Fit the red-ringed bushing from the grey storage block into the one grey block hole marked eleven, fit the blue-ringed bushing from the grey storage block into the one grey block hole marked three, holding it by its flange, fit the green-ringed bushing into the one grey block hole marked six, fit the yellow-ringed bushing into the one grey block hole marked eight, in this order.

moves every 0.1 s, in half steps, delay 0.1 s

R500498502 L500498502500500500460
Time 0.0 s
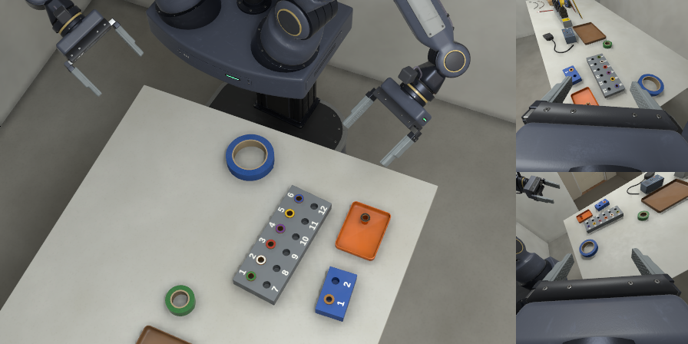C559 R413810492566553447429520433110e391741590 L537821452429548448444508583110e538740524

L494500500500502500460
L486502493500504498460
L471508485501510496460
L459514477502514493460
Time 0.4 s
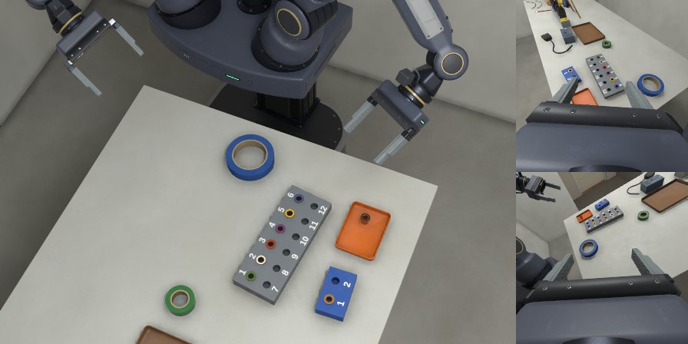C559 R413810492566553447429520433110e391741590 L535822450429549450446508584082e538740524

L445522469504520491460
L432528460505526488469
L423536456507530488500
L418542453507530486500
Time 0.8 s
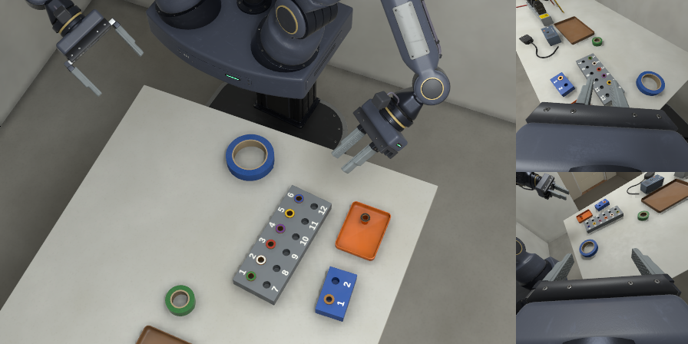C559 R413810492566553447429520433110e391741590 L522827443425555463461508592029e541742519

L418548453505530486500
L420548454505530486500
L422552454505532486500
L422558454505532486500
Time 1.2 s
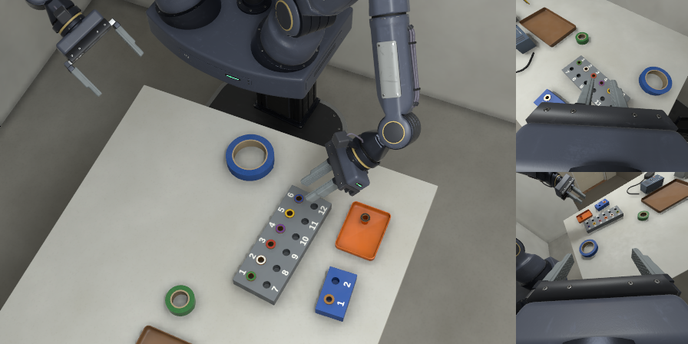C559 R413810492566553447429520433110e391741590 L505837433425564483484507598029e545749506

L429562458505530486500
L435564463505530486500
L449564472505526488500
L462560481504522491500
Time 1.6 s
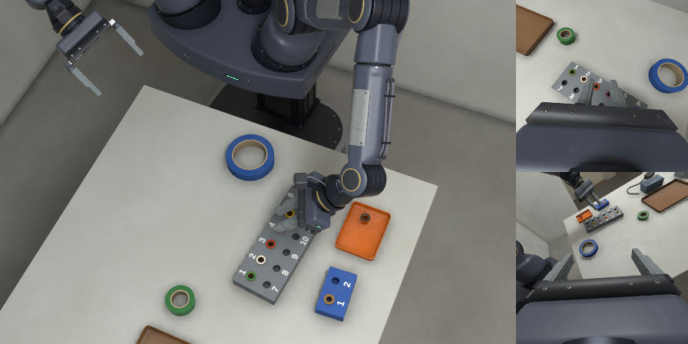C559 R413810492566553447429520433110e391741590 L490851424430571503507503600029e542761487

L479550489502516493500
L488536495500512494500
L496524501501506496500
L499512502
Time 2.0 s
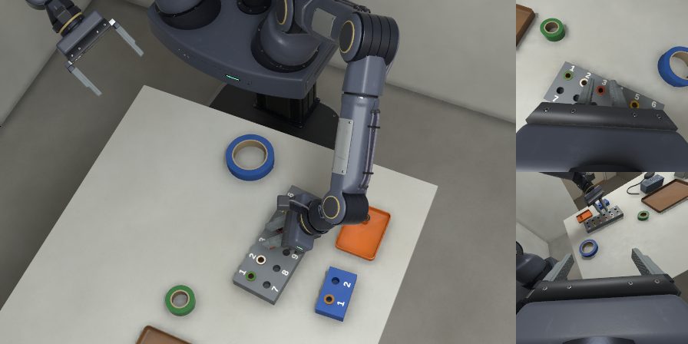C559 R413810492566553447429520433110e391741590 L486861421434574512518500598029e538770477

L500504502
L500500502
hold
hold
hold
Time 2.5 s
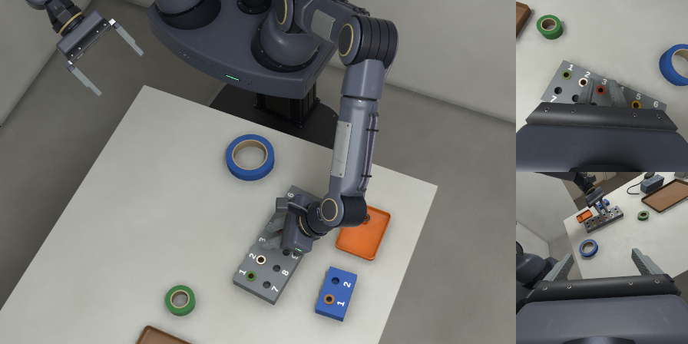C559 R413810492566553447429520433110e391741590 L486862422435575512518500598029e537771476

hold
hold
L500496502
L501496504
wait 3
L500508502
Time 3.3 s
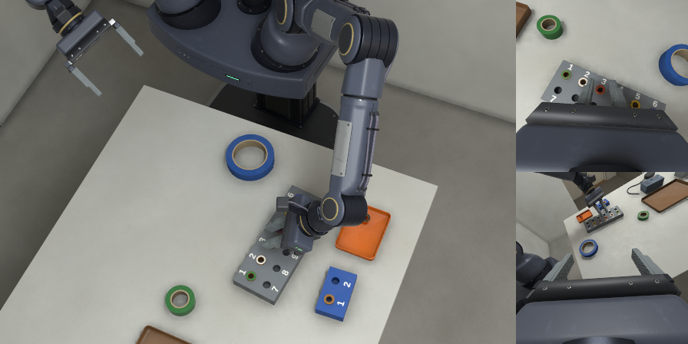C559 R413810492566553447429520433110e391741590 L486862422435575512518500598029e537771476

L500518500
L500524500
L500522502
L500516502
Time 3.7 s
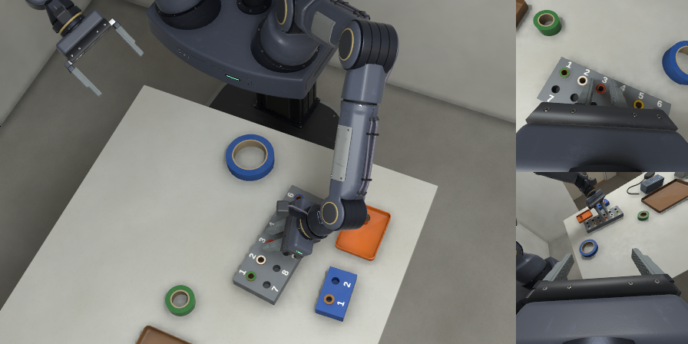C559 R413810492566553447429520433110e391741590 L486866422435575512518500598029e537773475

L499508502
L499504502
L499502502
hold
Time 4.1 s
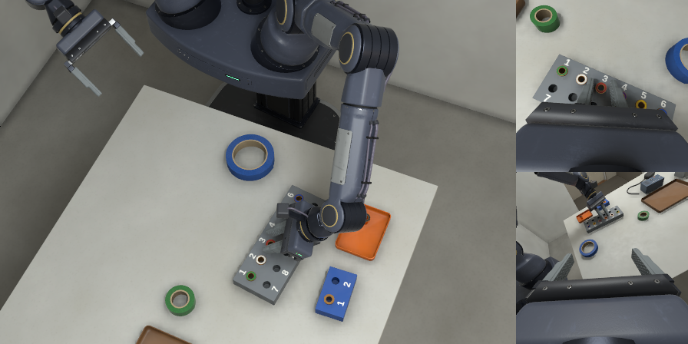C559 R413810492566553447429520433110e391741590 L486868422435575512518500598029e538774474

hold
L500498502
hold
L500498502500500500471
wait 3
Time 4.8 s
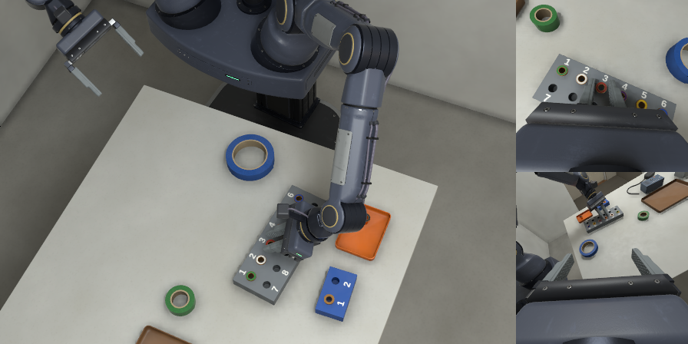C559 R413810492566553447429520433110e391741590 L486868421435575512518500598021e538775474

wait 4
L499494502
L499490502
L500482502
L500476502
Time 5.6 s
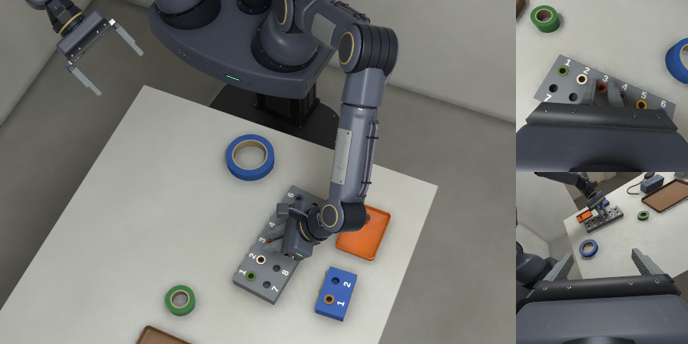C559 R413810492566553447429520433110e391741590 L486868421435575512518500598021e537774474

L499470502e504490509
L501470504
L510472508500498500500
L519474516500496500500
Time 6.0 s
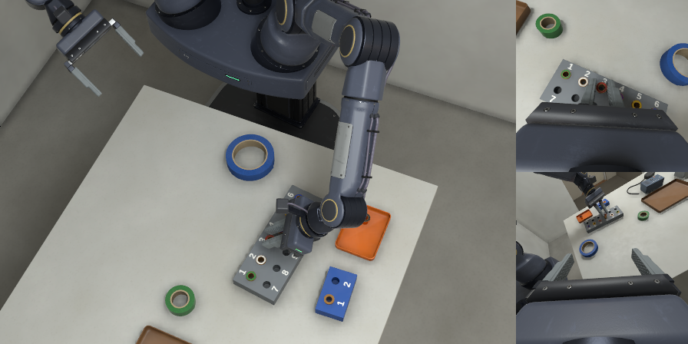C559 R413810492566553447429520433110e391741590 L486862422435575512518500598021e538772476

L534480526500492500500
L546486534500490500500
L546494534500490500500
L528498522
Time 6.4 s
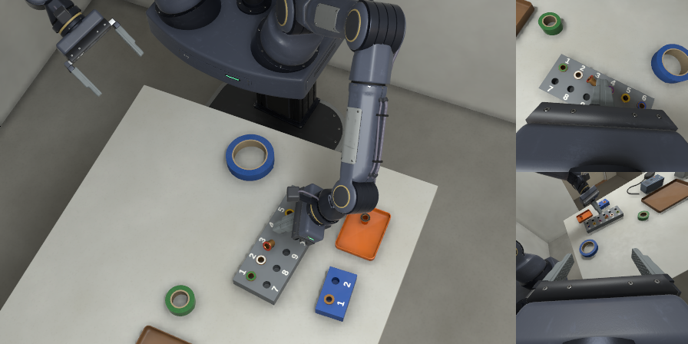C559 R413810492566553447429520433110e391741590 L493858426434575509513500599000e541766482

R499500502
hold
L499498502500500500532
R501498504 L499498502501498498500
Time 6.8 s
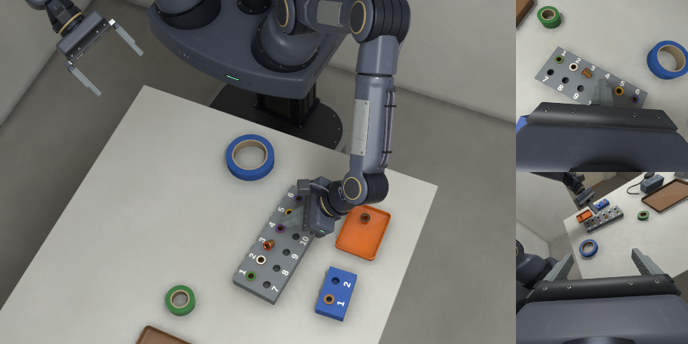C559 R413810492566553447429520433110e391741590 L496858428434575507511500599000e543765484

L498498500501494496500
R500498502 L495498497504492491500
L495498495505488486500
L492498494508484482500
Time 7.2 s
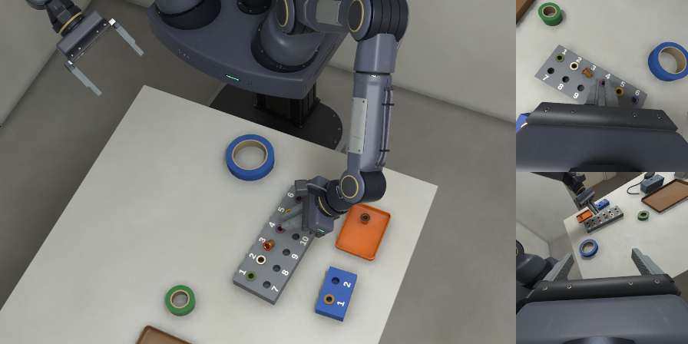C559 R413810492566553447429520433110e391741590 L496858428436577506507498600017e542763485

L490498492509482477500
L489498490510480475500
L489498488510478473500
L489500490510476473500
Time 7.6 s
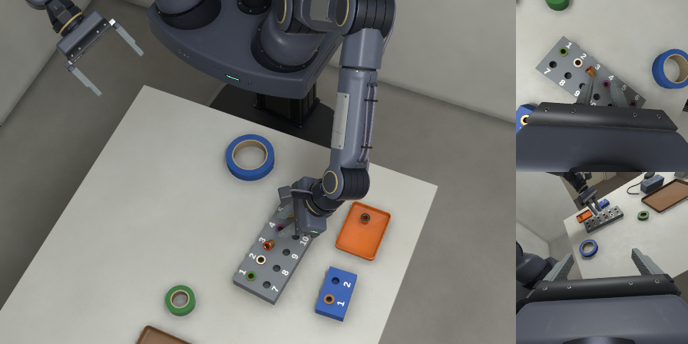C559 R413810492566553447429520433110e391741590 L494858426448585504494492599032e535760485

L489500490510476473500
L489500490511476472500
L489500490511476472500
L489500490510478473500
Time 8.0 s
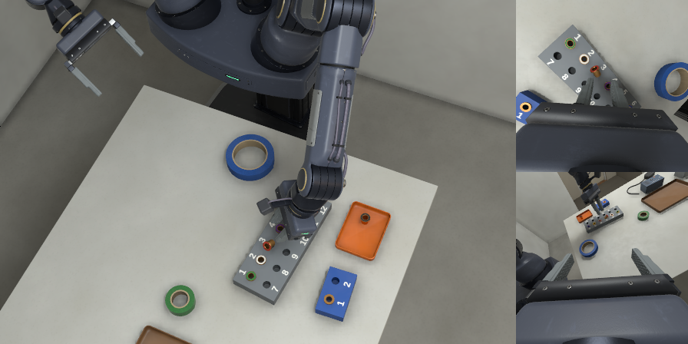C559 R413810492566553447429520433110e391741590 L492859423465594503475487596032e526758484

L490500492510478473500
L488500493511476472500
L488500493511476472500
L490502492511476472500
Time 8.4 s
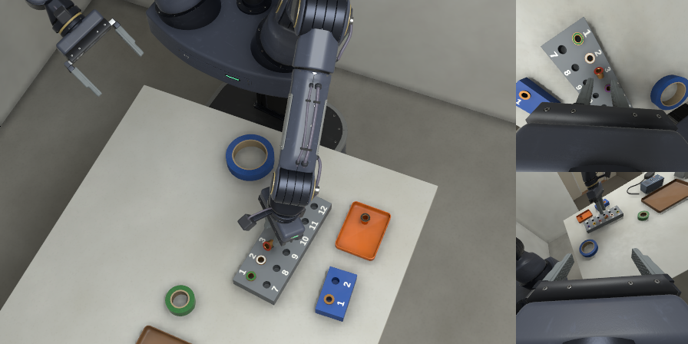C559 R413810492566553447429520433110e391741590 L489859421483598507457487589032e515759482

L490502492510478473500
L490502492510478475500
L490502494510478475500
L490504494510478475500
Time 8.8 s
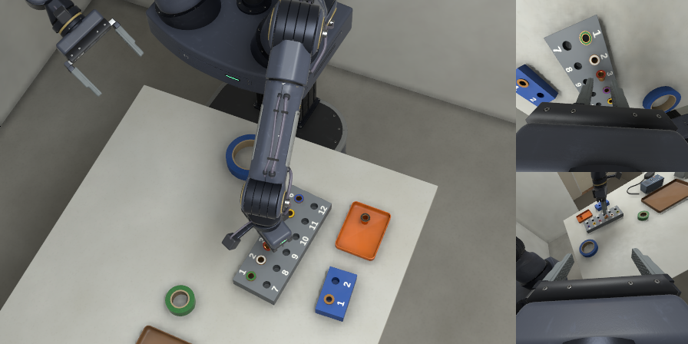C559 R413810492566553447429520433110e391741590 L487860419501599513440490580032e504763478

L491504496510478475500
L493506496509482479500
L496506499506486484500
L500506500505490486500
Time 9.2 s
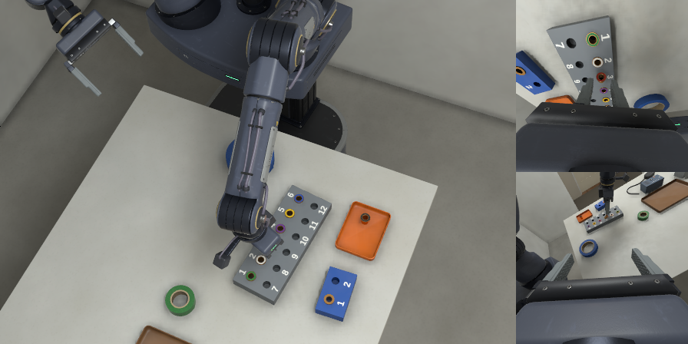C559 R413810492566553447429520433110e391741590 L485861418516596521428496569032e494770474

L500504502504494491500
hold
L500502502
hold
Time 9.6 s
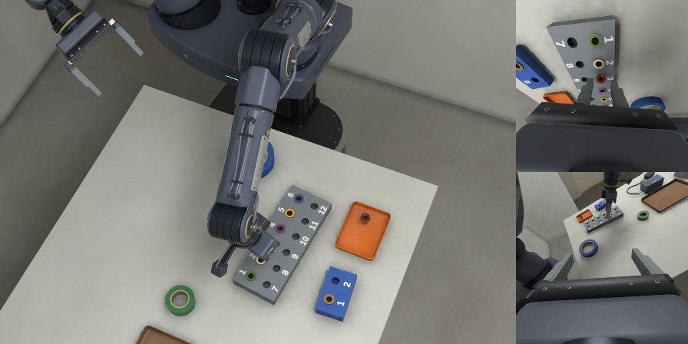C559 R413810492566553447429520433110e391741590 L485862418521595525424500565032e491774472

hold
hold
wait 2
L502504501
L502512501
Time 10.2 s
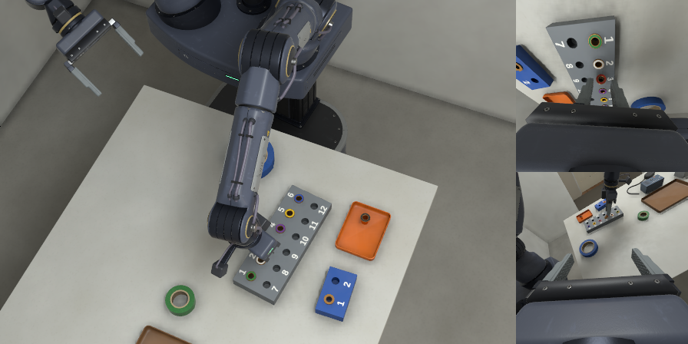C559 R413810492566553447429520433110e391741590 L485862418521595525424500565032e491774472

L502520501
L502524501
L502520501
L500514502
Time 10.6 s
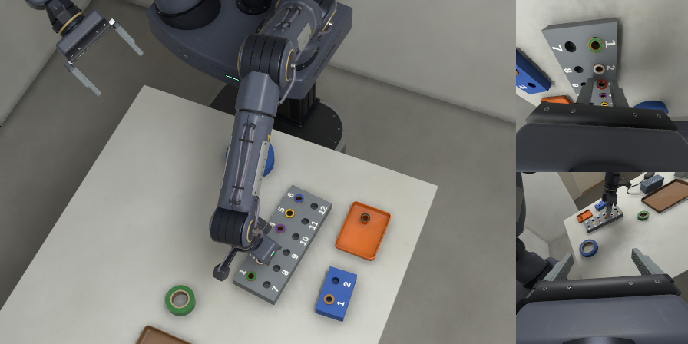C559 R413810492566553447429520433110e391741590 L485867418521595525424500565032e491776471

L500506500
hold
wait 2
L500498502500498500468
hold
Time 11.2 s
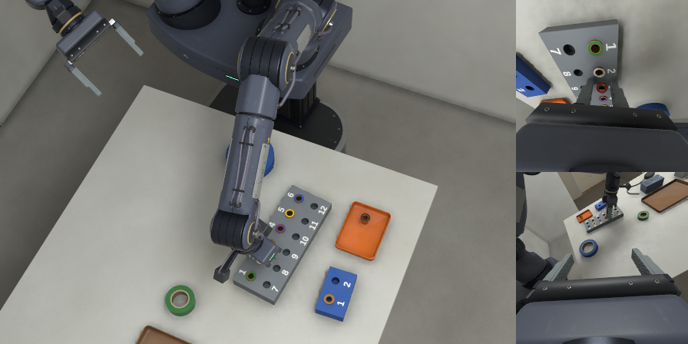C559 R413810492566553447429520433110e391741590 L485868417521595525424500565032e490777471

hold
hold
hold
hold
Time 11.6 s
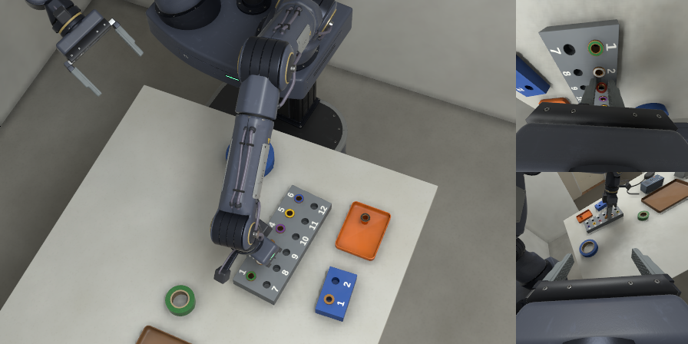C559 R413810492566553447429520433110e391741590 L485868417521594525423499564021e490777470

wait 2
L500494502
L500490502
L500482502
L501478504498502500500
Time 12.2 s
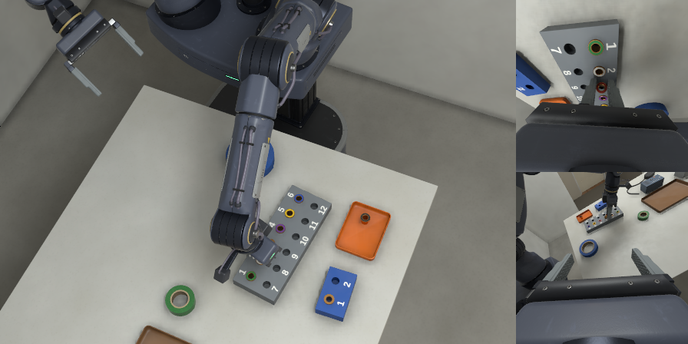C559 R413810492566553447429520433110e391741590 L485868417521595525424500564021e490776471

L501478504497506505500
L503482505494510510500
L510486506494512516500
L513486511491516521500
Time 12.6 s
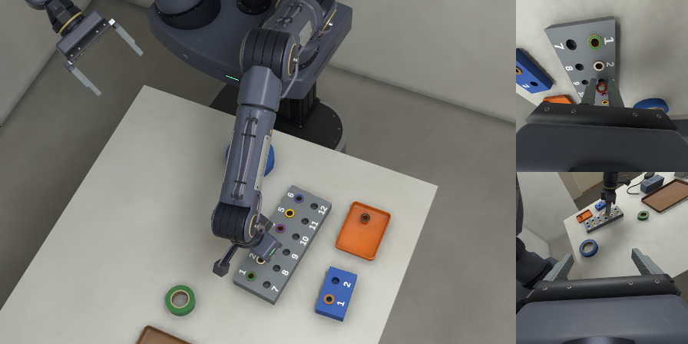C559 R413810492566553447429520433110e391741590 L485864418518596522426498567021e492772473

L518488514490520525500
L519488516488522526500
L521492517489522528500
L519492518489522528500
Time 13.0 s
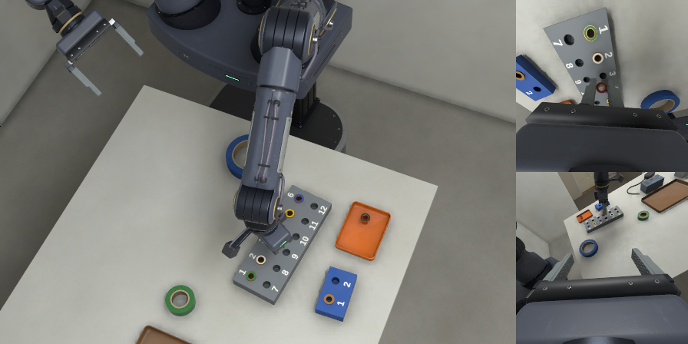C559 R413810492566553447429520433110e391741590 L489862420505599514437492577021e502763478

L521492517488520526500
L521494519487522528500
L521496519487522528500
L521496519489522528500
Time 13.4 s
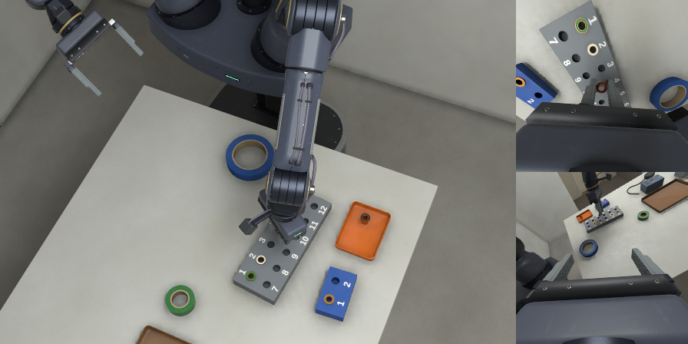C559 R413810492566553447429520433110e391741590 L493860423487599506452488587021e515757483

L521496519489522528500
L521496519489522528500
L522496521488522526500e560502516
L522496521488522526500
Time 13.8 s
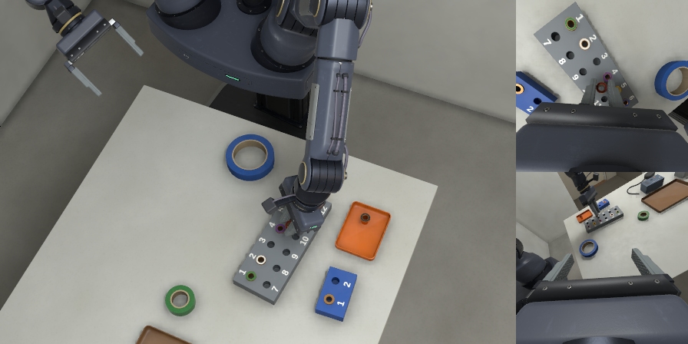C559 R413810492566553447429520433110e391741590 L497860427468595502469488594021e527755487

L520498522489522528500
L520500520489522528500
L520502520488522526500
L517504518488520524500
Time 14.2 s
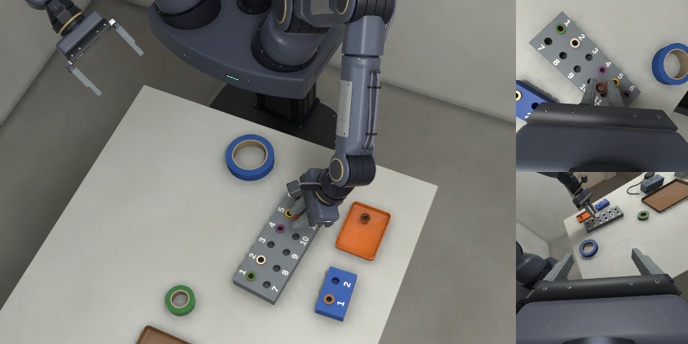C559 R413810492566553447429520433110e391741590 L502860431450587500486492599021e538757489

L515506517489518521500
L512506514492514518500
L506506509495510514500
L501506506496508509500
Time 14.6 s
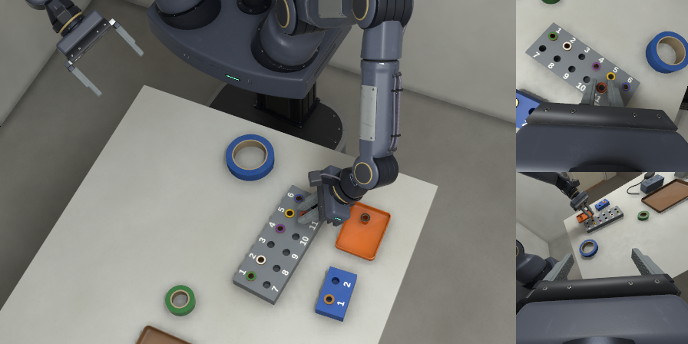C559 R413810492566553447429520433110e391741590 L505861434437578501500498600021e545761489

L499506502
L500506502
hold
hold
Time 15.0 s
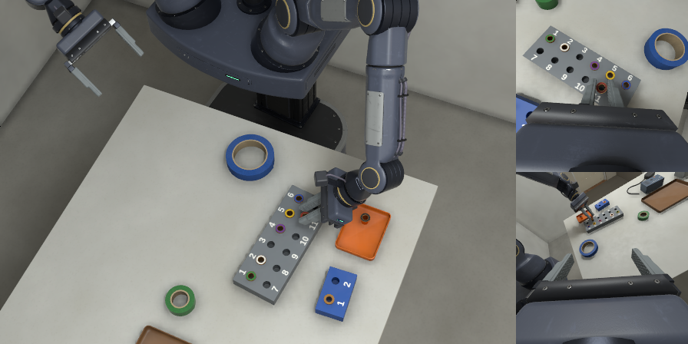C559 R413810492566553447429520433110e391741590 L505863434434575502504500600021e546763488

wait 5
L499502504
L499504504
L499506502
hold
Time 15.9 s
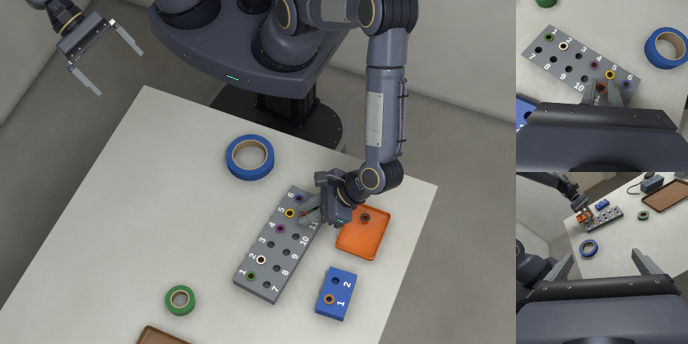C559 R413810492566553447429520433110e391741590 L505864435434575502503500600021e547763488

L499502502
L499502502
hold
hold
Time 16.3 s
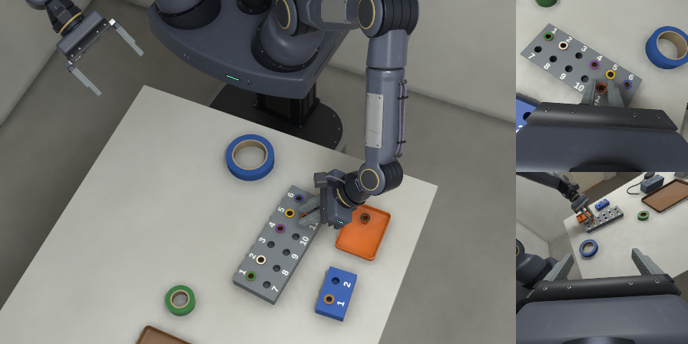C559 R413810492566553447429520433110e391741590 L505865434434575502503500600021e547764488

hold
L501504504
L501510504
L499512504
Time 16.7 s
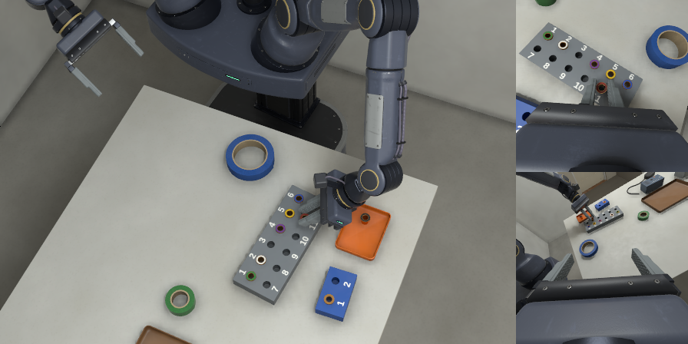C559 R413810492566553447429520433110e391741590 L505865434434575502503500600021e547764487

L499512504
L499510504
L501508504
hold
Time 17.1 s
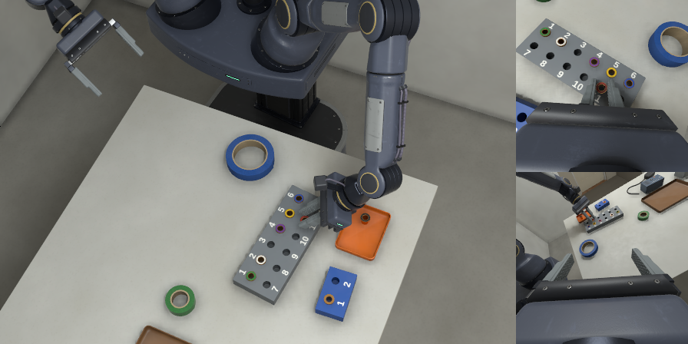C559 R413810492566553447429520433110e391741590 L505868434434575502503500600021e547765486

hold
L500498502500500500500
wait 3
L500498502500500500510
L500498502500500500508
hold
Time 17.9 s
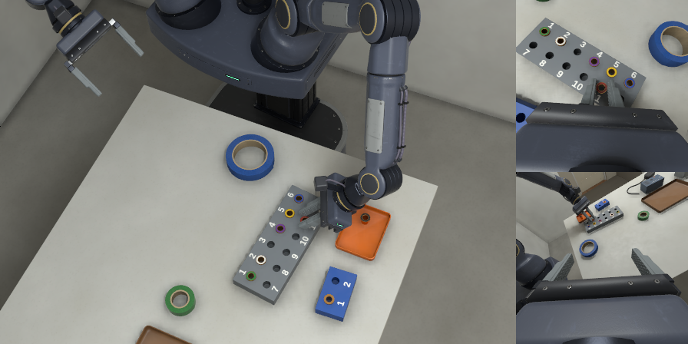C559 R413810492566553447429520433110e391741590 L505868434434575502503500600023e547766486

hold
L499498502
hold
hold
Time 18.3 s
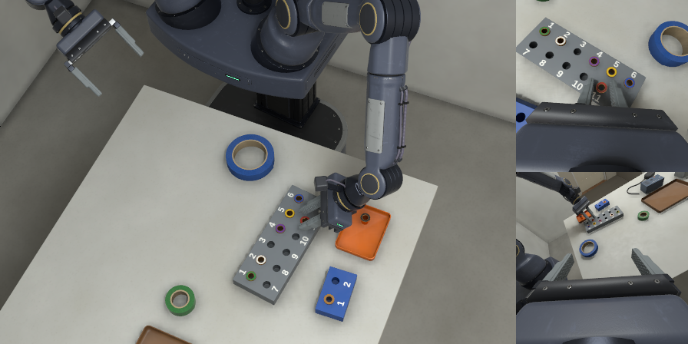C559 R413810492566553447429520433110e391741590 L505868435434575502503500600029e547766486

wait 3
L500490502
L501484504500500498500
L499476511
L495474522502502500500
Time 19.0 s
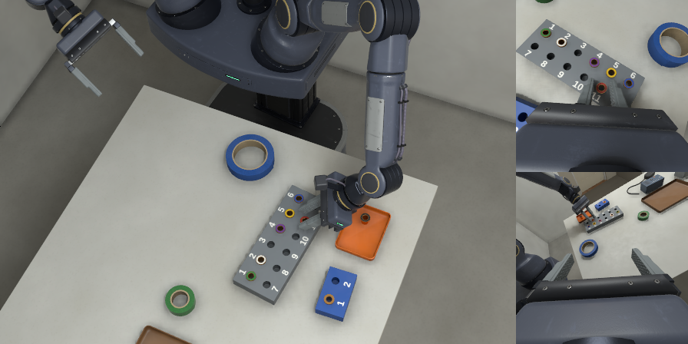C559 R413810492566553447429520433110e391741590 L505867435434575502503500600029e547765487

L491476537500504500500
L488484551500504498500
L489494552500504498500
L490506548
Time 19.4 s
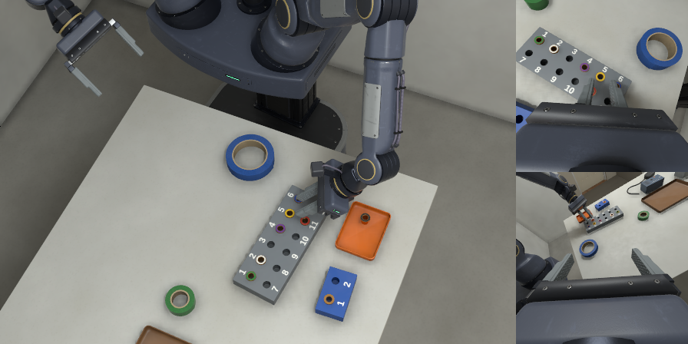C559 R413810492566553447429520433110e391741590 L504863441435576503505500600029e546759491

L492514535
L497516519500502498500
L498512509
L499508504
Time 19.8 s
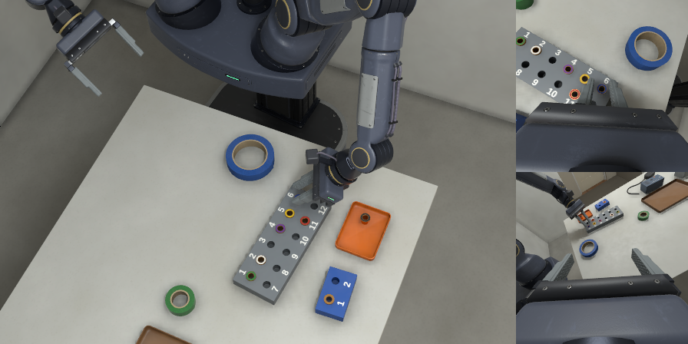C559 R413810492566553447429520433110e391741590 L502865448436576504507500600029e546758493

L500504502
L500502502
hold
hold
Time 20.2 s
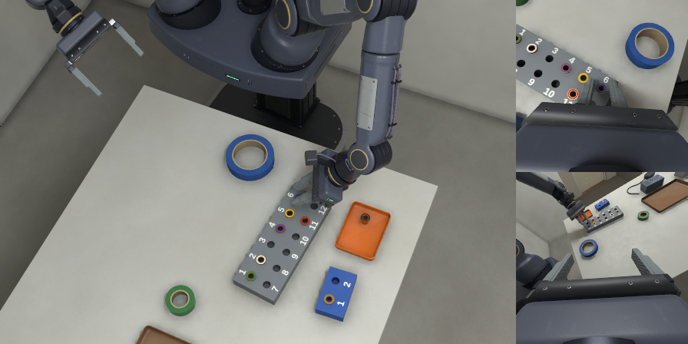C559 R413810492566553447429520433110e391741590 L502866449436577505507500600029e546759493

L500502502
L500506502
L500508502
L500506502
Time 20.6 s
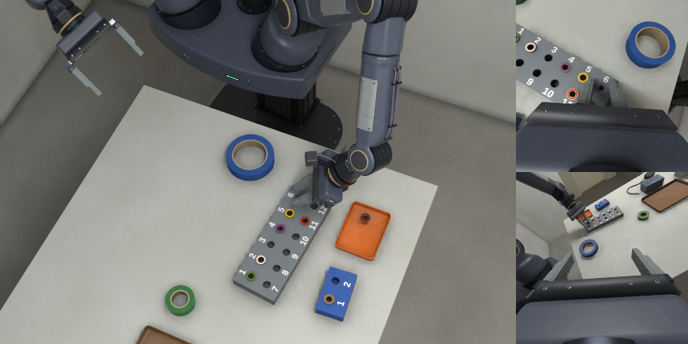C559 R413810492566553447429520433110e391741590 L502867449436577505507500600029e546759492

L500504502
L500502500
hold
L500500502500500500500
hold
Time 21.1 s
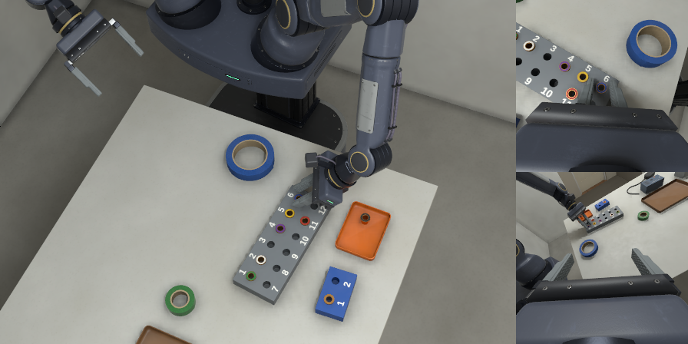C559 R413810492566553447429520433110e391741590 L502868449436577505507500600029e547760491

hold
L500500502500500500471
hold
hold
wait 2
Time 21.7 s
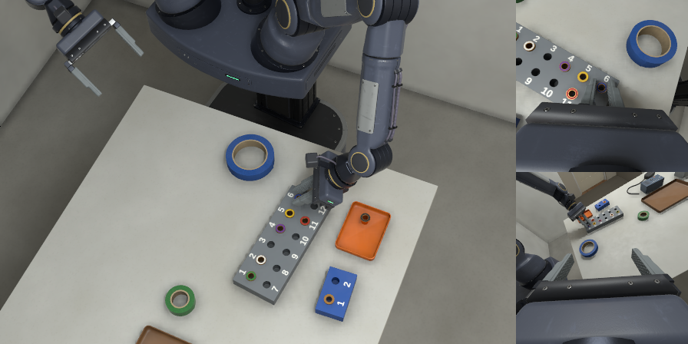C559 R413810492566553447429520433110e391741590 L502868448436576505507500600021e547760491

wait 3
L500496502
L500492502
L499484502
L499476502
L499470502
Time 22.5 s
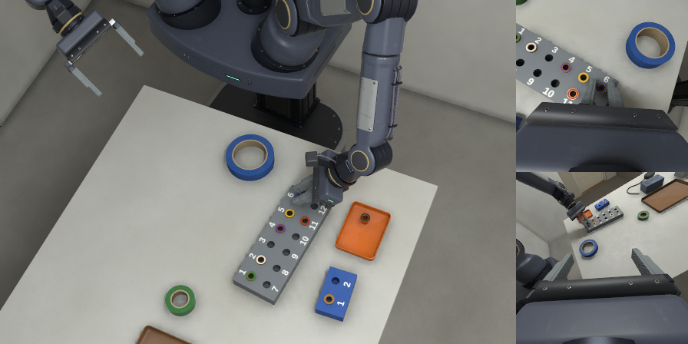C559 R413810492566553447429520433110e391741590 L502866448436577505507500600021e546759492

L498468500
L493470489500502500500
L485472475500504500500
L472478454500506500500
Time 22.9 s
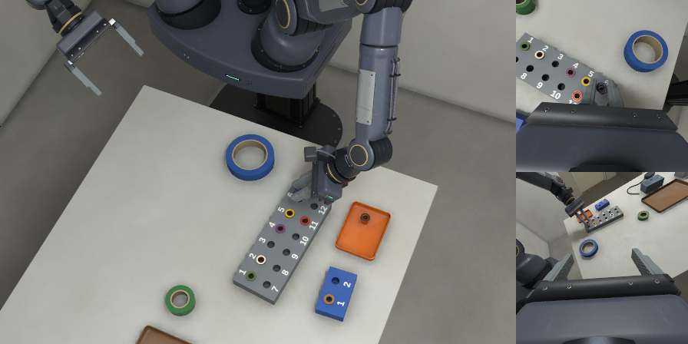C559 R413810492566553447429520433110e391741590 L501860447436577506508500600021e545756495

L461484438500508500500
L456494425500508500500
L455500421498508500500
L457508430498508500500
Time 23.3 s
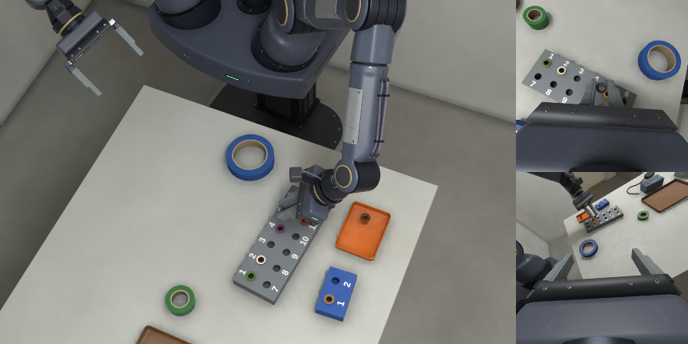C559 R413810492566553447429520433110e391741590 L493858433437577510514499599021e541760487

L465512443498506500500
L476516463498504500500
L486516479
L494514493500502500500
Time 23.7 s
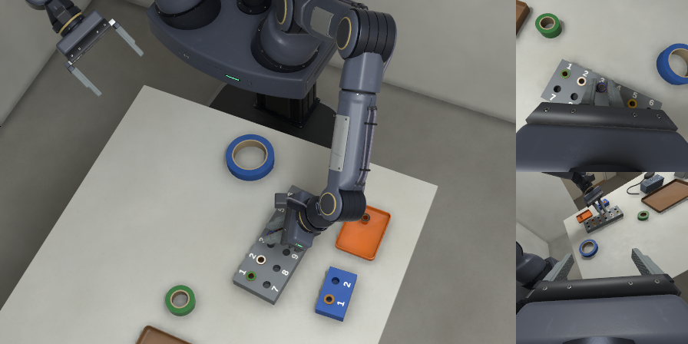C559 R413810492566553447429520433110e391741590 L487861422437577512518500598021e537769478

L500508498
L500504502500500500500
hold
L500500502
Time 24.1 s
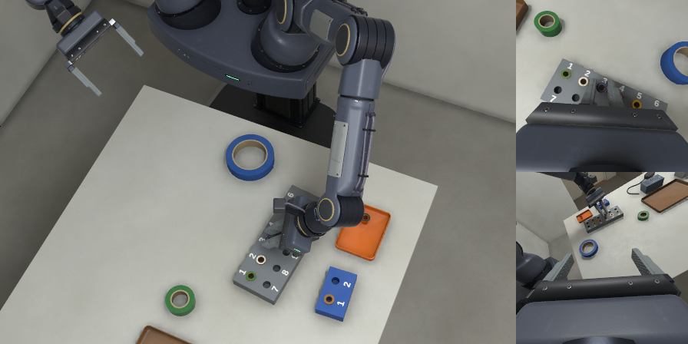C559 R413810492566553447429520433110e391741590 L486863421437577512519500598021e536771476

hold
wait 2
L500500502
hold
L500502502
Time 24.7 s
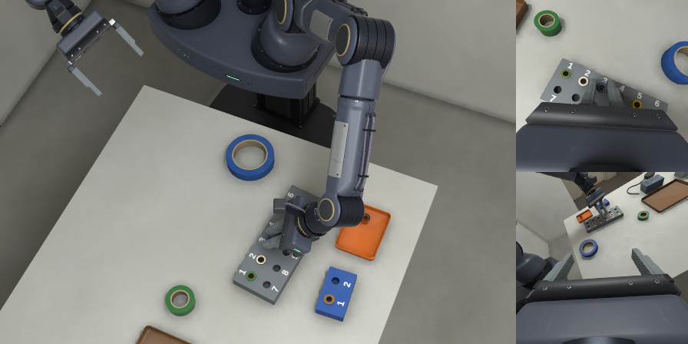C559 R413810492566553447429520433110e391741590 L486863421437577512519500598021e536771476

L499502502
L499504502
hold
hold
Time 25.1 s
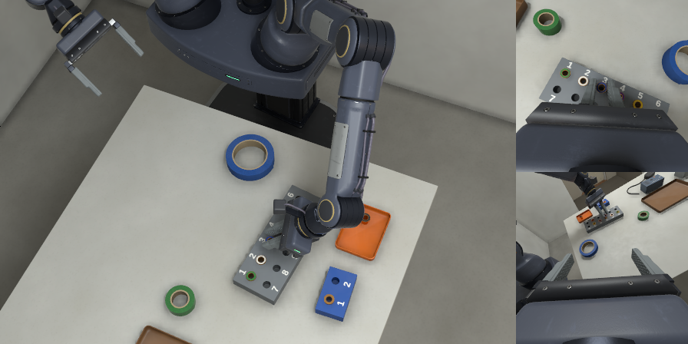C559 R413810492566553447429520433110e391741590 L486864421437577512519500598021e536771475

L500500502
L500500502
L500504502
L499508502
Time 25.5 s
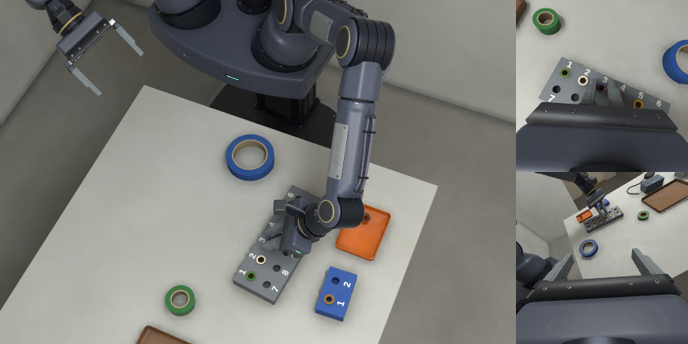C559 R413810492566553447429520433110e391741590 L486865421437577512519500598021e536772475

L500512502
L500514502
L500510502
L499506502
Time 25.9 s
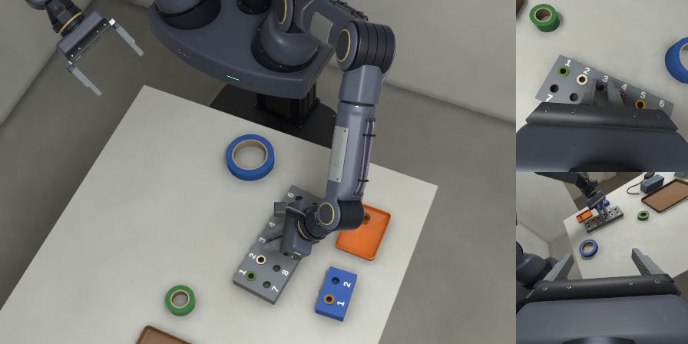C559 R413810492566553447429520433110e391741590 L486868421437577512519500598021e536773474

hold
hold
L500500502500500500510
L500500502500500500508
hold
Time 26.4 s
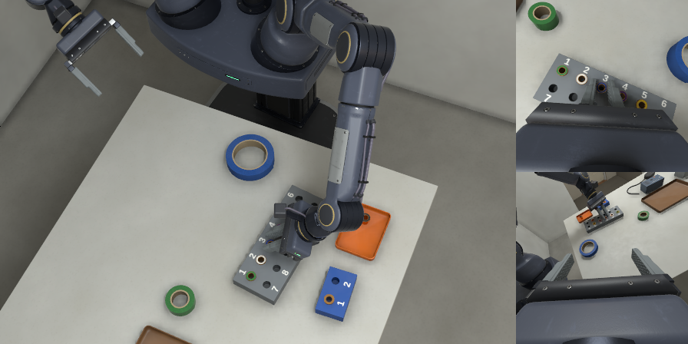C559 R413810492566553447429520433110e391741590 L486868421437577512519500598021e536774474

hold
hold
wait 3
L499492502
L498482500e505494505
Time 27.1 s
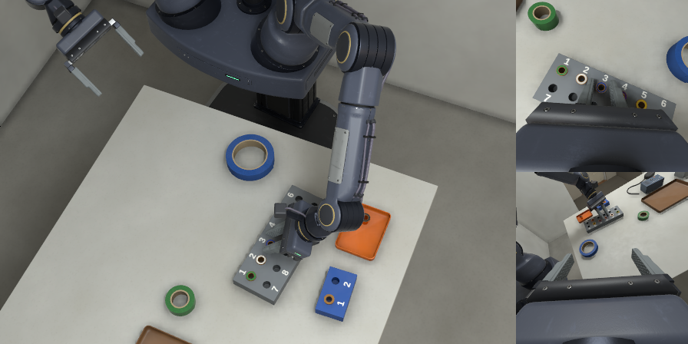C559 R413810492566553447429520433110e391741590 L486868422437577512519500598028e536774474

L495474495
L492472485500502502500
L482474471501504504500
L473480459501504504500
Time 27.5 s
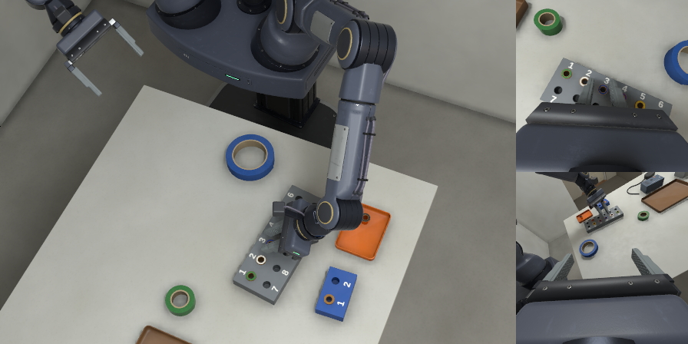C559 R413810492566553447429520433110e391741590 L485864420437576512519500598029e536773474

L469488450501504504500
L468496446499504504500
L471504450499502504500
L476510461501502504500
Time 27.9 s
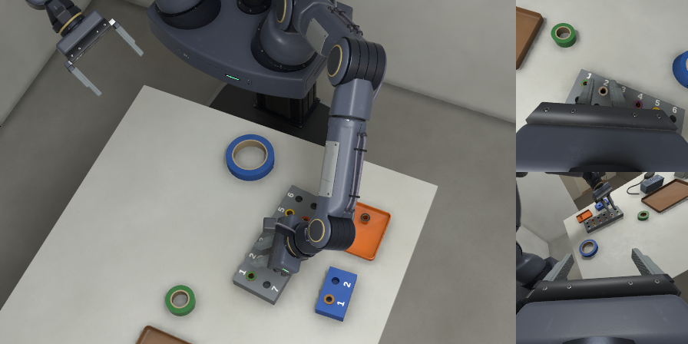C559 R413810492566553447429520433110e391741590 L479862410435574515522500598029e531780468

L484514477501502504500
L493516489
L497512497
L500506500
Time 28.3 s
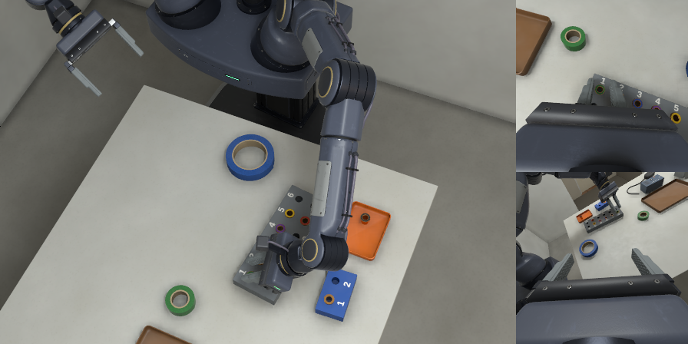C559 R413810492566553447429520433110e391741590 L476865404433573517524499597029e528788464

L500504502
L500502502
hold
hold
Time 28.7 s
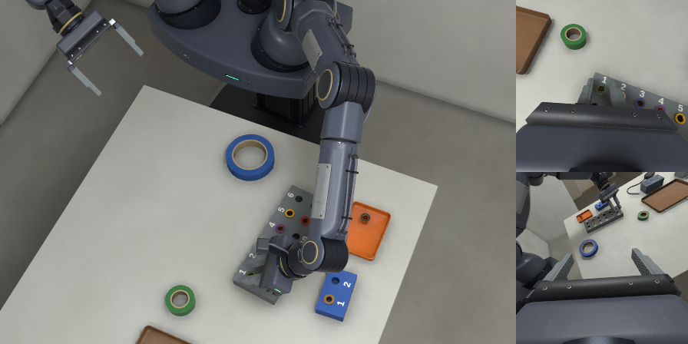C559 R413810492566553447429520433110e391741590 L476866403433573516523500597029e528789463

hold
L500502502
L500506502
L500508502
L500506502
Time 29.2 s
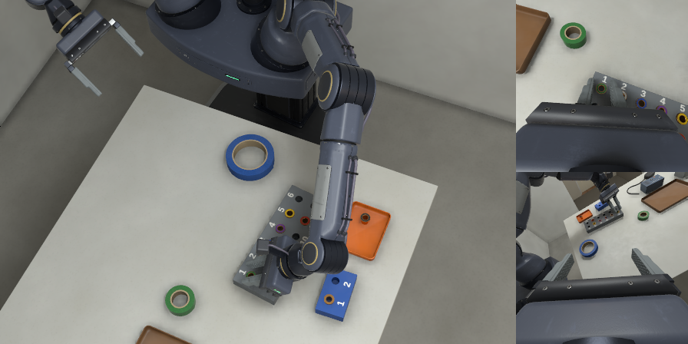C559 R413810492566553447429520433110e391741590 L476867403433573516523500597029e528790463

hold
L499500502
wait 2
L500498502
hold
L500498502500500500471
hold
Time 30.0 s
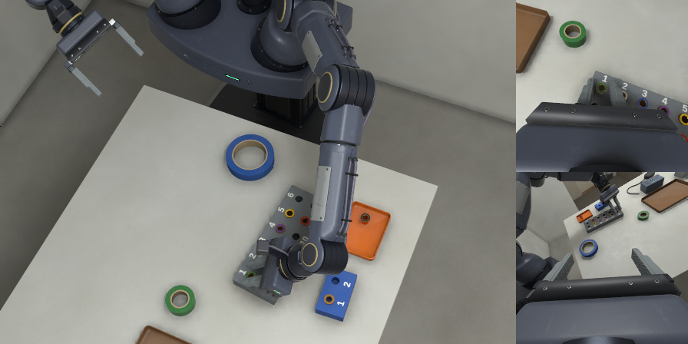C559 R413810492566553447429520433110e391741590 L476868403433573516523500597029e528790463

hold
hold
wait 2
L500494502
L500490502
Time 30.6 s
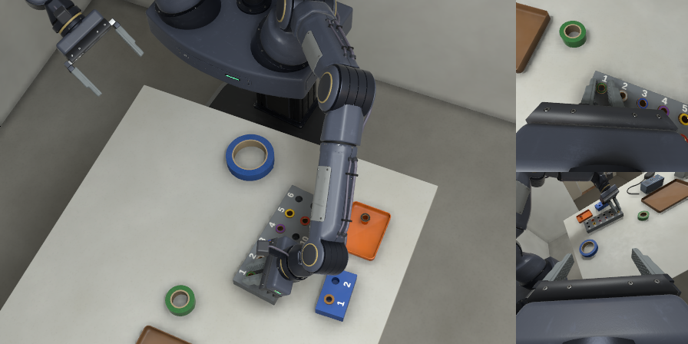C559 R413810492566553447429520433110e391741590 L476868403433573516523499597021e528790463

L499482502
L499476502
L500470502
L501470506
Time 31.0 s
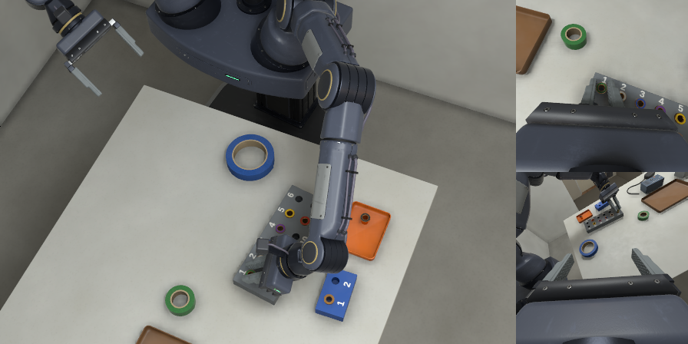C559 R413810492566553447429520433110e391741590 L476865403433573516523499597021e528789464

L506470515498498500500
L513470528
L526474547500496500500
L537480565502494500500
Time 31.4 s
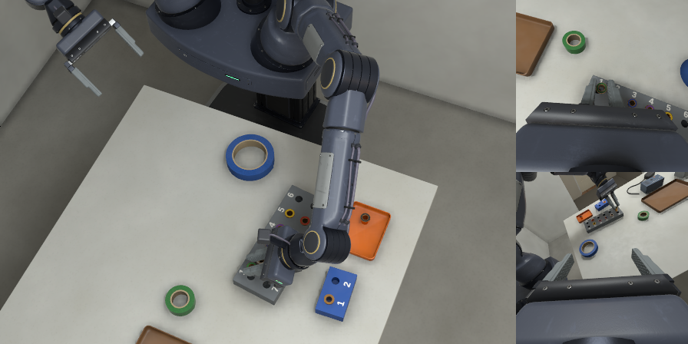C559 R413810492566553447429520433110e391741590 L477860406433573515522500597021e530783467

L545486579500492500500
L550490588500492500500
L551494594500492500500
L550500592502492500500
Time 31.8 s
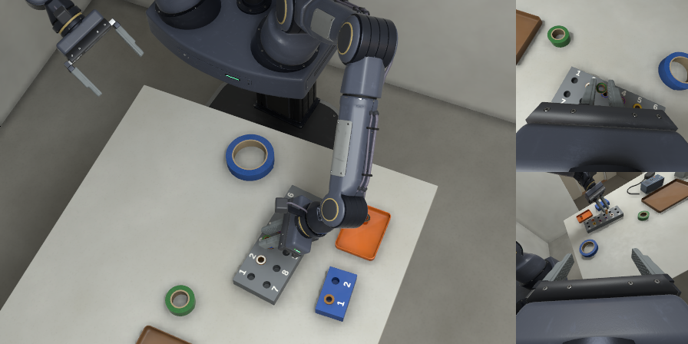C559 R413810492566553447429520433110e391741590 L486857421432573511517500599021e538769478

L550504590502492500500
L549508585500492500500
L542514574500494500500
L531516558500496500500e520490530
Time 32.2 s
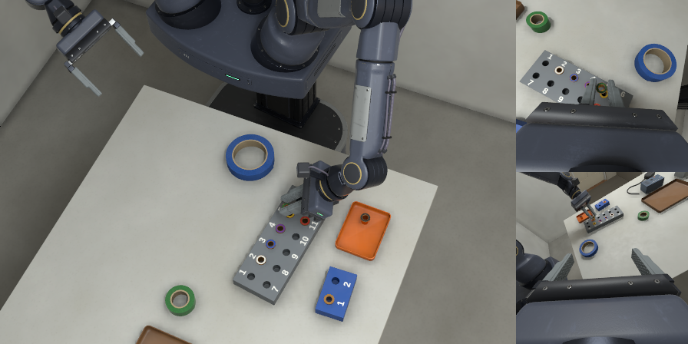C559 R413810492566553447429520433110e391741590 L497858439432573507510500599021e544759490

L520518538
L512516524500498500500
L505514511
L503510505
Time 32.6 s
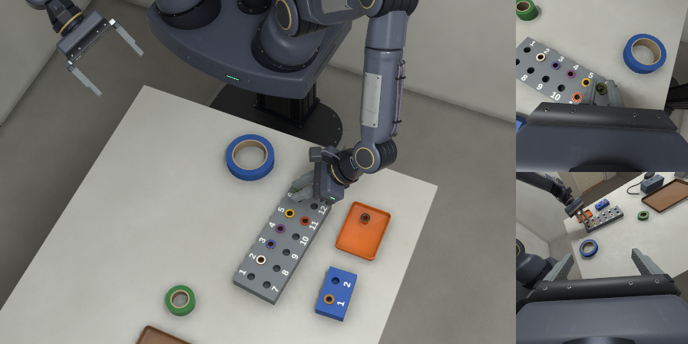C559 R413810492566553447429520433110e391741590 L502861448432573505508500600021e547758494

L500504502
hold
hold
L500502502
L500504502
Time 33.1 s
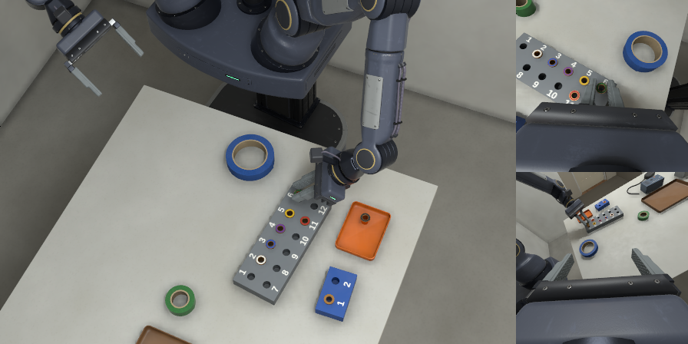C559 R413810492566553447429520433110e391741590 L502863449432573505508500600021e548759494

L500504502
L500502502
L500502502
L500502502
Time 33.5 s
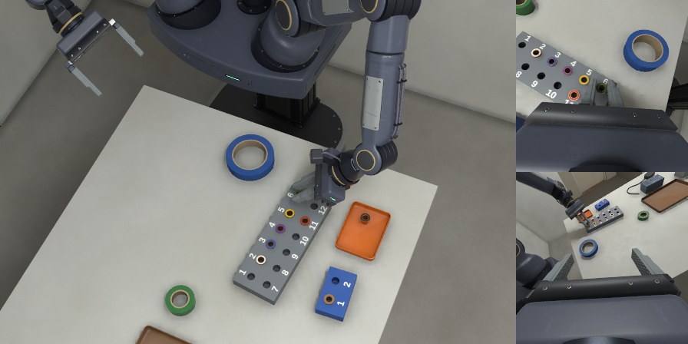C559 R413810492566553447429520433110e391741590 L502864449432573505508500600021e548759493

L500502502
hold
hold
L500504502
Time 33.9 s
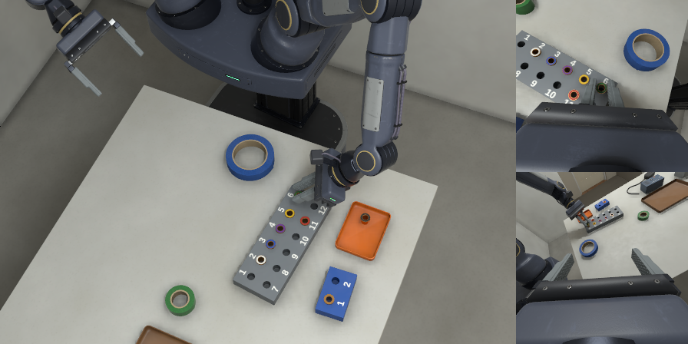C559 R413810492566553447429520433110e391741590 L502865448431573505508500600021e548760493

L500510502
L500514502
L500512502
L500510502
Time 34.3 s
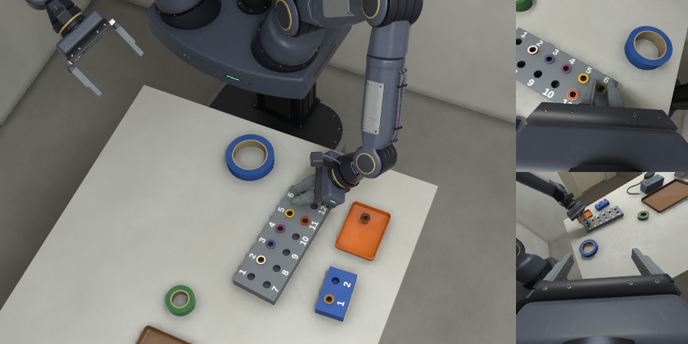C559 R413810492566553447429520433110e391741590 L502867448431573505508500600021e549761492

L500508502
hold
hold
L500498502
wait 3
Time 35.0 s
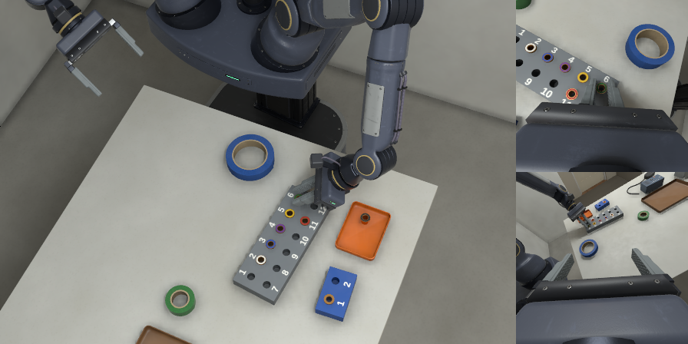C559 R413810492566553447429520433110e391741590 L502868448431573505508500600021e549762491

L500498502500500500510
L500498502500500500508
hold
hold
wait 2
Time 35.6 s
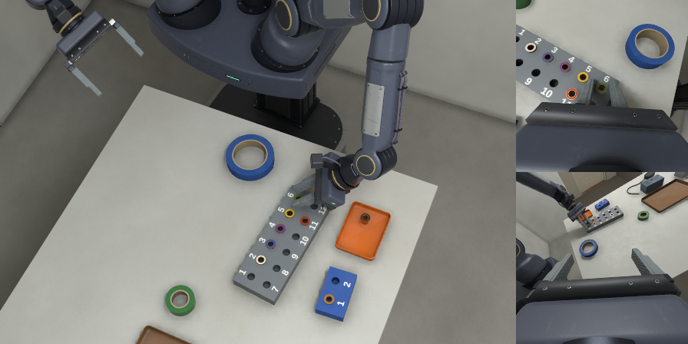C559 R413810492566553447429520433110e391741590 L502868448431573505508500600029e549762491

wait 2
L499490502
L498482500
L494474493500502498500
L489472482499502496500
L479480468499504494500
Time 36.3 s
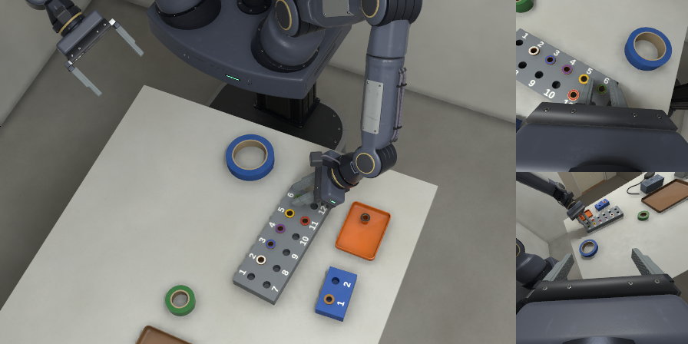C559 R413810492566553447429520433110e391741590 L502865448432573506508500600029e548760492

L475494459500506494500
L479508468500504494500
L489516482499502496500
L497514495
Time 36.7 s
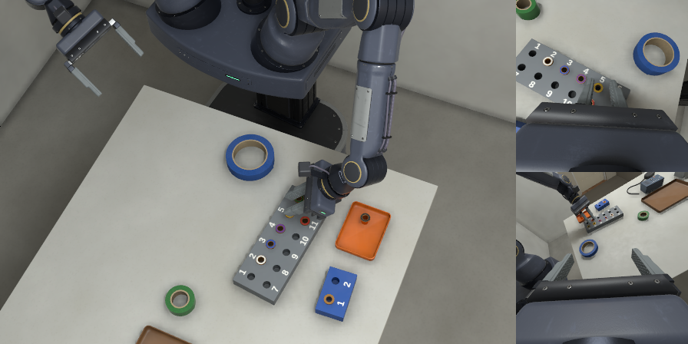C559 R413810492566553447429520433110e391741590 L497864440435576508511499599029e544761488

L498508499
L498504500
hold
hold
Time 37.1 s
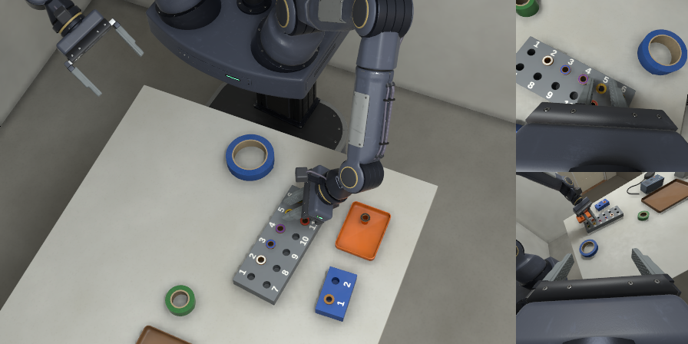C559 R413810492566553447429520433110e391741590 L497866439436576508512500599029e544763487

hold
L500502502
L500506502
L500508502
L500506502
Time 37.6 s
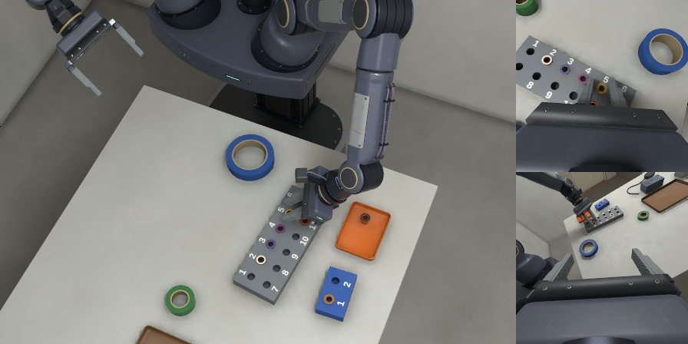C559 R413810492566553447429520433110e391741590 L497867439436576508512500599029e544763486

L500504502
L500502502
hold
hold
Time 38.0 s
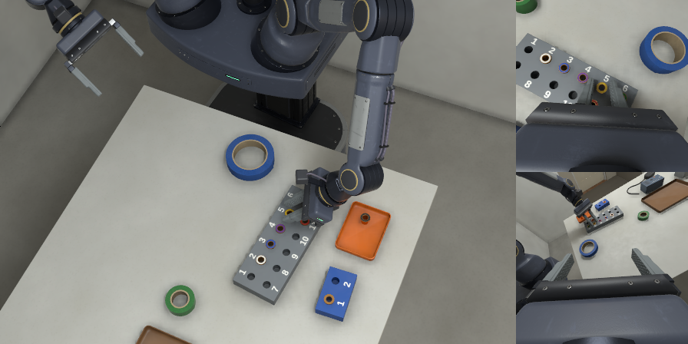C559 R413810492566553447429520433110e391741590 L497868439436576507511500599029e544764485

L499500502500500500471
hold
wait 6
L500496502
L500492502
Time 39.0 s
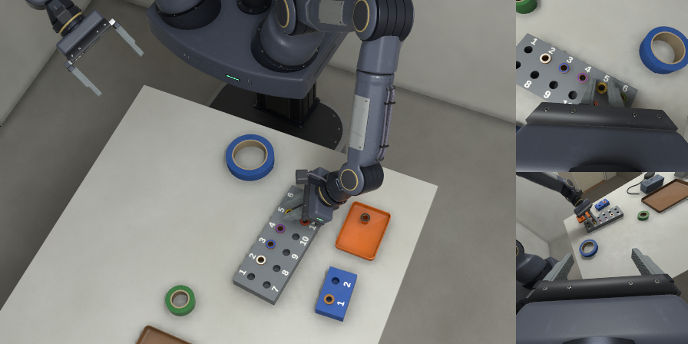C559 R413810492566553447429520433110e391741590 L497868439436576507511500599021e544764485

L499484502
L499476502
L500470502
L500468500
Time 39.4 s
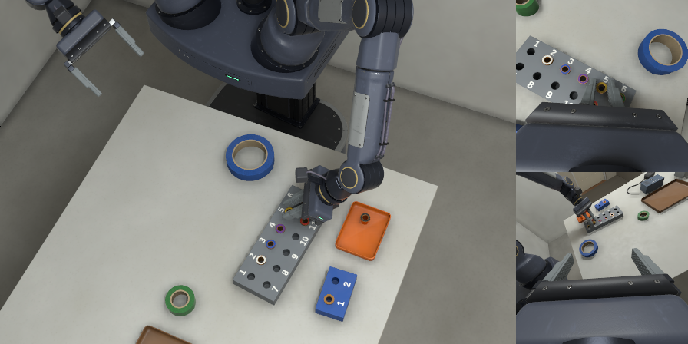C559 R413810492566553447429520433110e391741590 L497866439436576507511500599021e544763487

L497468486500502500500
L492470469
L487478448
L484486428500502500500
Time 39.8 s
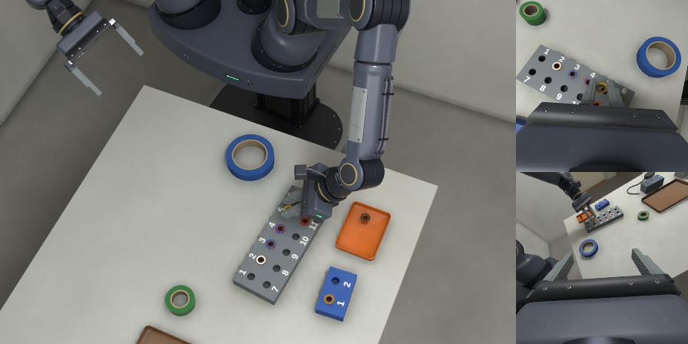C559 R413810492566553447429520433110e391741590 L496860436436576508512500599021e542761488

L479494410
L478500405498502500500
L479508417
L483512432
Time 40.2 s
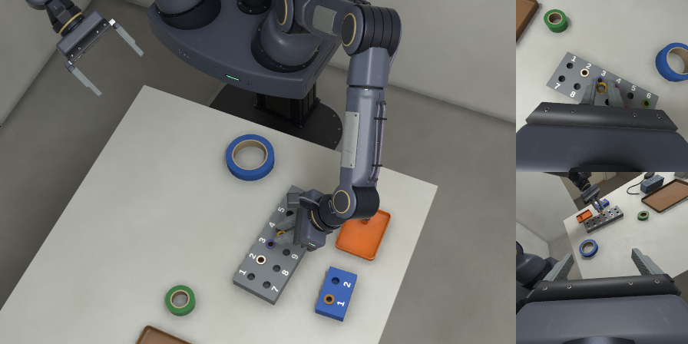C559 R413810492566553447429520433110e391741590 L492858419436576509514499599021e538769478

L489516455500500500500
L493518473
L498514490
L500508498
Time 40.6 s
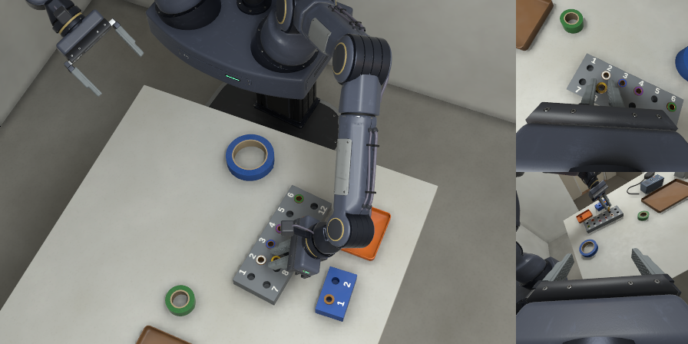C559 R413810492566553447429520433110e391741590 L489862408436576510514499599021e534778470

L500504502
hold
hold
hold
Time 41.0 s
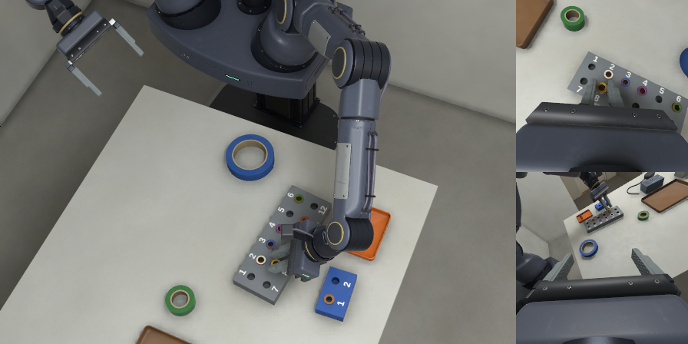C559 R413810492566553447429520433110e391741590 L489863407436576510514500599021e534780470

L500500502
L500502502
L500504502
hold
L499502502
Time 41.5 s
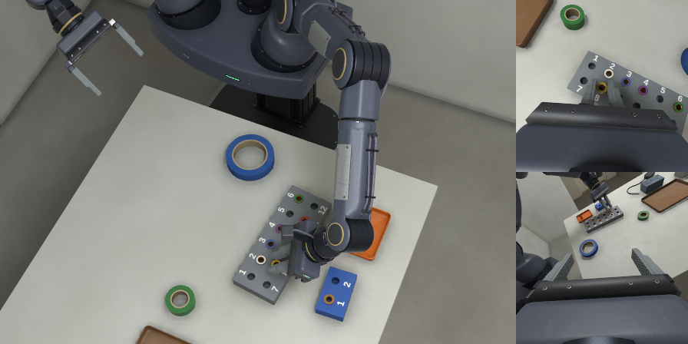C559 R413810492566553447429520433110e391741590 L489864407436576510514500599021e534780470

L499502502
hold
hold
hold
L500504502
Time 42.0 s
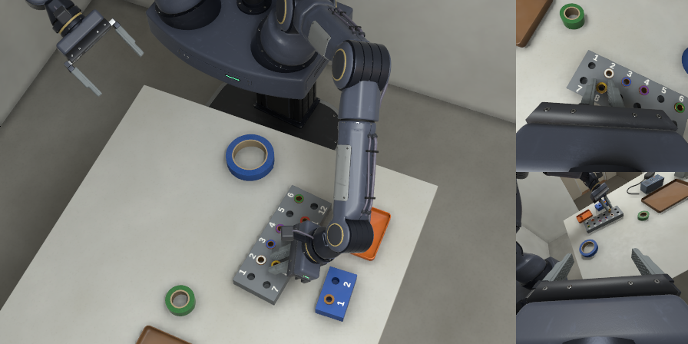C559 R413810492566553447429520433110e391741590 L489865407436576510514500599021e534780469

L500508502
L500512502
L500514502
L500512502
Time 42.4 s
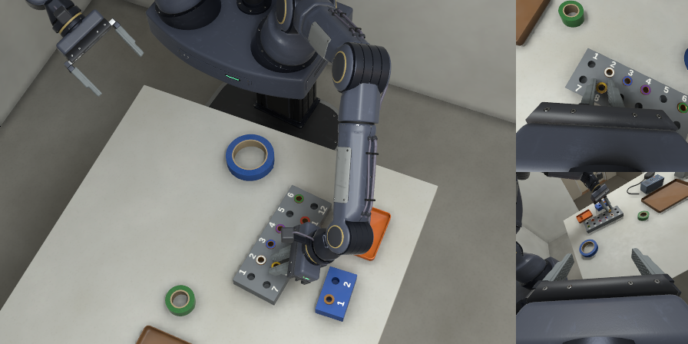C559 R413810492566553447429520433110e391741590 L489867407436576510514499599021e534781469

L500506502
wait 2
L500500502500500500510
L500500502500500500508
hold
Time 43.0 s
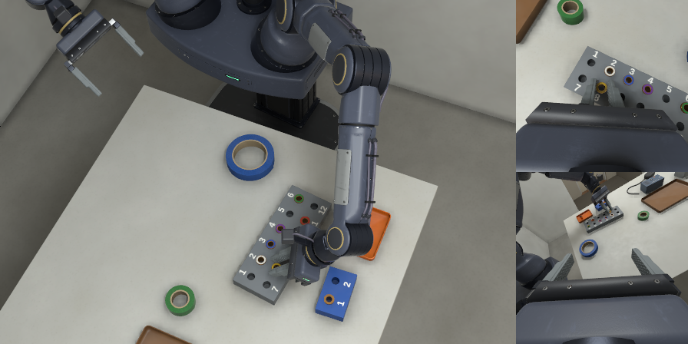C559 R413810492566553447429520433110e391741590 L489868407436576510514500599021e534782468

hold
hold
L499500502
hold
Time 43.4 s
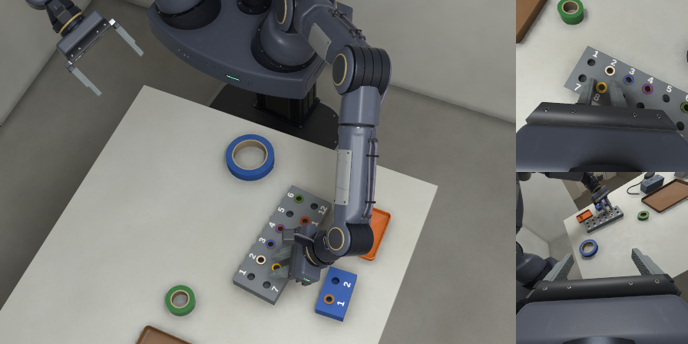C559 R413810492566553447429520433110e391741590 L489868407436576510514500599029e535783468

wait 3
L499480502500500498540
L499460504500500498540
L498442509498502500540
L501438518500502500540
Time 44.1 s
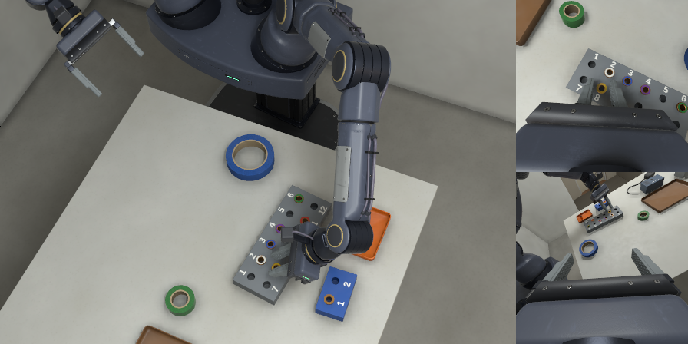C559 R413810492566553447429520433110e391741590 L489865407436577509514500599029e534780470

L504432532500500500540e513452534
L506428548500500500540
L508430562500500500540
L506438571500500500539
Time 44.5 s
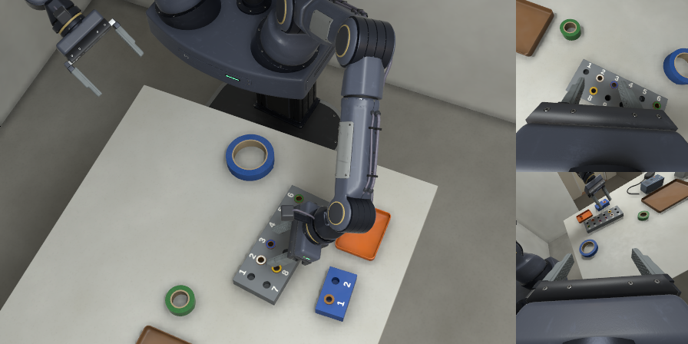C559 R413810492566553447429520433110e391741590 L490851413436577509515500599071e536769477

L508448570
L507456568
L507466558
L506474548
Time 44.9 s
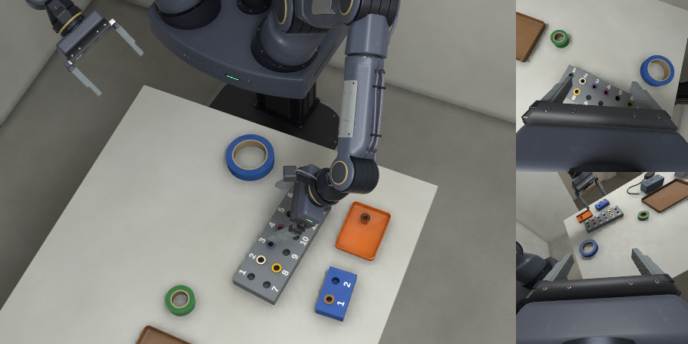C559 R413810492566553447429520433110e391741590 L492840427436577509514501599110e538757490

L505482536
L503488526
L502492514
hold
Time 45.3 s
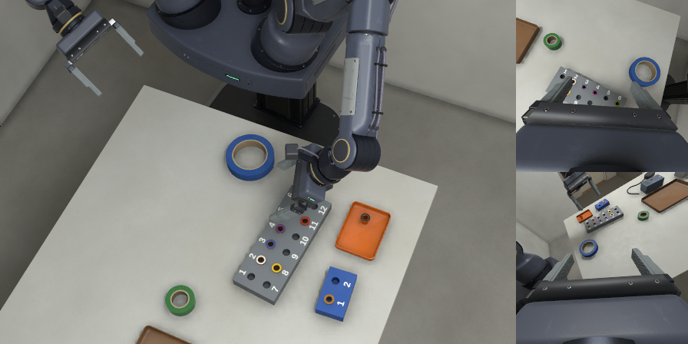C559 R413810492566553447429520433110e391741590 L493836435436577509514500599110e539752497

L500498502
hold
hold
hold
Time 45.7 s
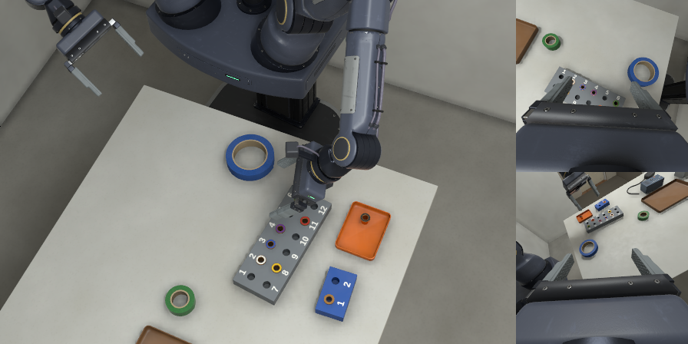C559 R413810492566553447429520433110e391741590 L493836435436577509514500599110e539752497

hold
hold
hold
hold
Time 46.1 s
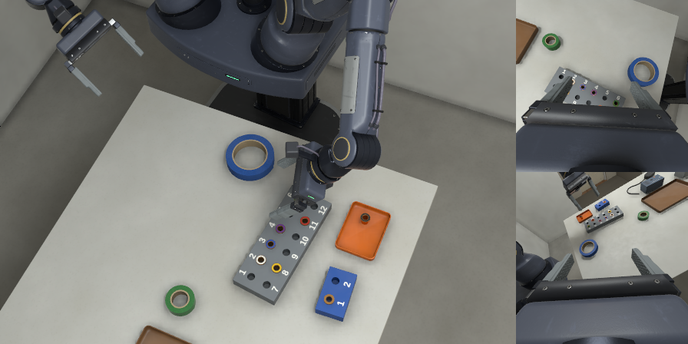C559 R413810492566553447429520433110e391741590 L493836435436577509515500599110e539752497

done
